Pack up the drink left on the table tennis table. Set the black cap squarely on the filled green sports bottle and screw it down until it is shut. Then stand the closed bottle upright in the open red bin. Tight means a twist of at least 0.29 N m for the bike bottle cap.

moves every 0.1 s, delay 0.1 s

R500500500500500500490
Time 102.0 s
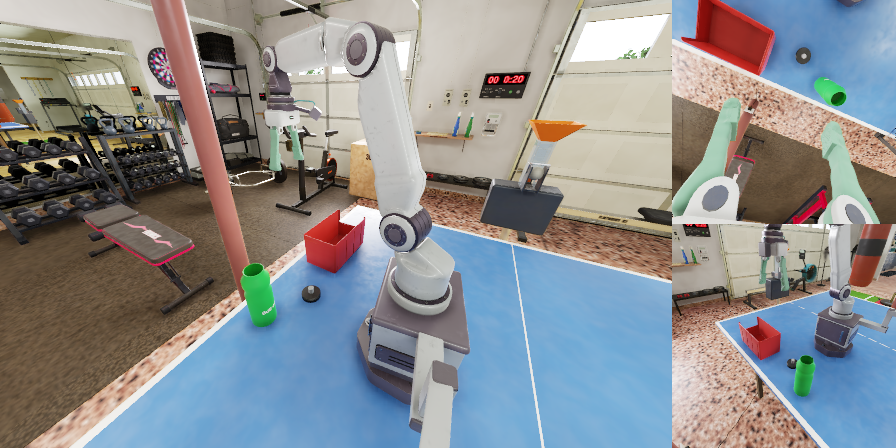C530 R466539402500600500463500407100

R501506498500496500500
R503515495500490500500
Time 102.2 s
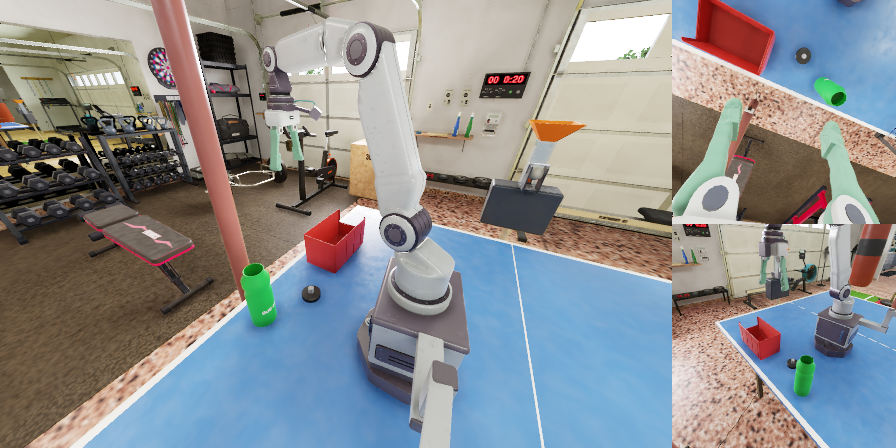C530 R466540402500600500464500407091

R504528491500482500500
R505540488500475500500
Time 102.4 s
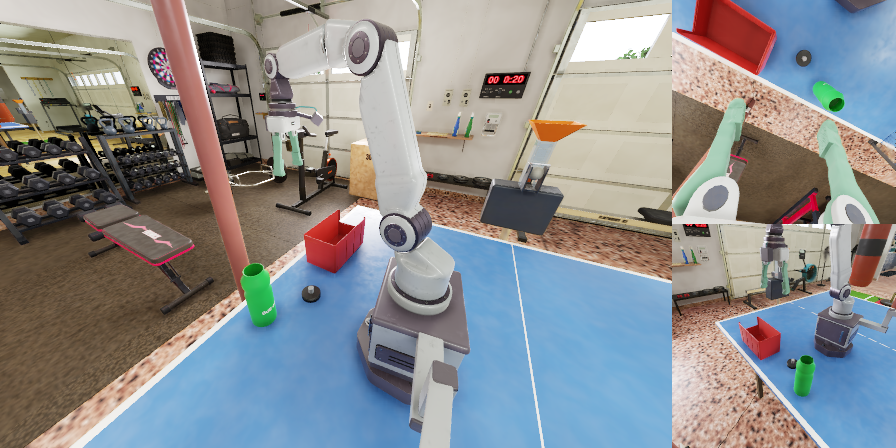C530 R467544401499600500473500404090

R506547487500471500500
R506550487500468500500
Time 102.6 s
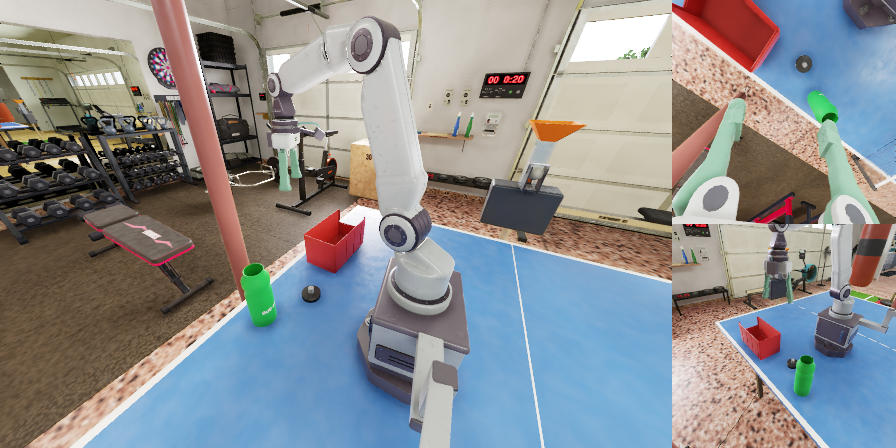C530 R468554398500600500494500400090

R505551487500467500500
R505552487500468500500
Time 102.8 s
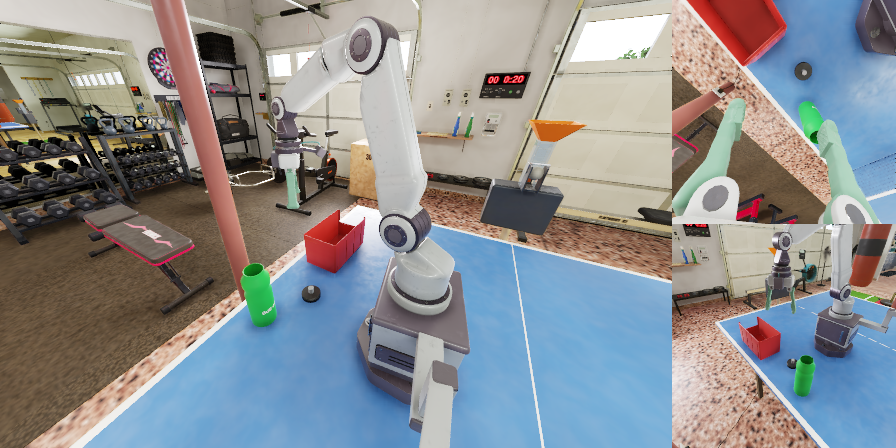C530 R470565395500600500518500402090

R505552488500468500500
R504551489500468500500
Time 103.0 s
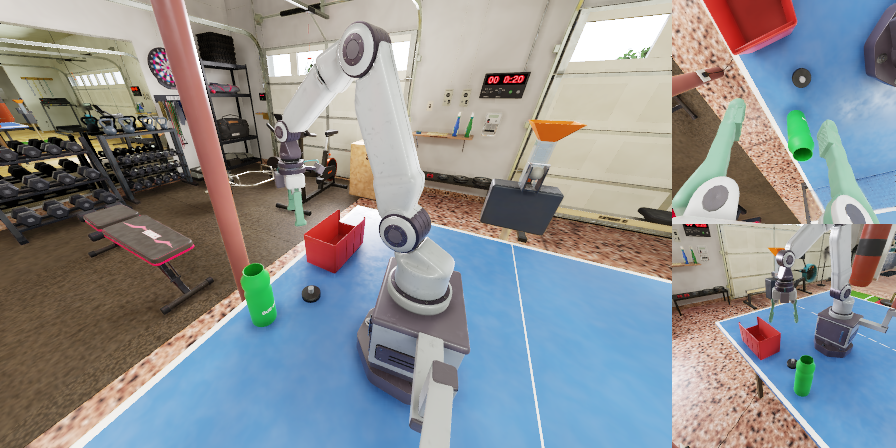C530 R471577392500600500541500409090

R504551489500467500500
R505552488500467500500
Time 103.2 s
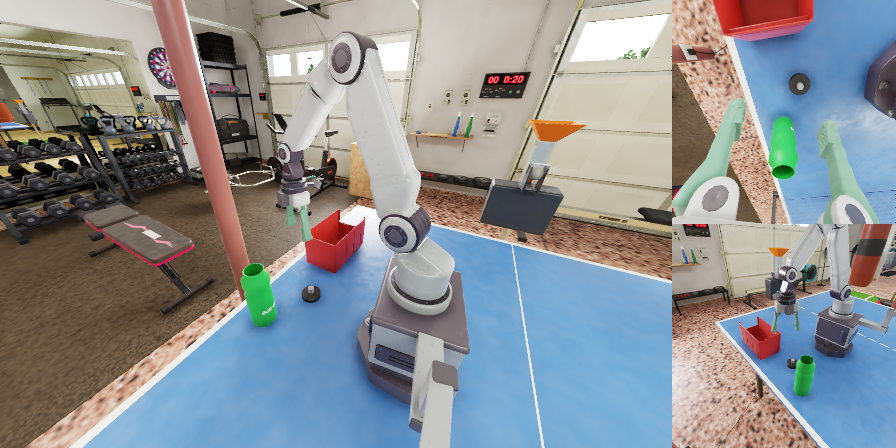C530 R472589390500600500562500422090

R507552488500467501500
R508552488500467501500
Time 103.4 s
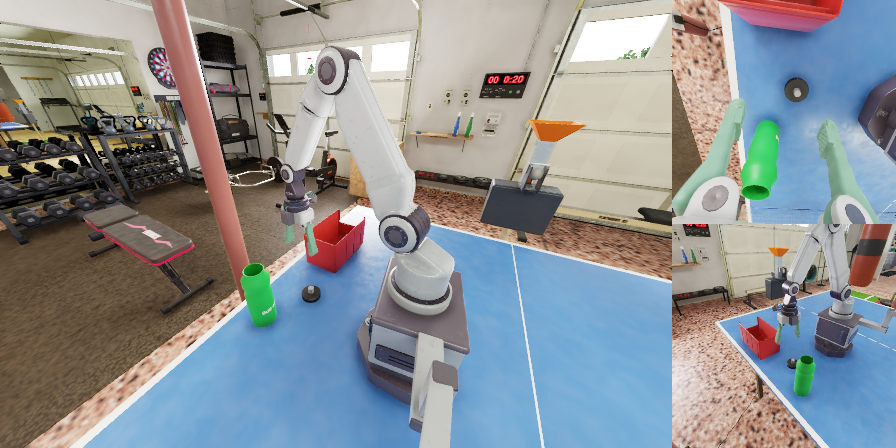C530 R473601387500600500580500440090

R508549489500469500500
R510546489500470500500
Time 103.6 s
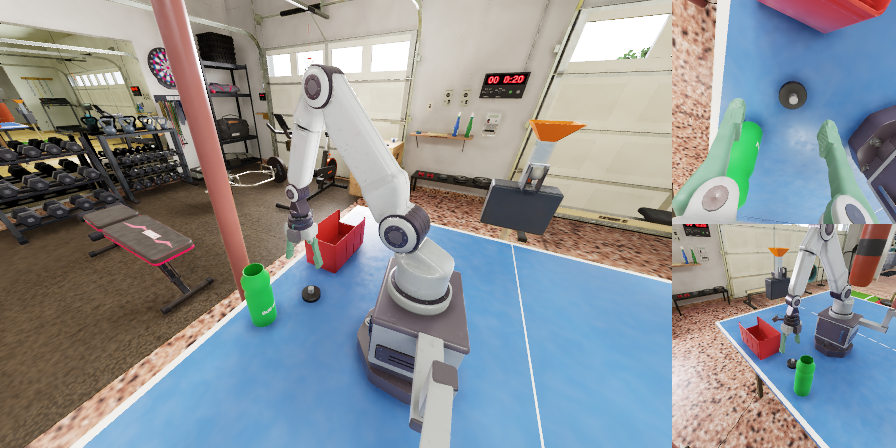C530 R475612384500600500592500462090

R510536490500476501500
R508525492500483501500
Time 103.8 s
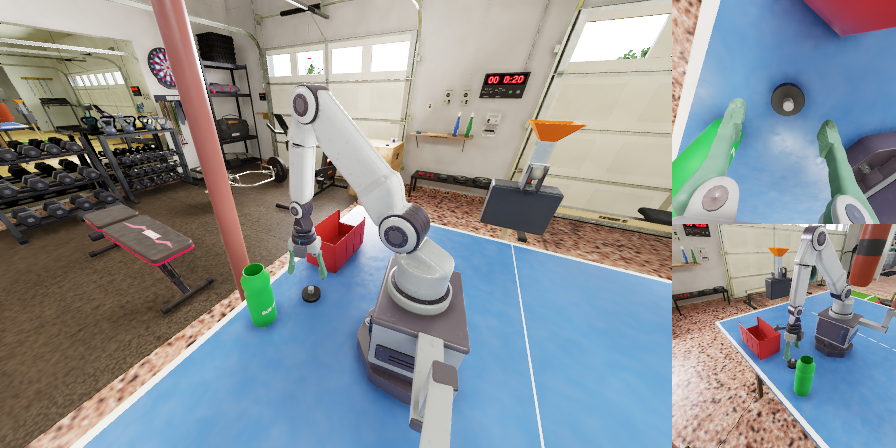C530 R477622382500600500598500482090

R505514496500490500500
hold
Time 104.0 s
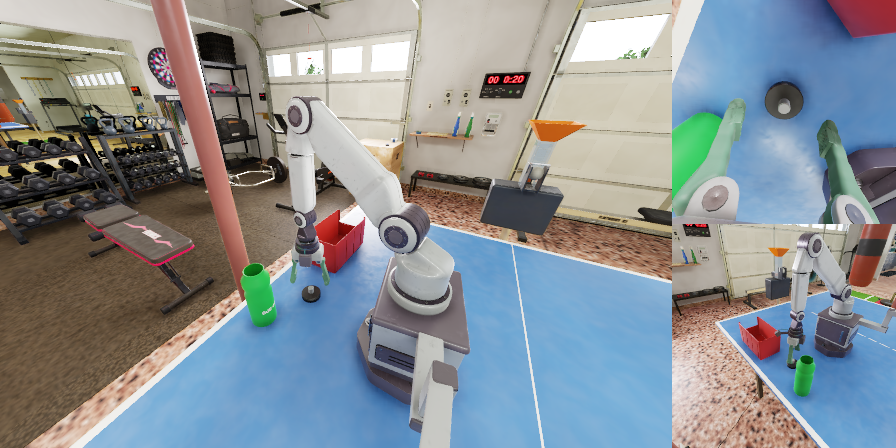C530 R479626380500600500600500493090

R500501500
hold
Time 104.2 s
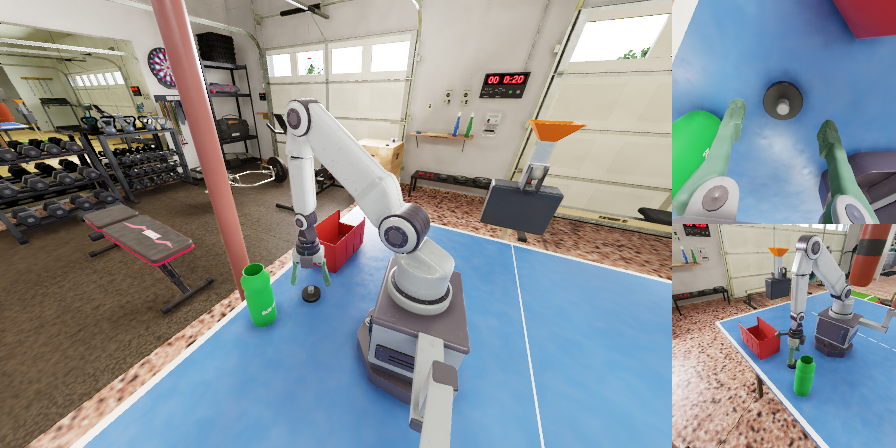C530 R479627380500600500600500495090

hold
R500501500
R499508501
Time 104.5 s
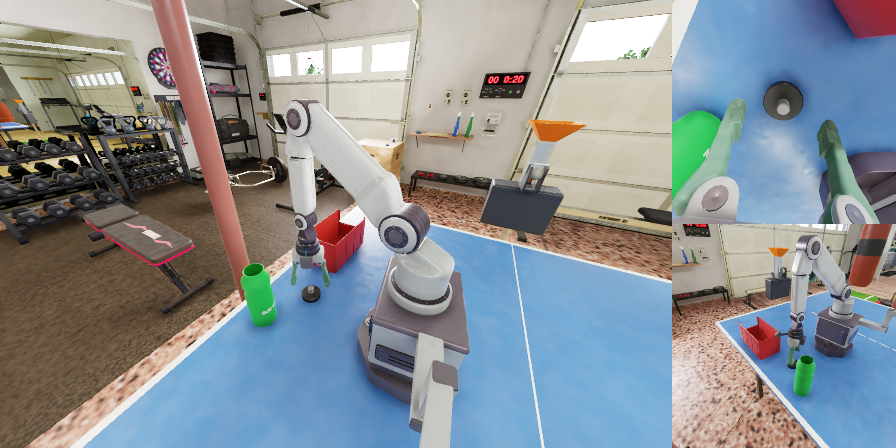C530 R479627380500600500600500494090

R499517502500500500491
R499525502
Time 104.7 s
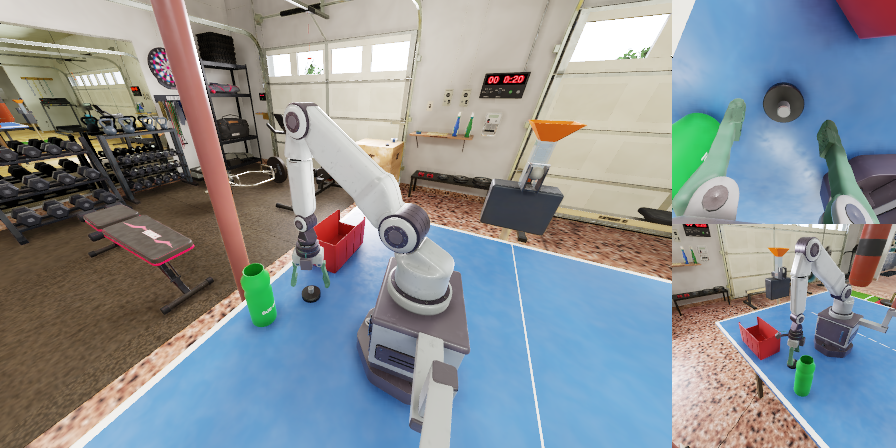C530 R479630380500600500600500494090

R499527501500500500486
R499521500
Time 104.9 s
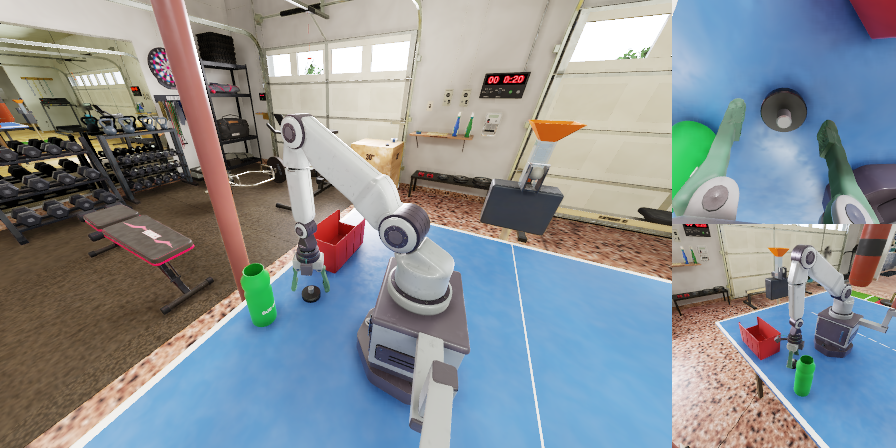C530 R478635381500600500600500494090

R500513500
R500506500
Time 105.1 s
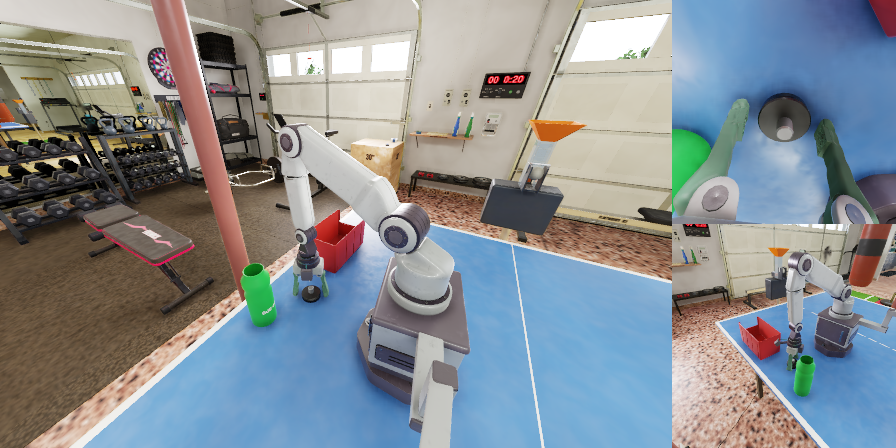C530 R478640381500600500600500494076

hold
hold
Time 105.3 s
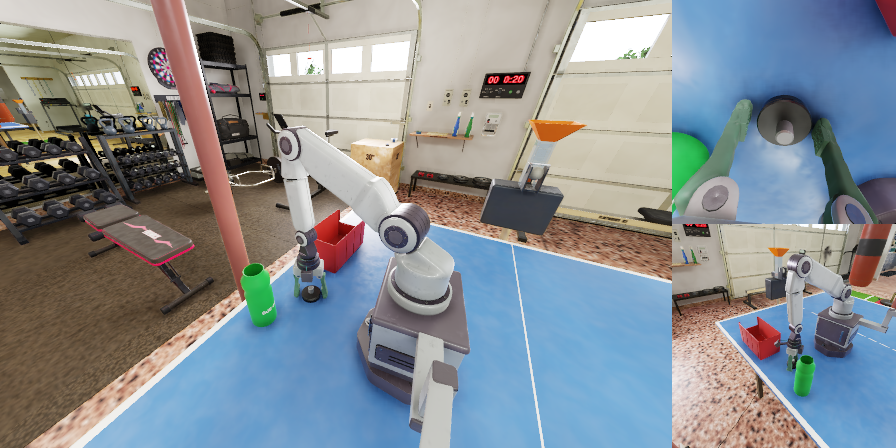C530 R478641381500600500600500494076

R500500500500500500460
R500500500500500500460
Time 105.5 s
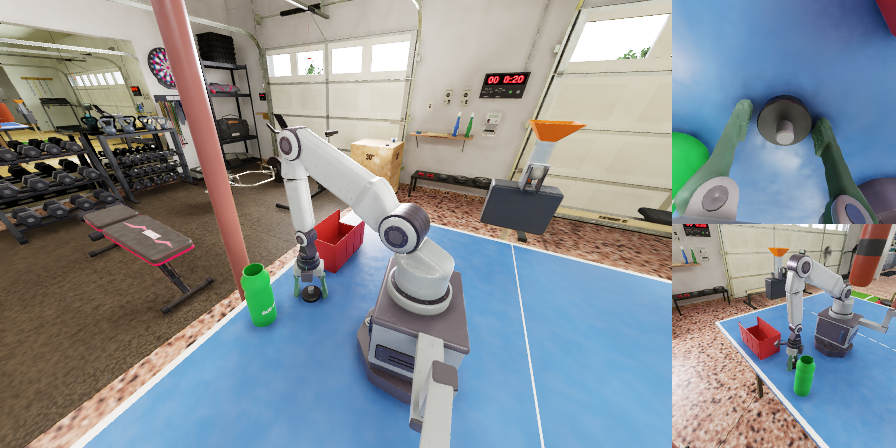C530 R478641381500600500600500494073

R500500500500500500460
R500500500500500500490
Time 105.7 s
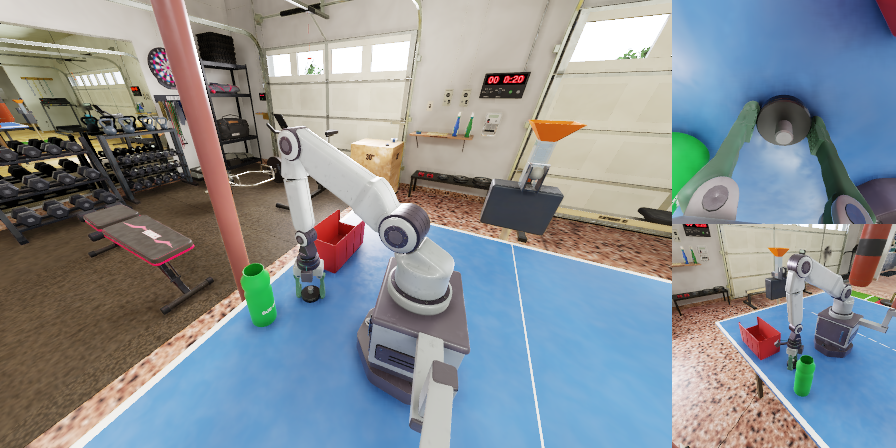C530 R478641381500600500600500494060

R500500500500500500490
R500500500500500500490
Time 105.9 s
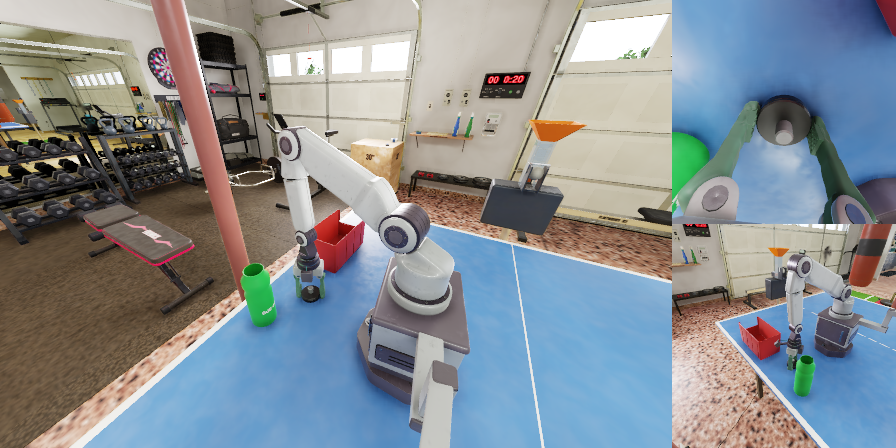C530 R478641381500600500600500494059

hold
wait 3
R498491501500496500500
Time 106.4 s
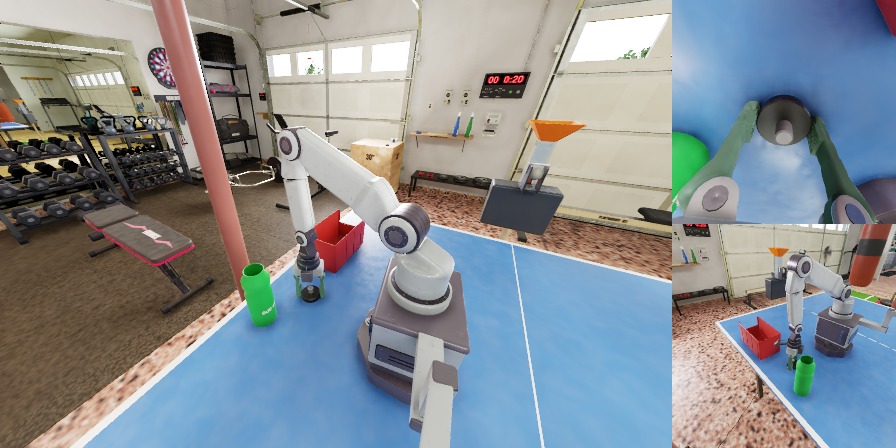C530 R478641381500600500600500494059

R496480502500492500500
R493468503500488500500
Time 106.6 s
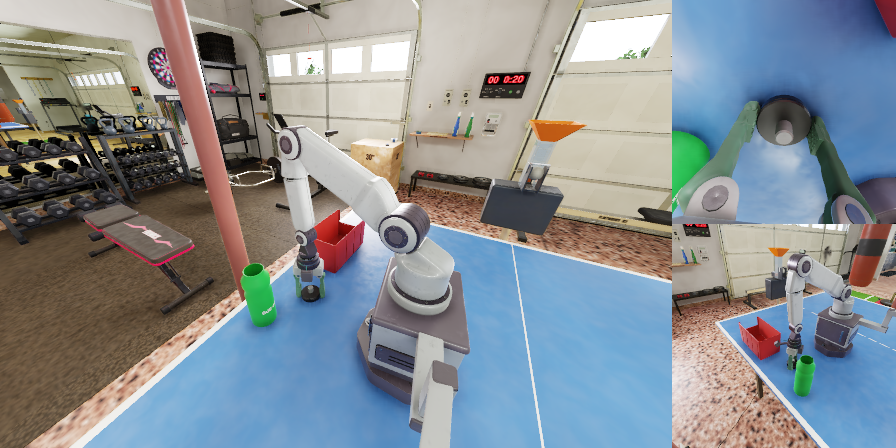C530 R478639381500600500600500497059

R491459503500484500500
R490454503500482500500
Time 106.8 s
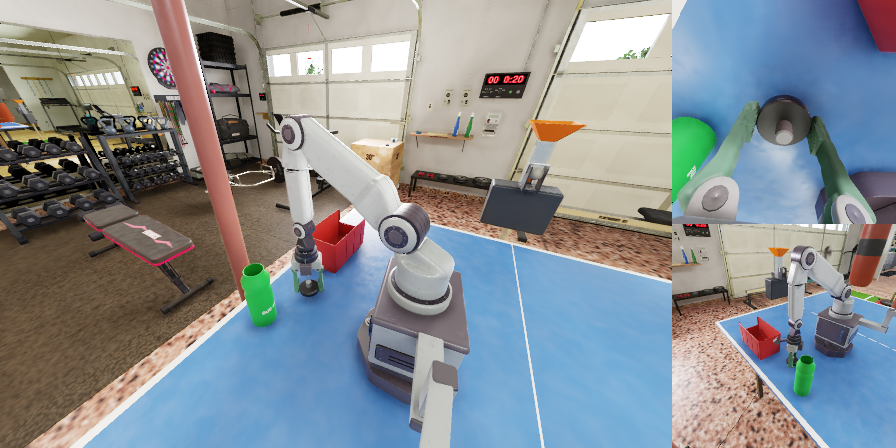C530 R476632382500600500600500505059

R490452503500481500500
R491451501500481500500
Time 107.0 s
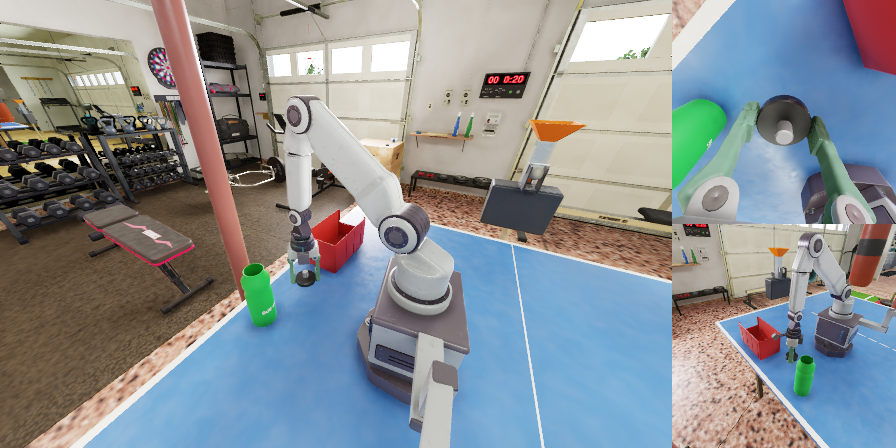C530 R474622382500600500598500519059

R491451499500481499500
R491452494499481499500
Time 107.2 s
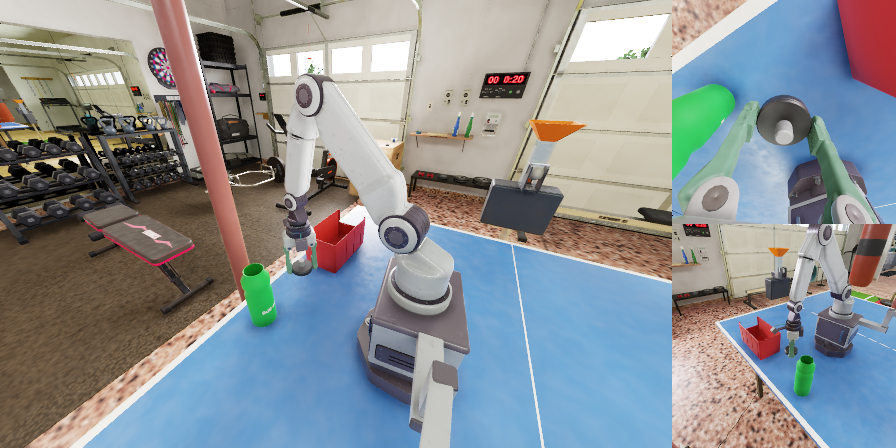C530 R472611383499600501594500533059

R491455488499481500500
R488461479500481500500
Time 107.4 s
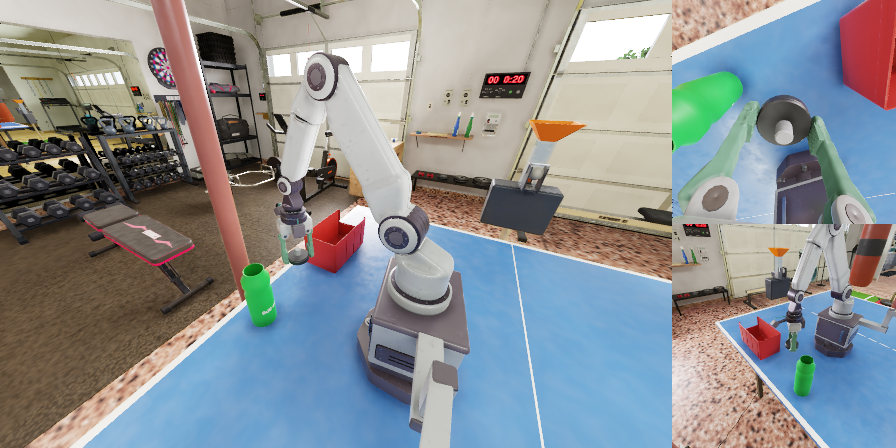C530 R470601381500600500589500546059

R485469469500481500500
R480481462499481500500
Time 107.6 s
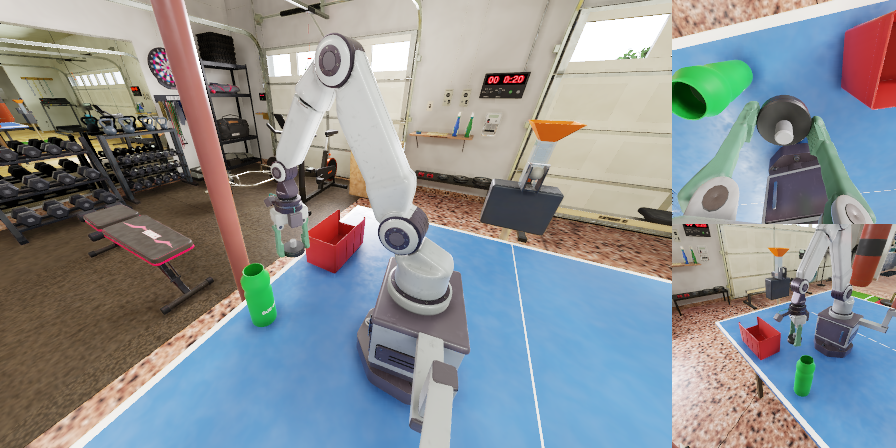C530 R468592377500600501581500559059

R476492459499481500500
R474499461499482500500
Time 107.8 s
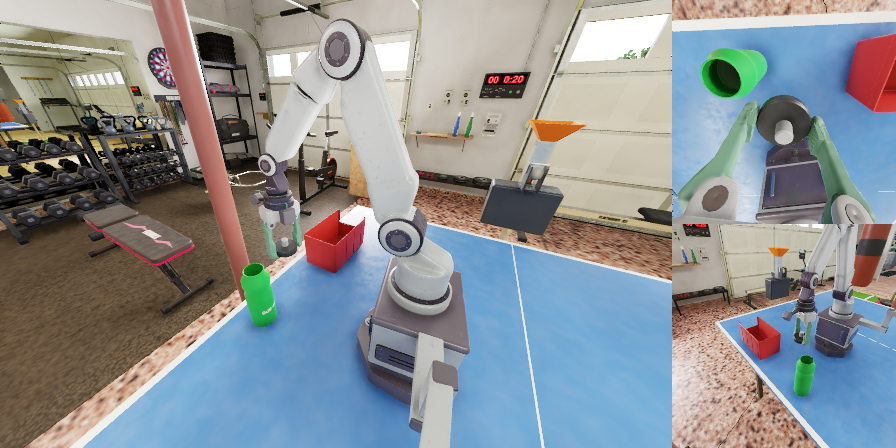C530 R464587369500600501572500570059

R474502465499483500500
R479503474499487500500
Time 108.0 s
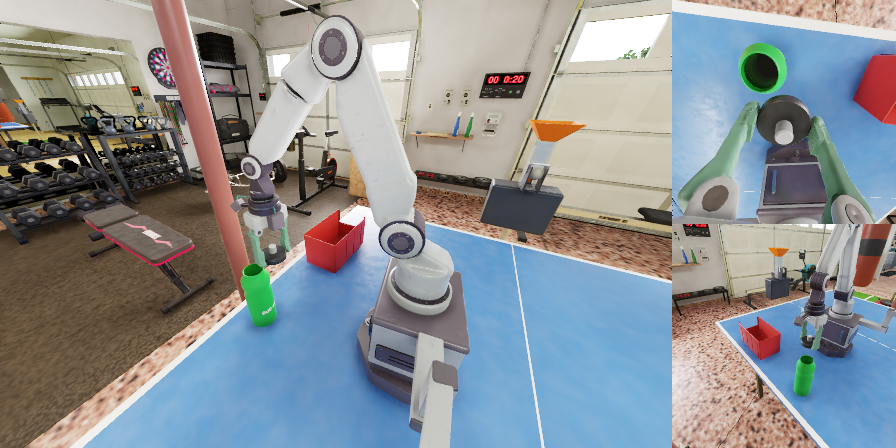C530 R458586360500600501561499579059

R486502483500492501500
R492501492500496501500
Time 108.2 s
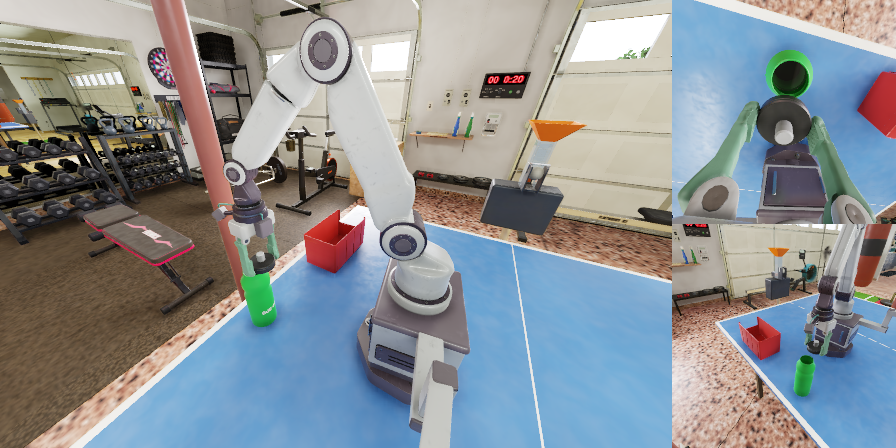C530 R453587354501600500552499585059

hold
hold
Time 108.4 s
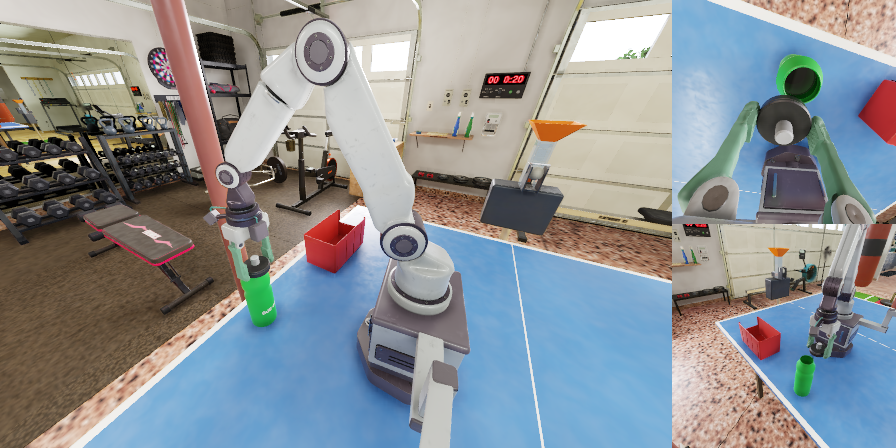C530 R451587352500600501549500587059

R500500500
hold
hold
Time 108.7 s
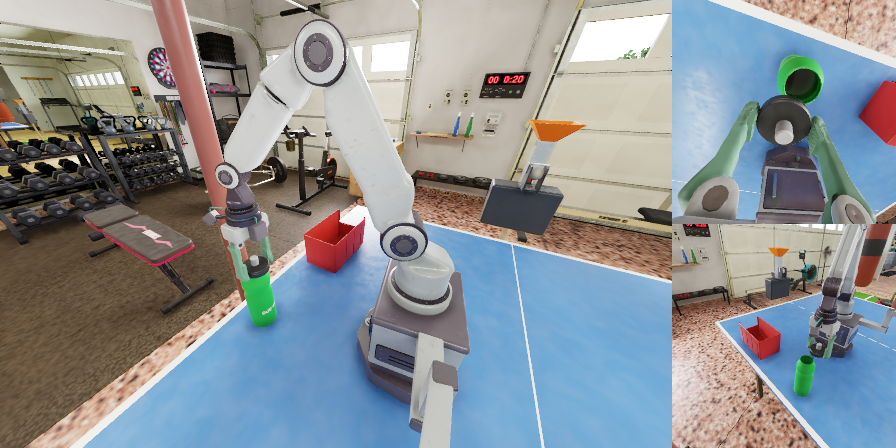C530 R451587352500600500549500587059

R496501506
R492503512
R488507517500501500500
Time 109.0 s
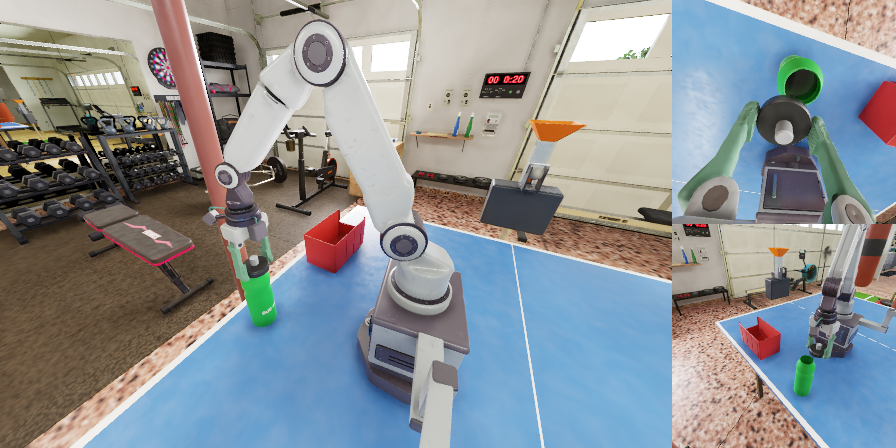C530 R451587353500600500549500587059

R487511518
R491512513
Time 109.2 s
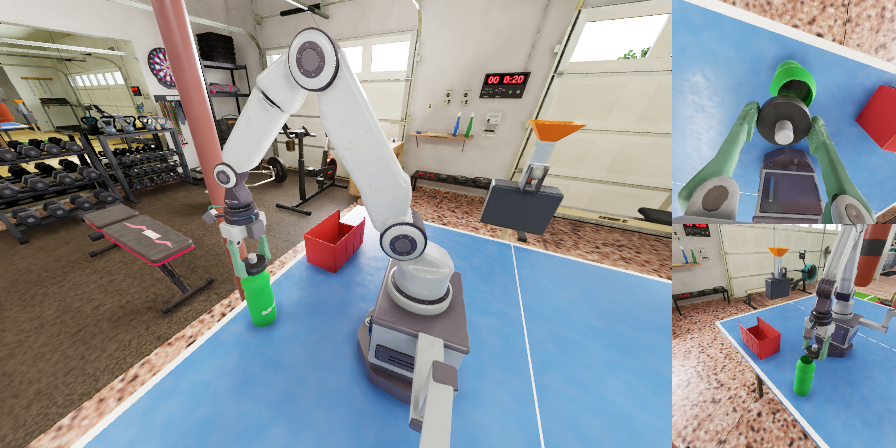C530 R448589357500600500550500587059

R496512507
R498510502
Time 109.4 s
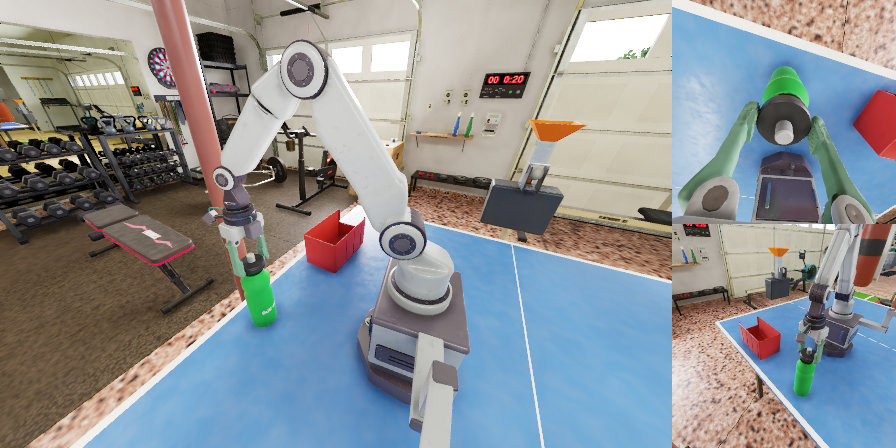C530 R446592360500600500550500587059

R500509500
R500508500500501500500
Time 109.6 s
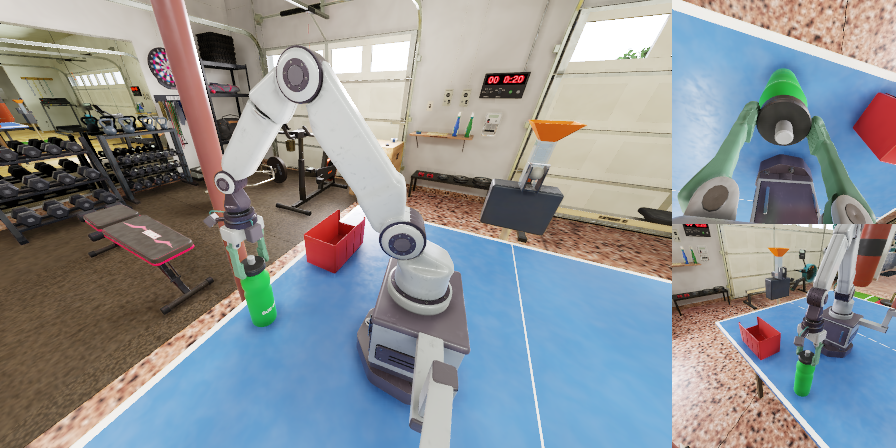C530 R446594360500600500550500587059

R500507500
R500504500
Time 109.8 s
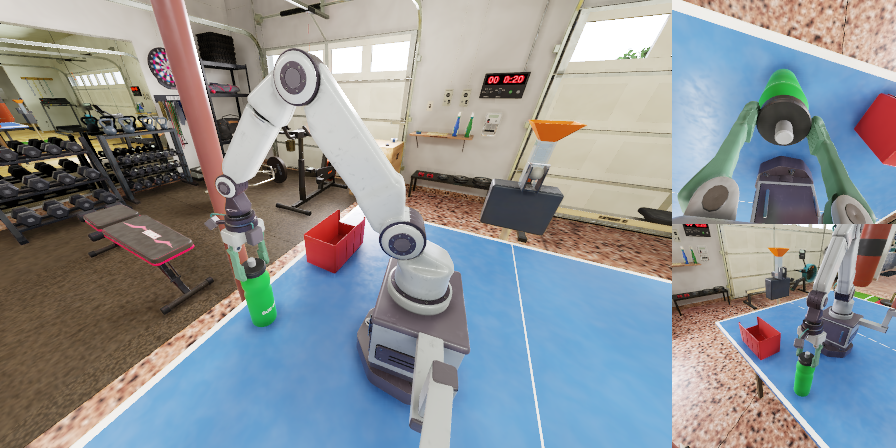C530 R446596360500600500551500586059

hold
hold
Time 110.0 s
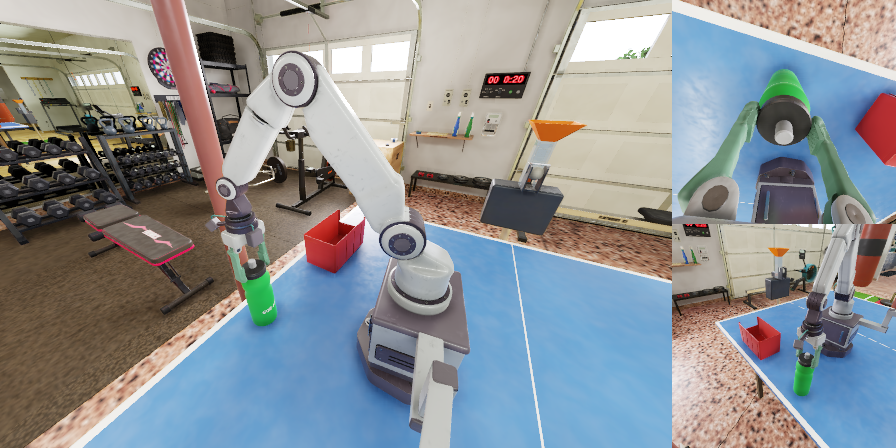C530 R446596360500600500551500586059

R500503499499507500500
R500506499499520500500
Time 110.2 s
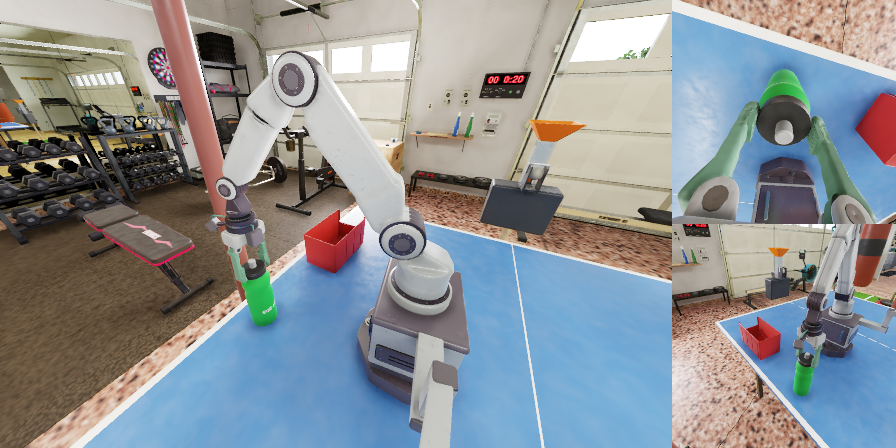C530 R446596361500600500551500586059

R500508499500531500500
R500511499500536500500
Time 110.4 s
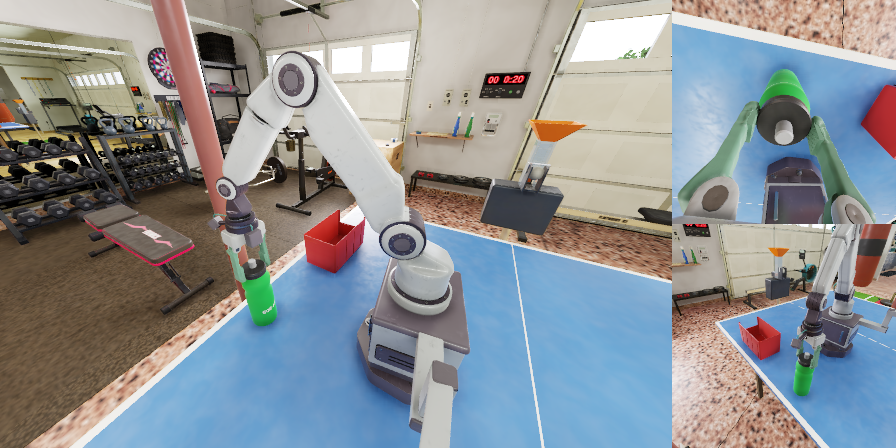C530 R446596361500600500562500578059

R500514499500537500500
R500515499500538500500
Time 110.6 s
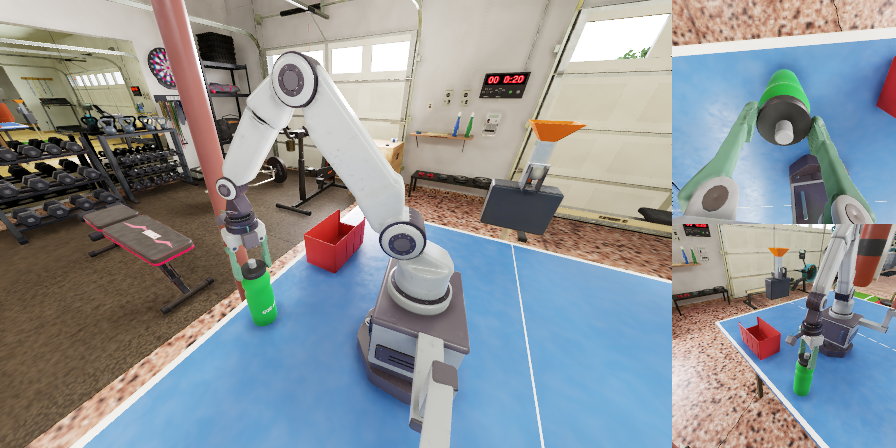C530 R445597361500600500581500559059

R500516499500538501500
R500516498500538501500
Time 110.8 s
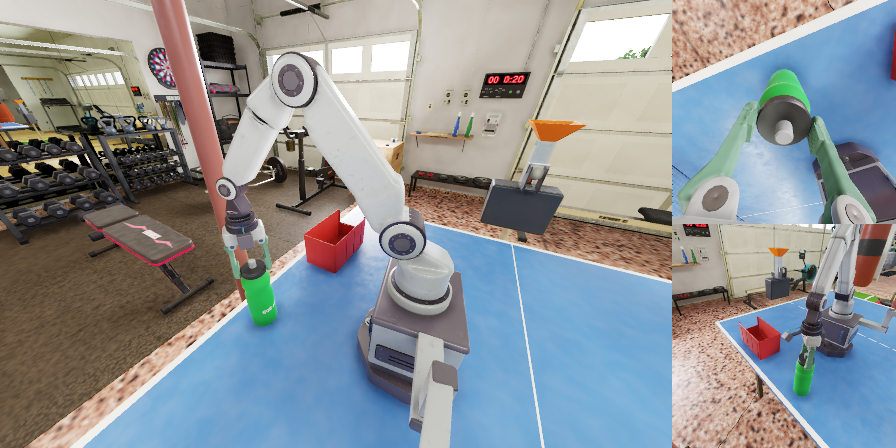C530 R445597361500600500594500534059

R500516498500538500500
R500516499500539500500
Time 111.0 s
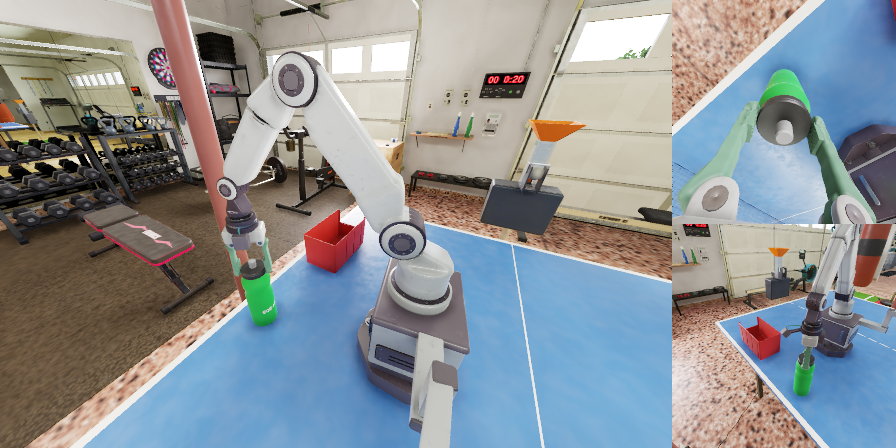C530 R446597361500600500600500506059

R500516499500539500500
R500516499500538500500
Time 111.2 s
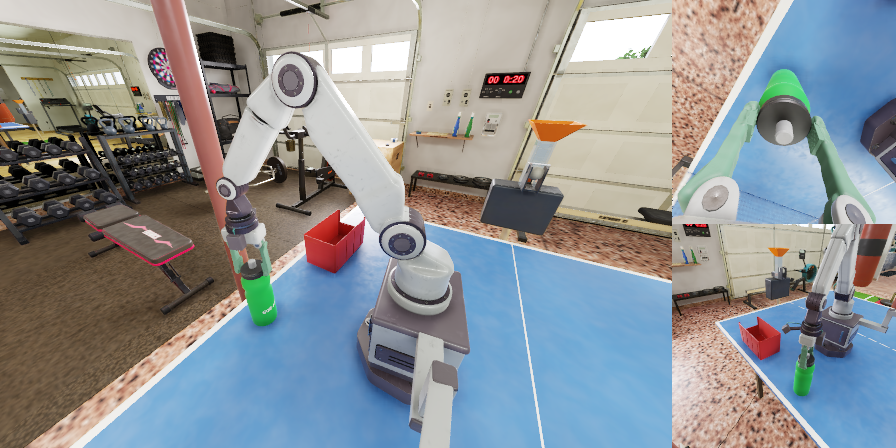C530 R446597361500600500597500477059

R500516498500538500500
R500516498500538501500
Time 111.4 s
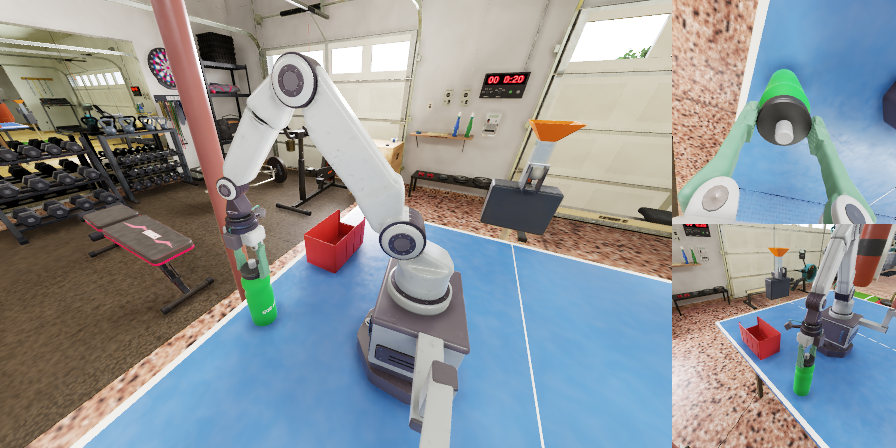C530 R445597361500600500587500451059

R500516499500538501500
R500517499500538500500
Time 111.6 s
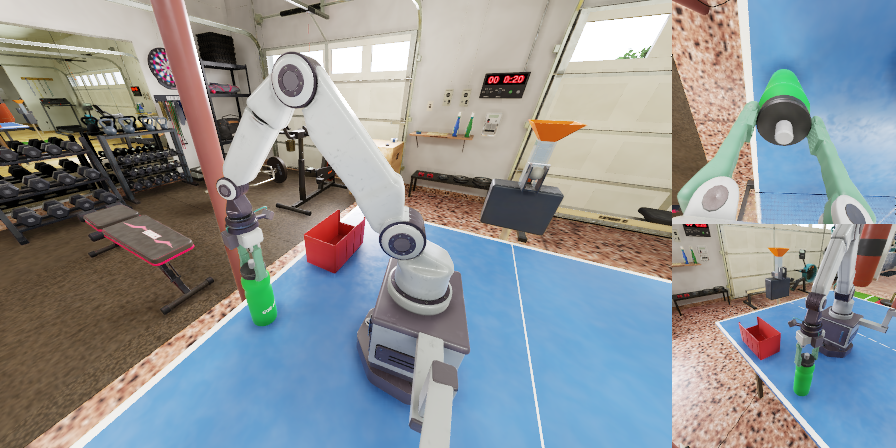C530 R446597361500600500570500428059

R500516499500539500500
R500516498500539500500
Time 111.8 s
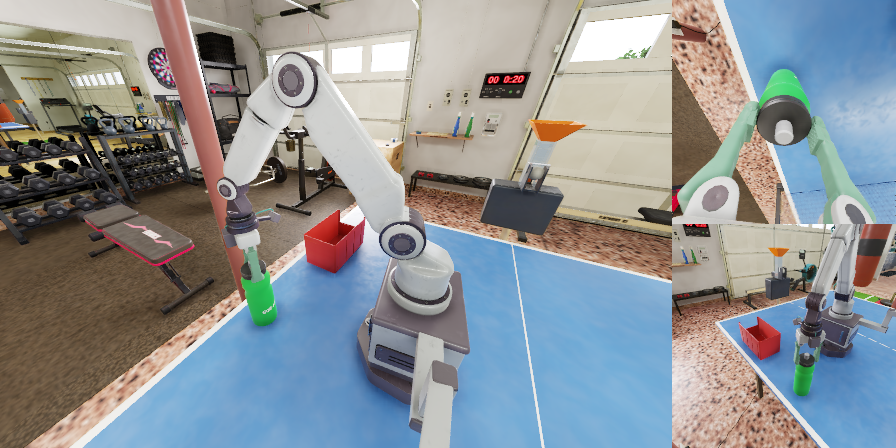C530 R445597361500600500547500412059

R500516499500538500500
R500516499500538500500
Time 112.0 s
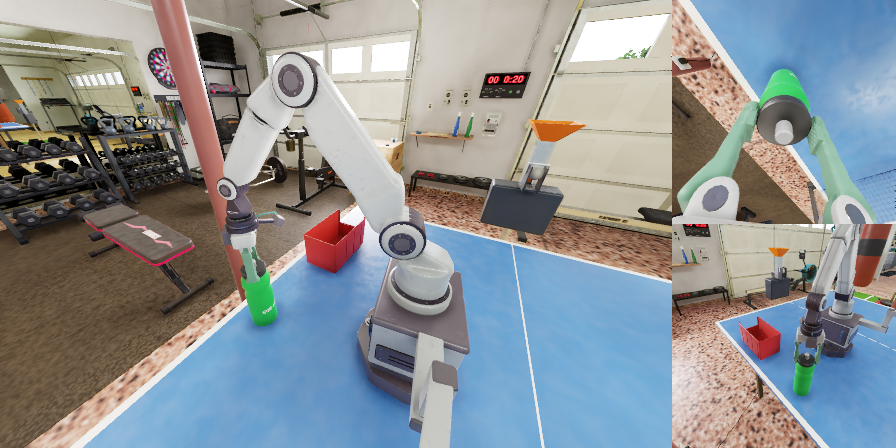C530 R445597361500600500519500402059

R500517499500538500500
R500517499500538500500
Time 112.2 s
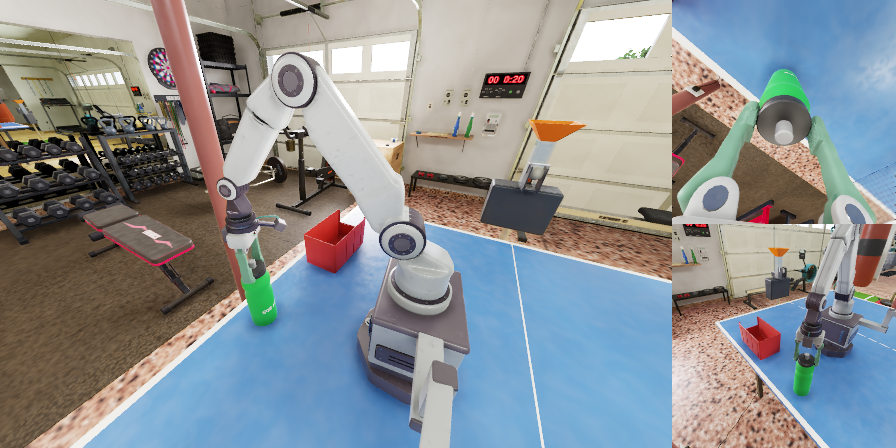C530 R445597361500600500491500400059

R500516499500539500500
R501516499500538500500
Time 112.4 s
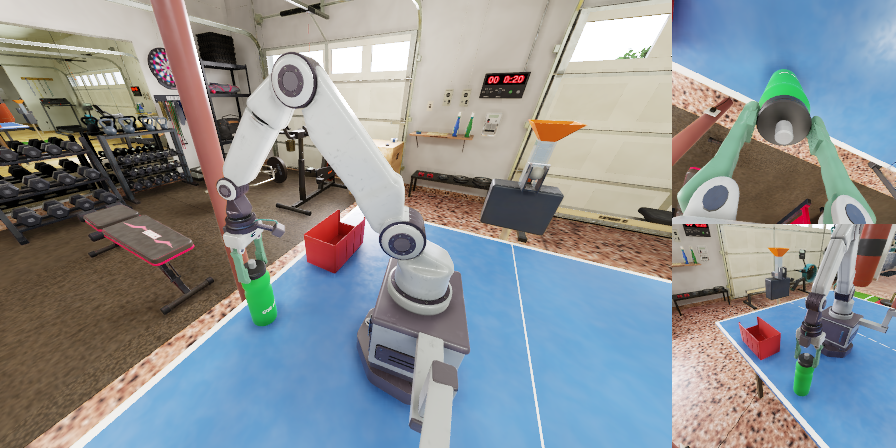C530 R445597361500600500464500407059

R501516499500538500500
R500517499500538500500
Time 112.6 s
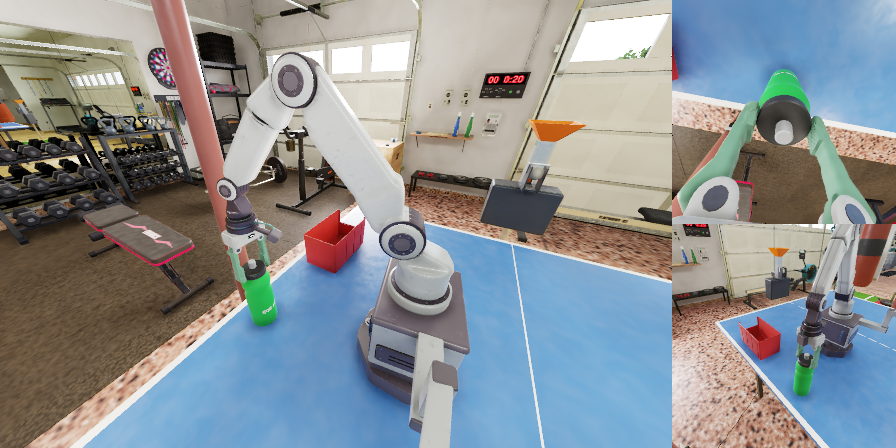C530 R445597361500600500439500421059

R500517499500539500500
R500516499500539500500
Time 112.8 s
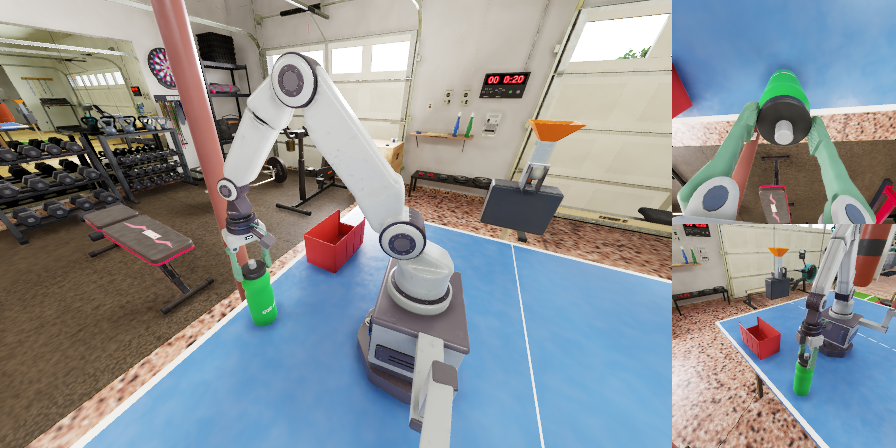C530 R445597361500600500419500441059

R500516499500538500500
R500517499500538500500
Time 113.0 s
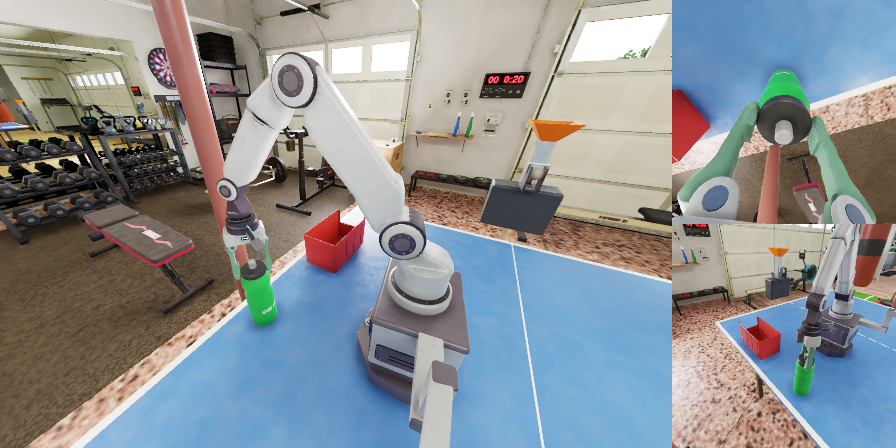C530 R445597361500600500406500467059

R501517499500538500500
R501516499500537500500
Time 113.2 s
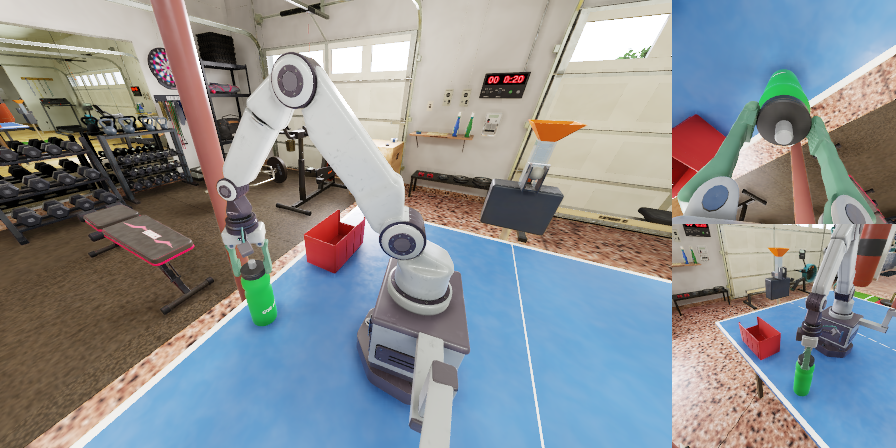C530 R445597361500600500400500495059

R500516499500535500500
R500516499500532500500
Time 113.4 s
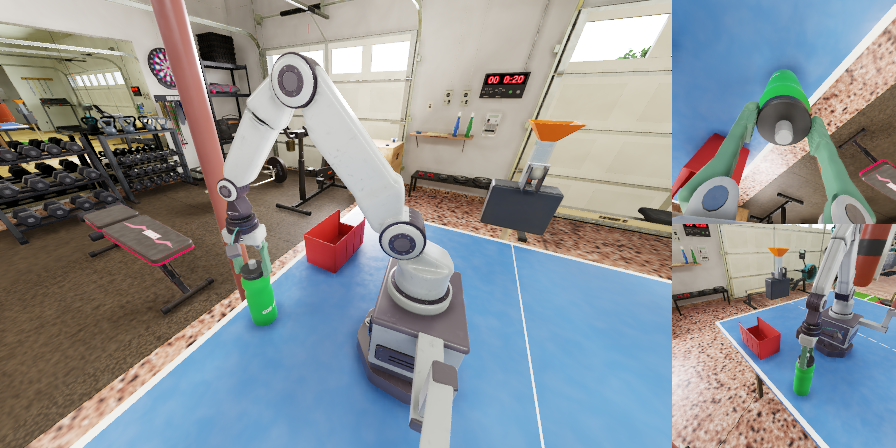C530 R446597361500600500403500522059

R500517499500528500500
R501517499500524500500
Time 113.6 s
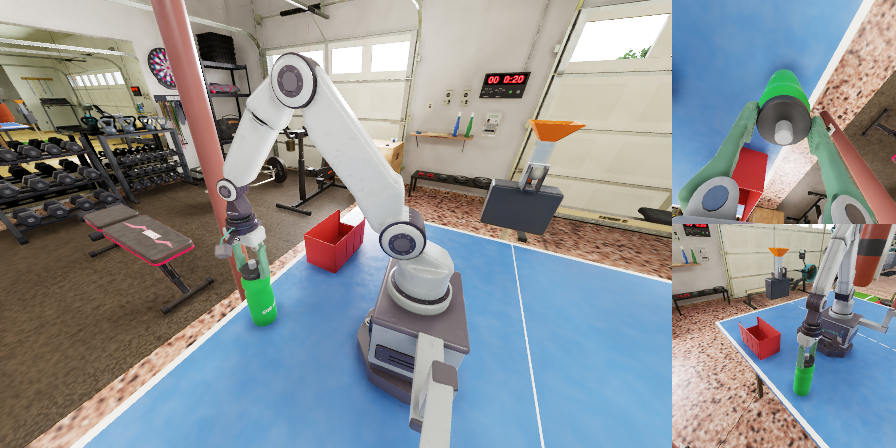C530 R445597361500600500411500545059

R501517499500520500500
R502517499500514499500
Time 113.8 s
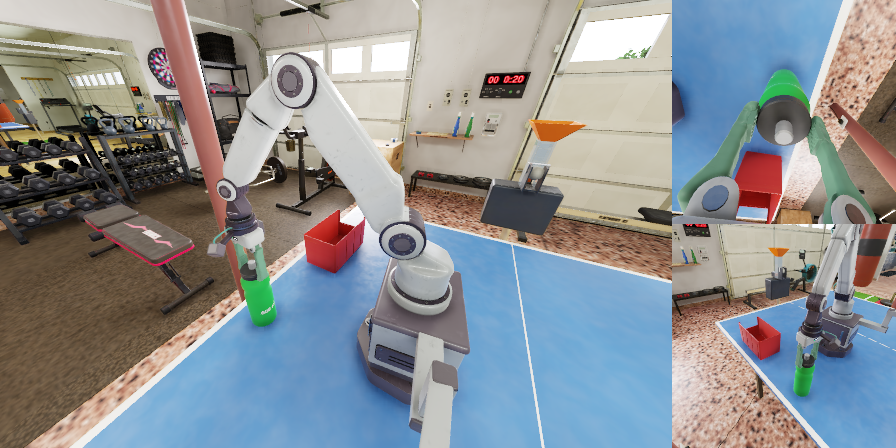C530 R445597360499600500420499560059

hold
hold
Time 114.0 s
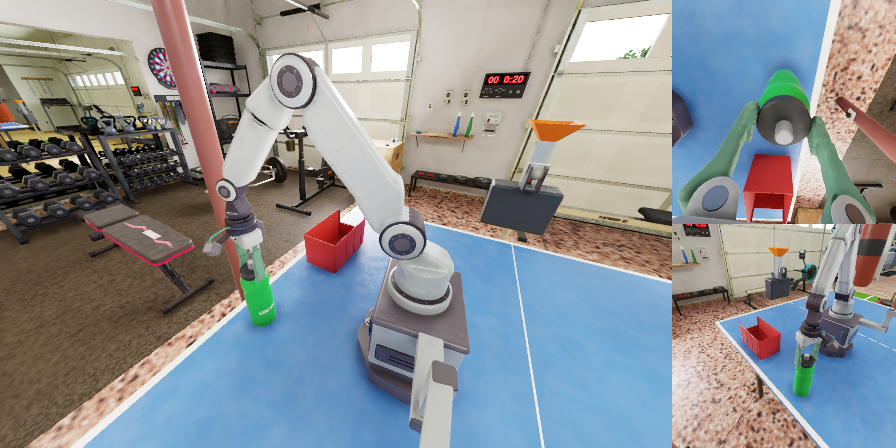C530 R445597361500600500426500567059

hold
R501499500
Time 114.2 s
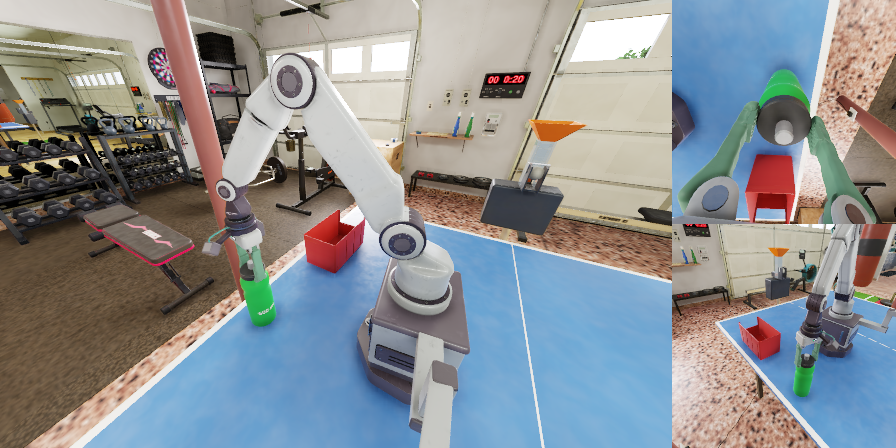C530 R445597360500600500427499568059

R502497500
R501491500500501500500
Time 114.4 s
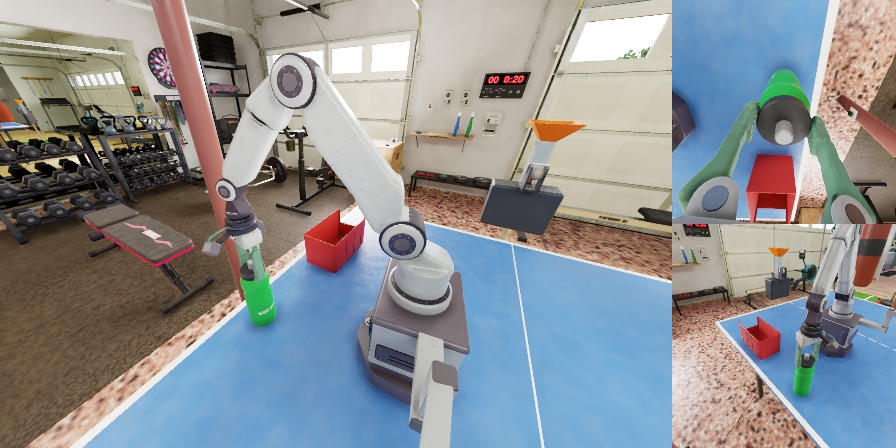C530 R445597360500600500427500569059

R502482501
R503469504
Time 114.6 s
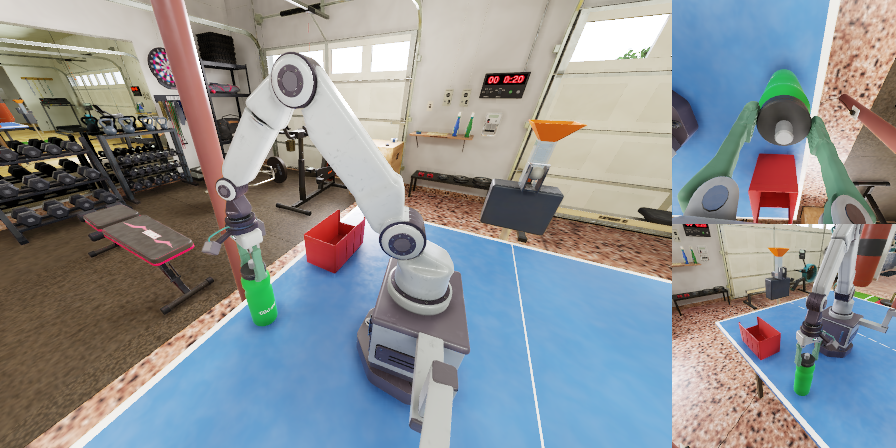C530 R446596360501600500428500569059

R505462509
R510457516
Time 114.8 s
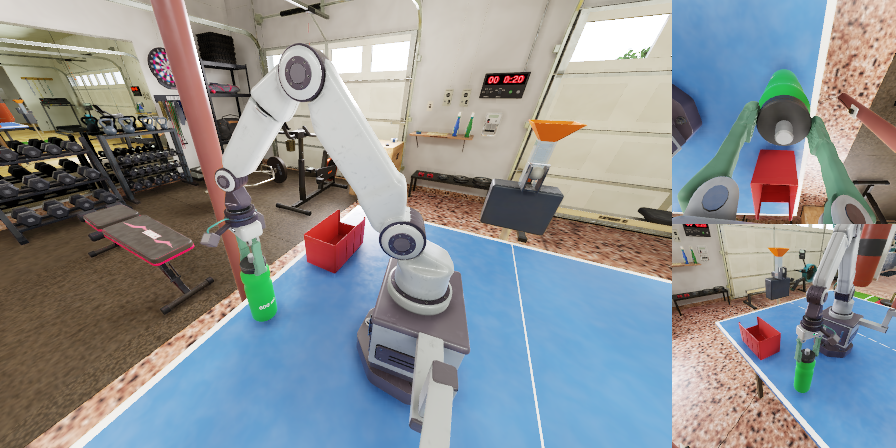C530 R446590361500600500428500569059

R515457522
R519462528
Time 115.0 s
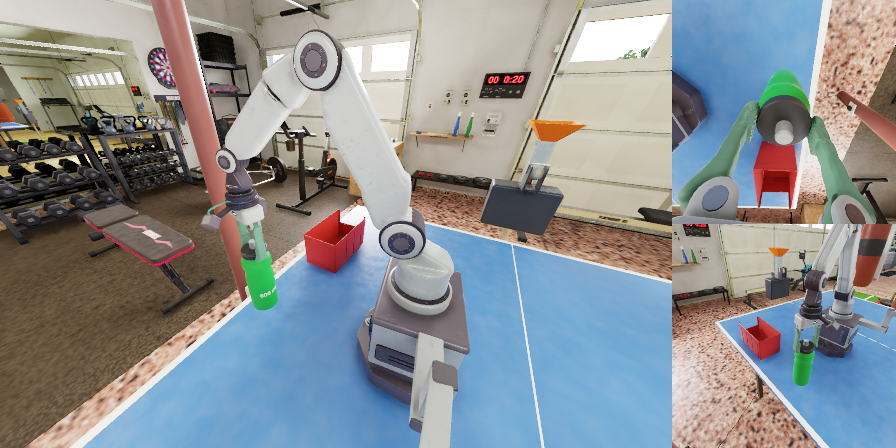C530 R448581364500600500428500569059

R522468533
R524474536
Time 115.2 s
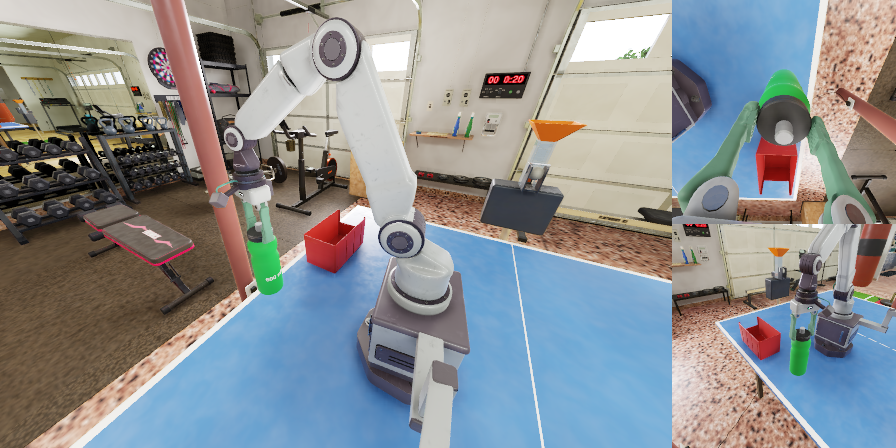C530 R453573370500600500428500569059

R526478538
R527482540
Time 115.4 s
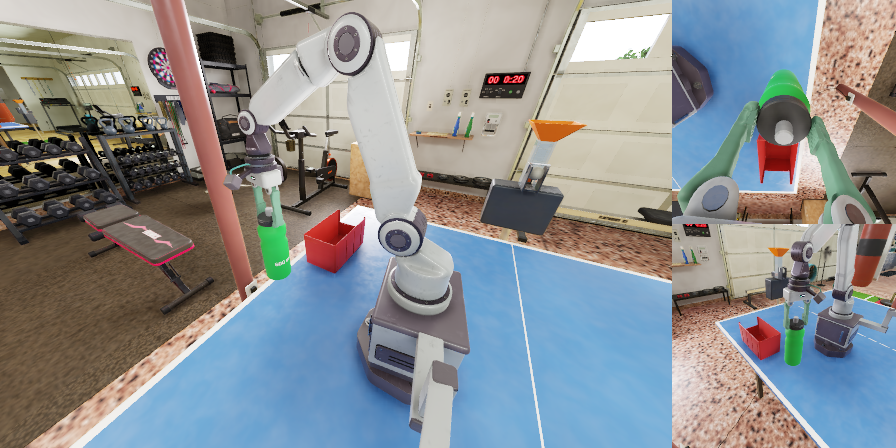C530 R458567378500600500428500569059

R527486541
R527489541
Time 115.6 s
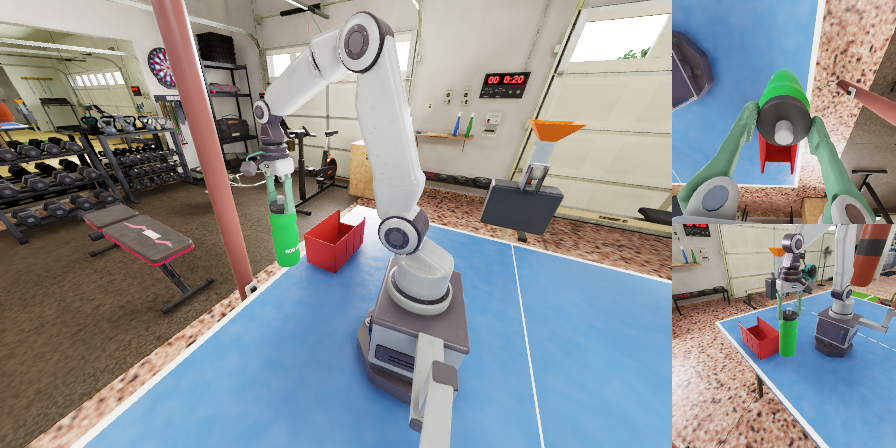C530 R464563387500600500428500569059

R528491542
R529493542
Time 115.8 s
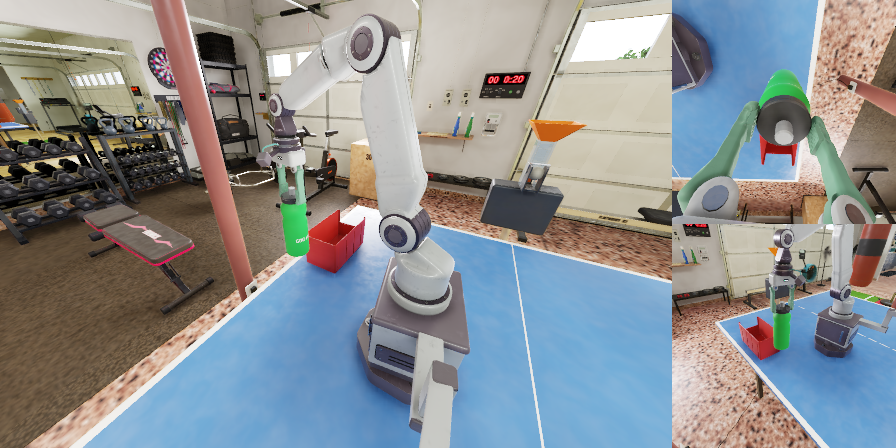C530 R470561396500600500428500569059

R528495542
R528496542
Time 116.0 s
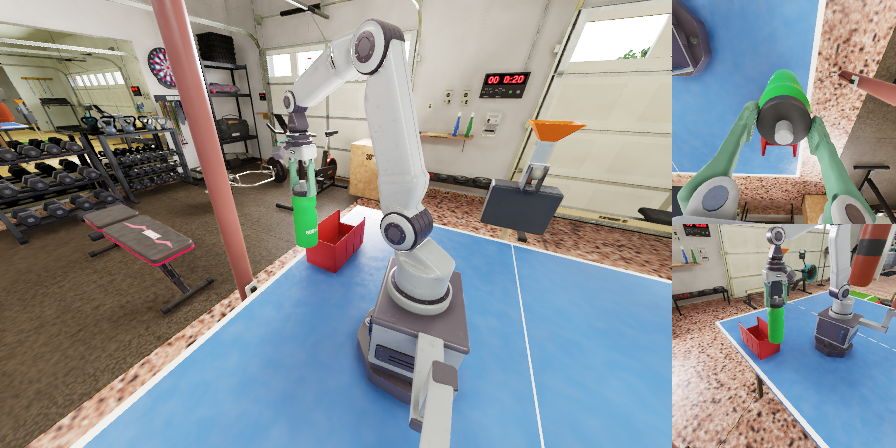C530 R477559405500600500428500569059

R528498542
R528500542
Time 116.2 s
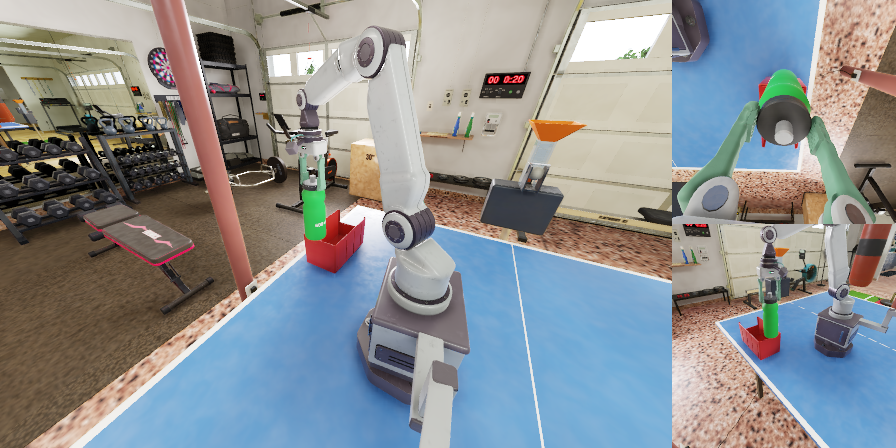C530 R483558415500600500428500569059

R527501541
R524501537
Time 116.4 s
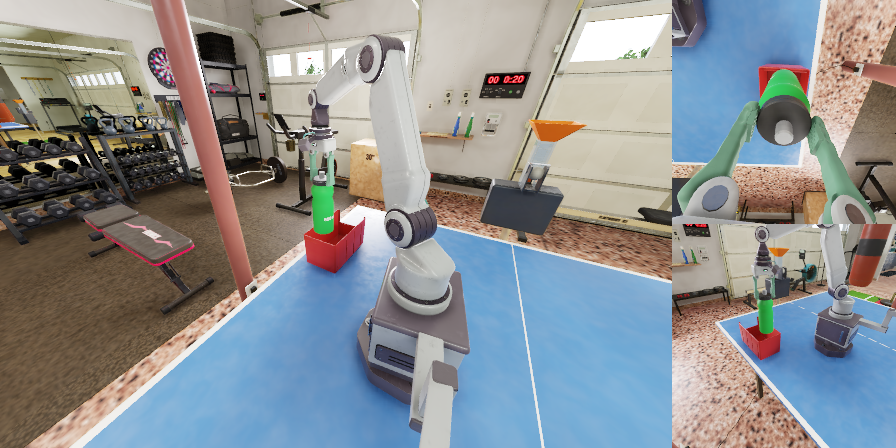C530 R489559424500600500428500569059

R521501531
R515501522
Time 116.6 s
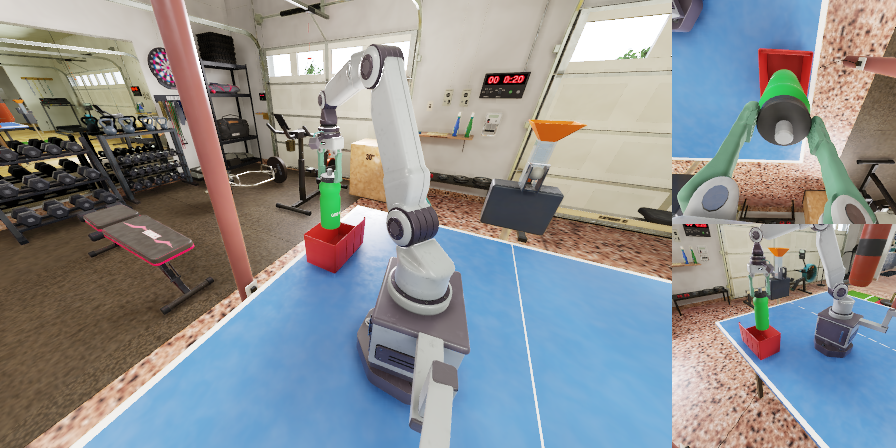C530 R495559432500600500428500569059

R509501514
R504500507500500500500
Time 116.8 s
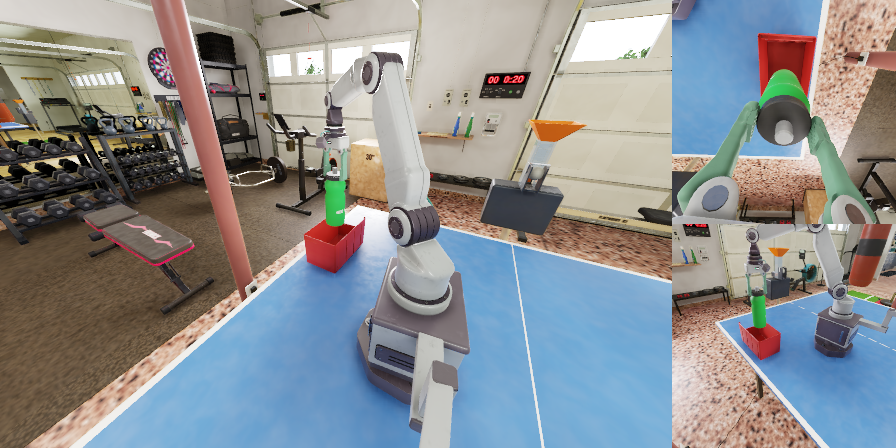C530 R499560437500600500428500569059

hold
hold
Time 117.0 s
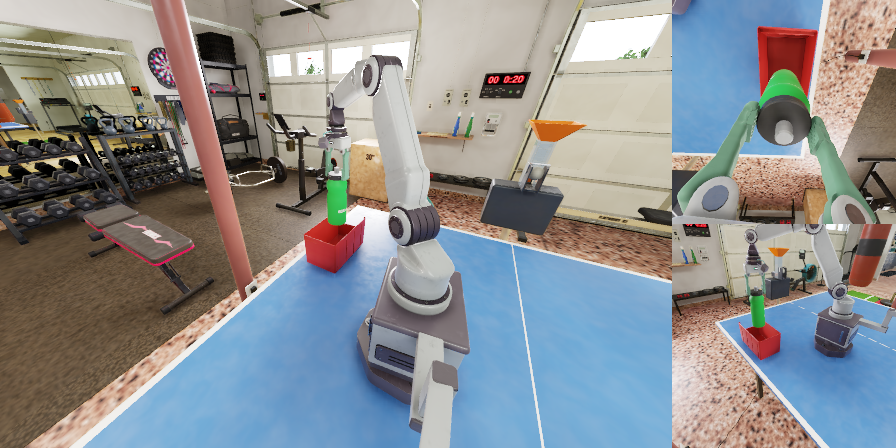C530 R500560439500600500428500569059

R500506500
R500515500
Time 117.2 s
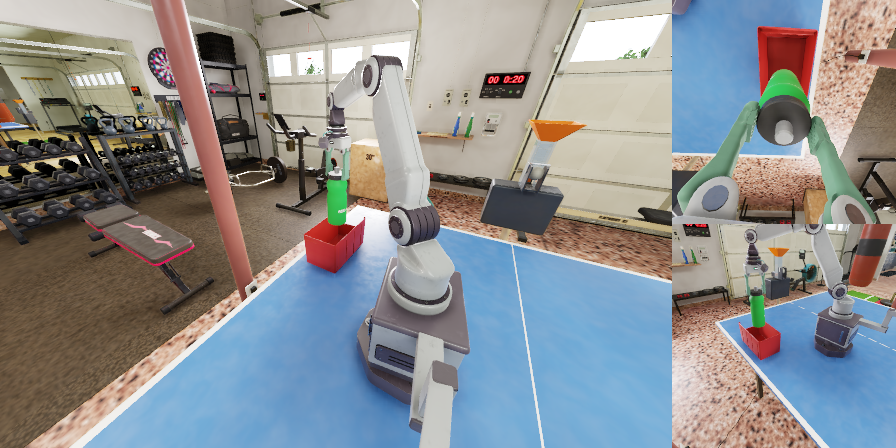C530 R500560439500600500428500569059

R500526500
R500535500
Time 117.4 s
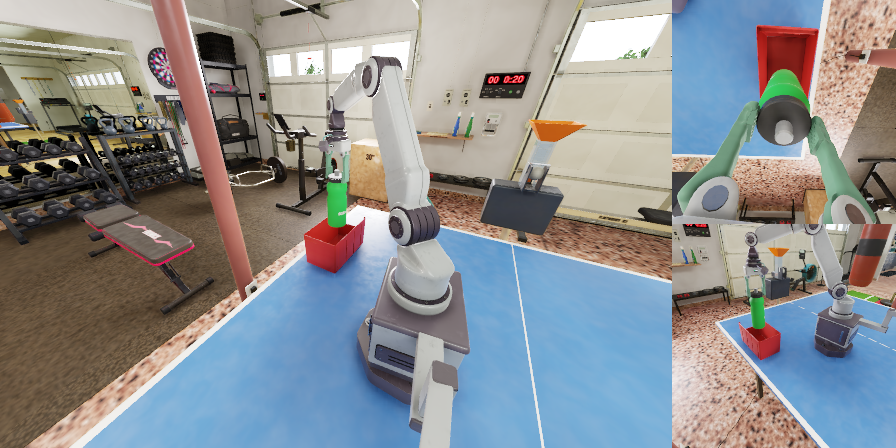C530 R500564439500600500428500569059

R500541500
R500544500
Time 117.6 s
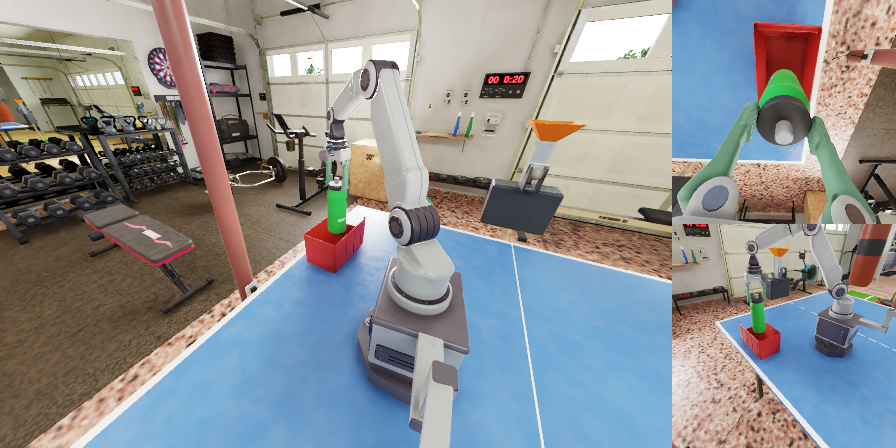C530 R500572439500600500428500569059

R500542499
R500536499
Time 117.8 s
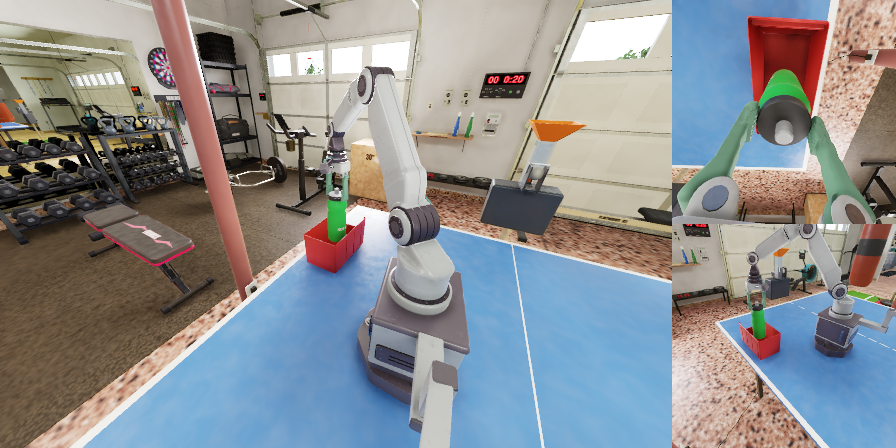C530 R500582439500600500428500569059

R500527500
R500518500
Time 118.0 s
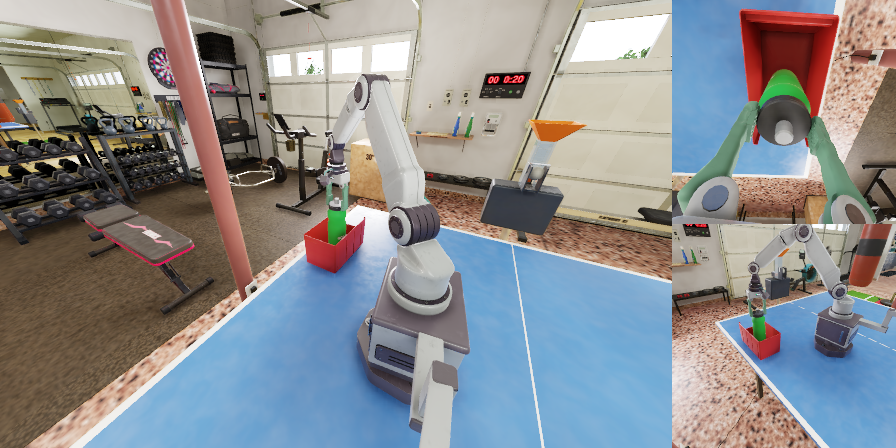C530 R500590439500600500428500569059

R500510500
R500505500
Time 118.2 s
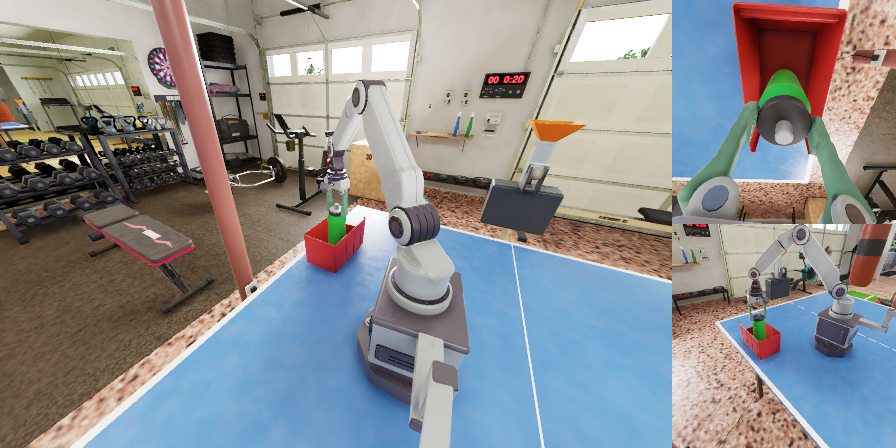C530 R500595439500600500428500569059

hold
hold
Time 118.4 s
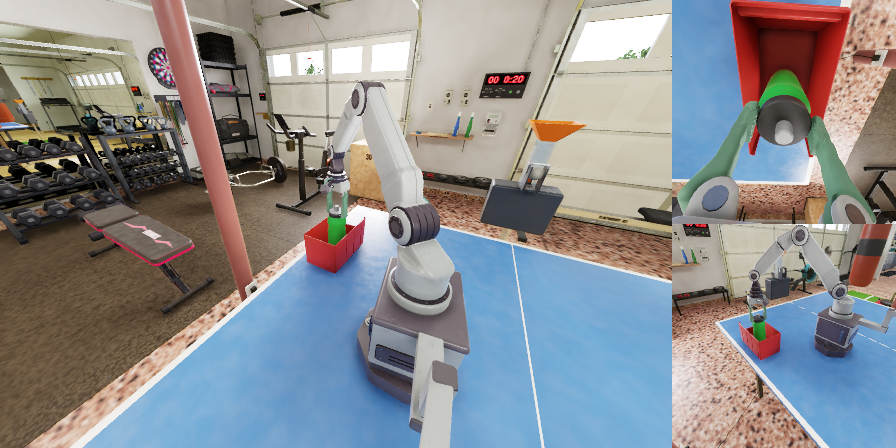C530 R500596439500600500428500569059

R500503500500500500531
R500502500
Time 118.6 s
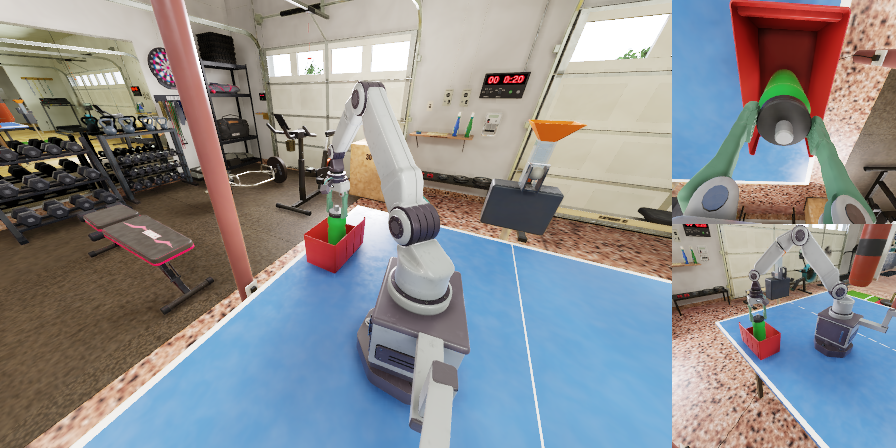C530 R500596439500600500428500569059

R500500500
R500497500
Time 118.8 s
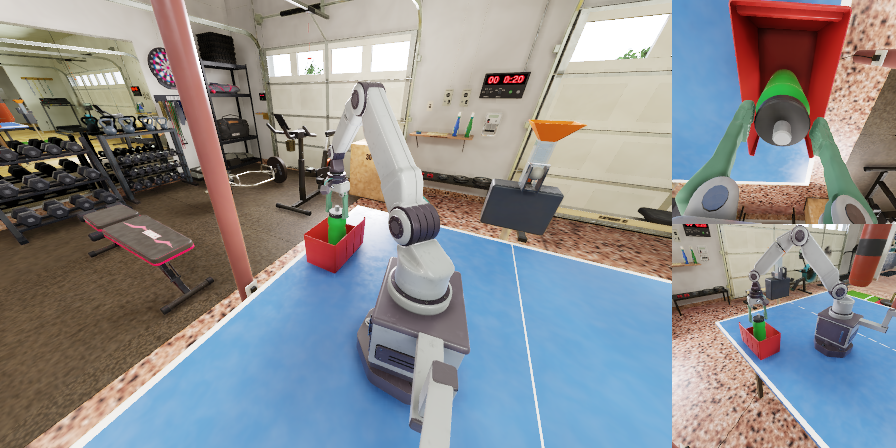C530 R500597439500600500428500569078

R500491500
R500483500
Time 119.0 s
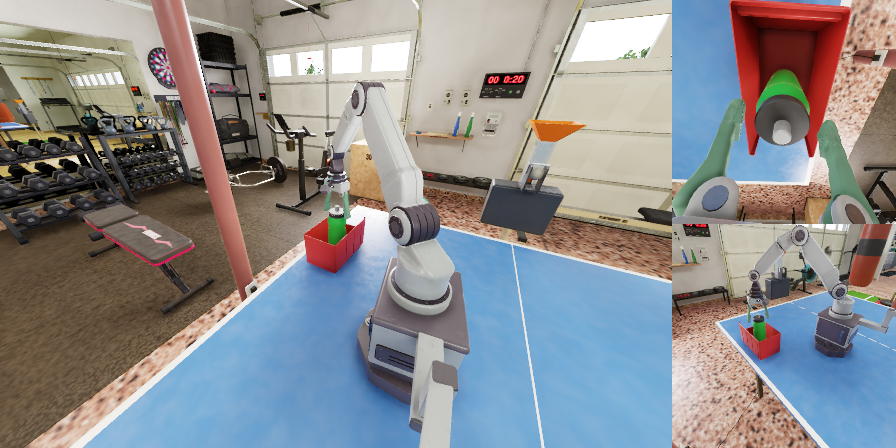C530 R500596439500600500428500569090

R500472500
R500463500
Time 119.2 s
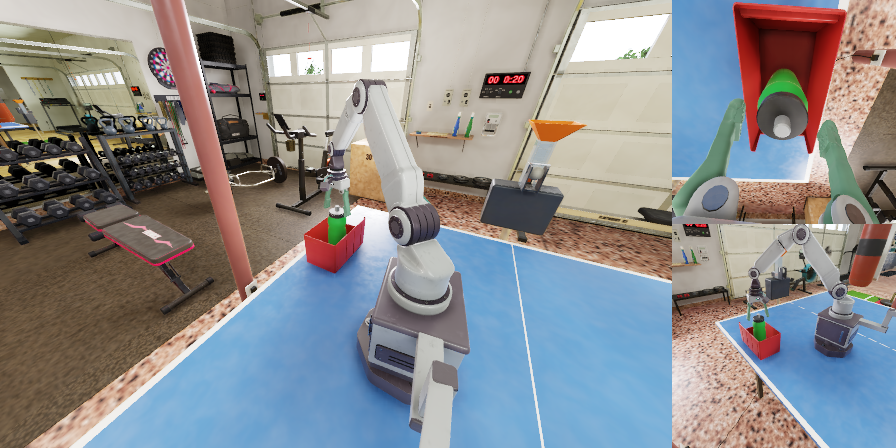C530 R500593439500600500428500569090

R500461500
R500464500
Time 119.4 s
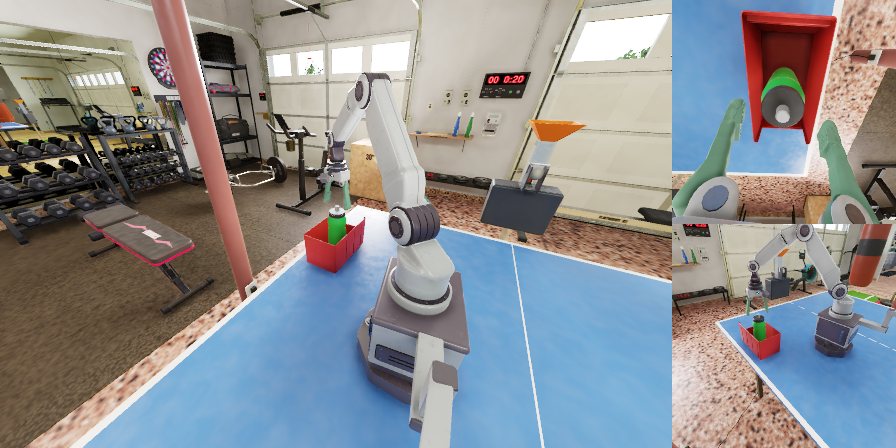C530 R500584439500600500428500569090

R500472500
R500482500
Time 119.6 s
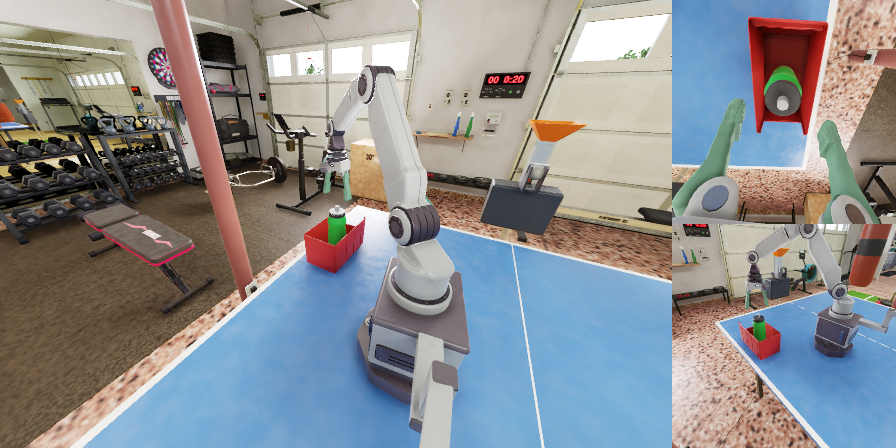C530 R500576439500600500428500569090

R500492500
hold
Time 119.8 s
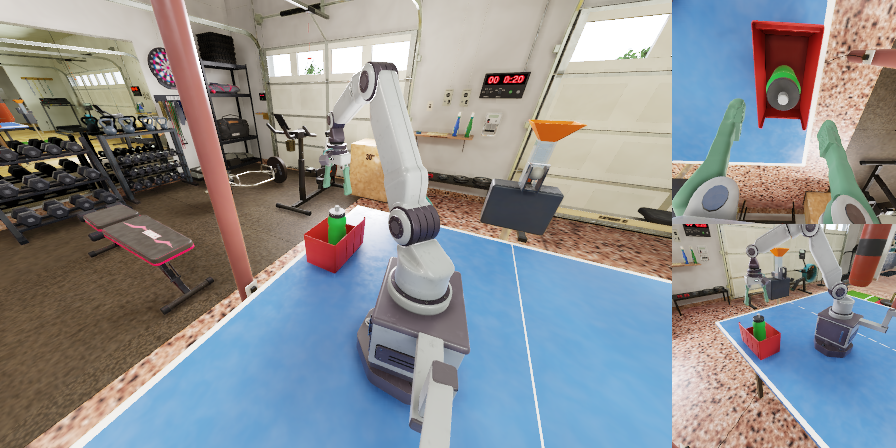C530 R500572439500600500428500569090

R500500500
hold
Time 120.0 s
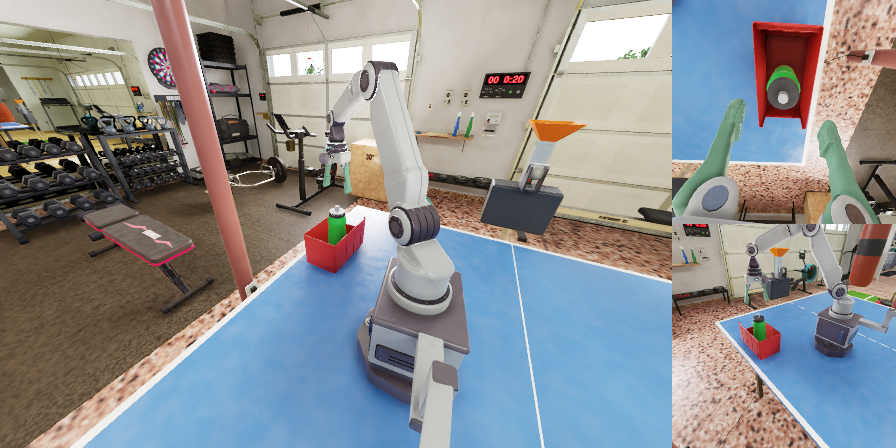C530 R500571439500600500428500569090

hold
hold
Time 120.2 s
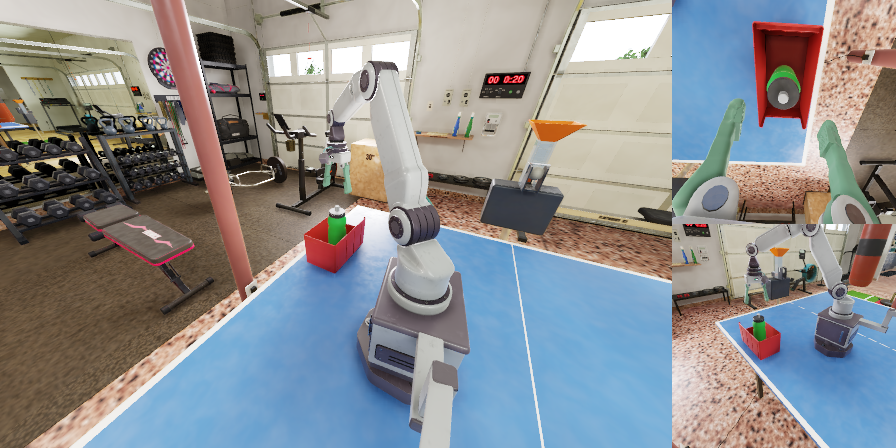C530 R500571439500600500428500569090

hold
hold
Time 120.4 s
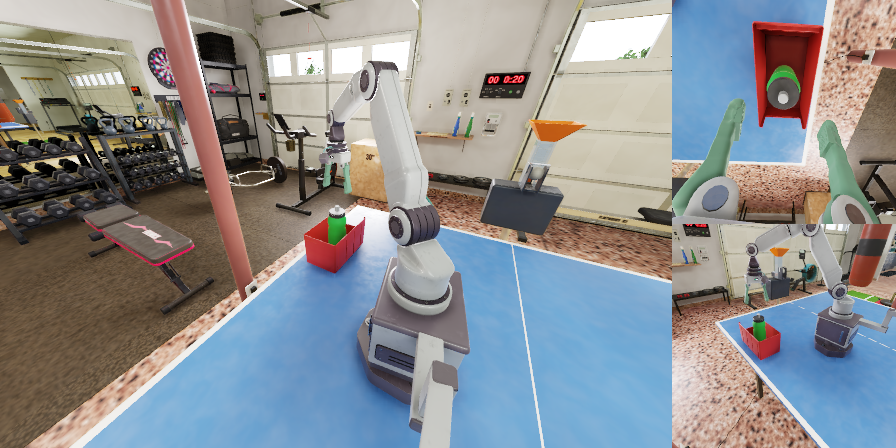C530 R500571439500600500428500569090

hold
hold
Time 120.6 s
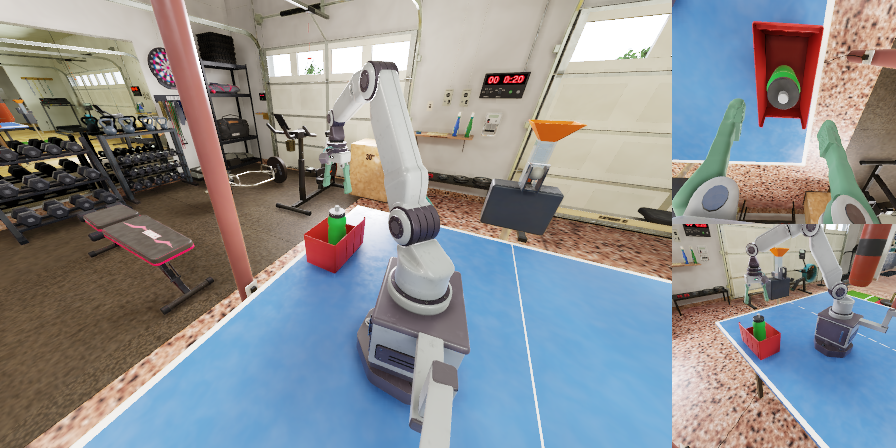C530 R500571439500600500428500569090

done
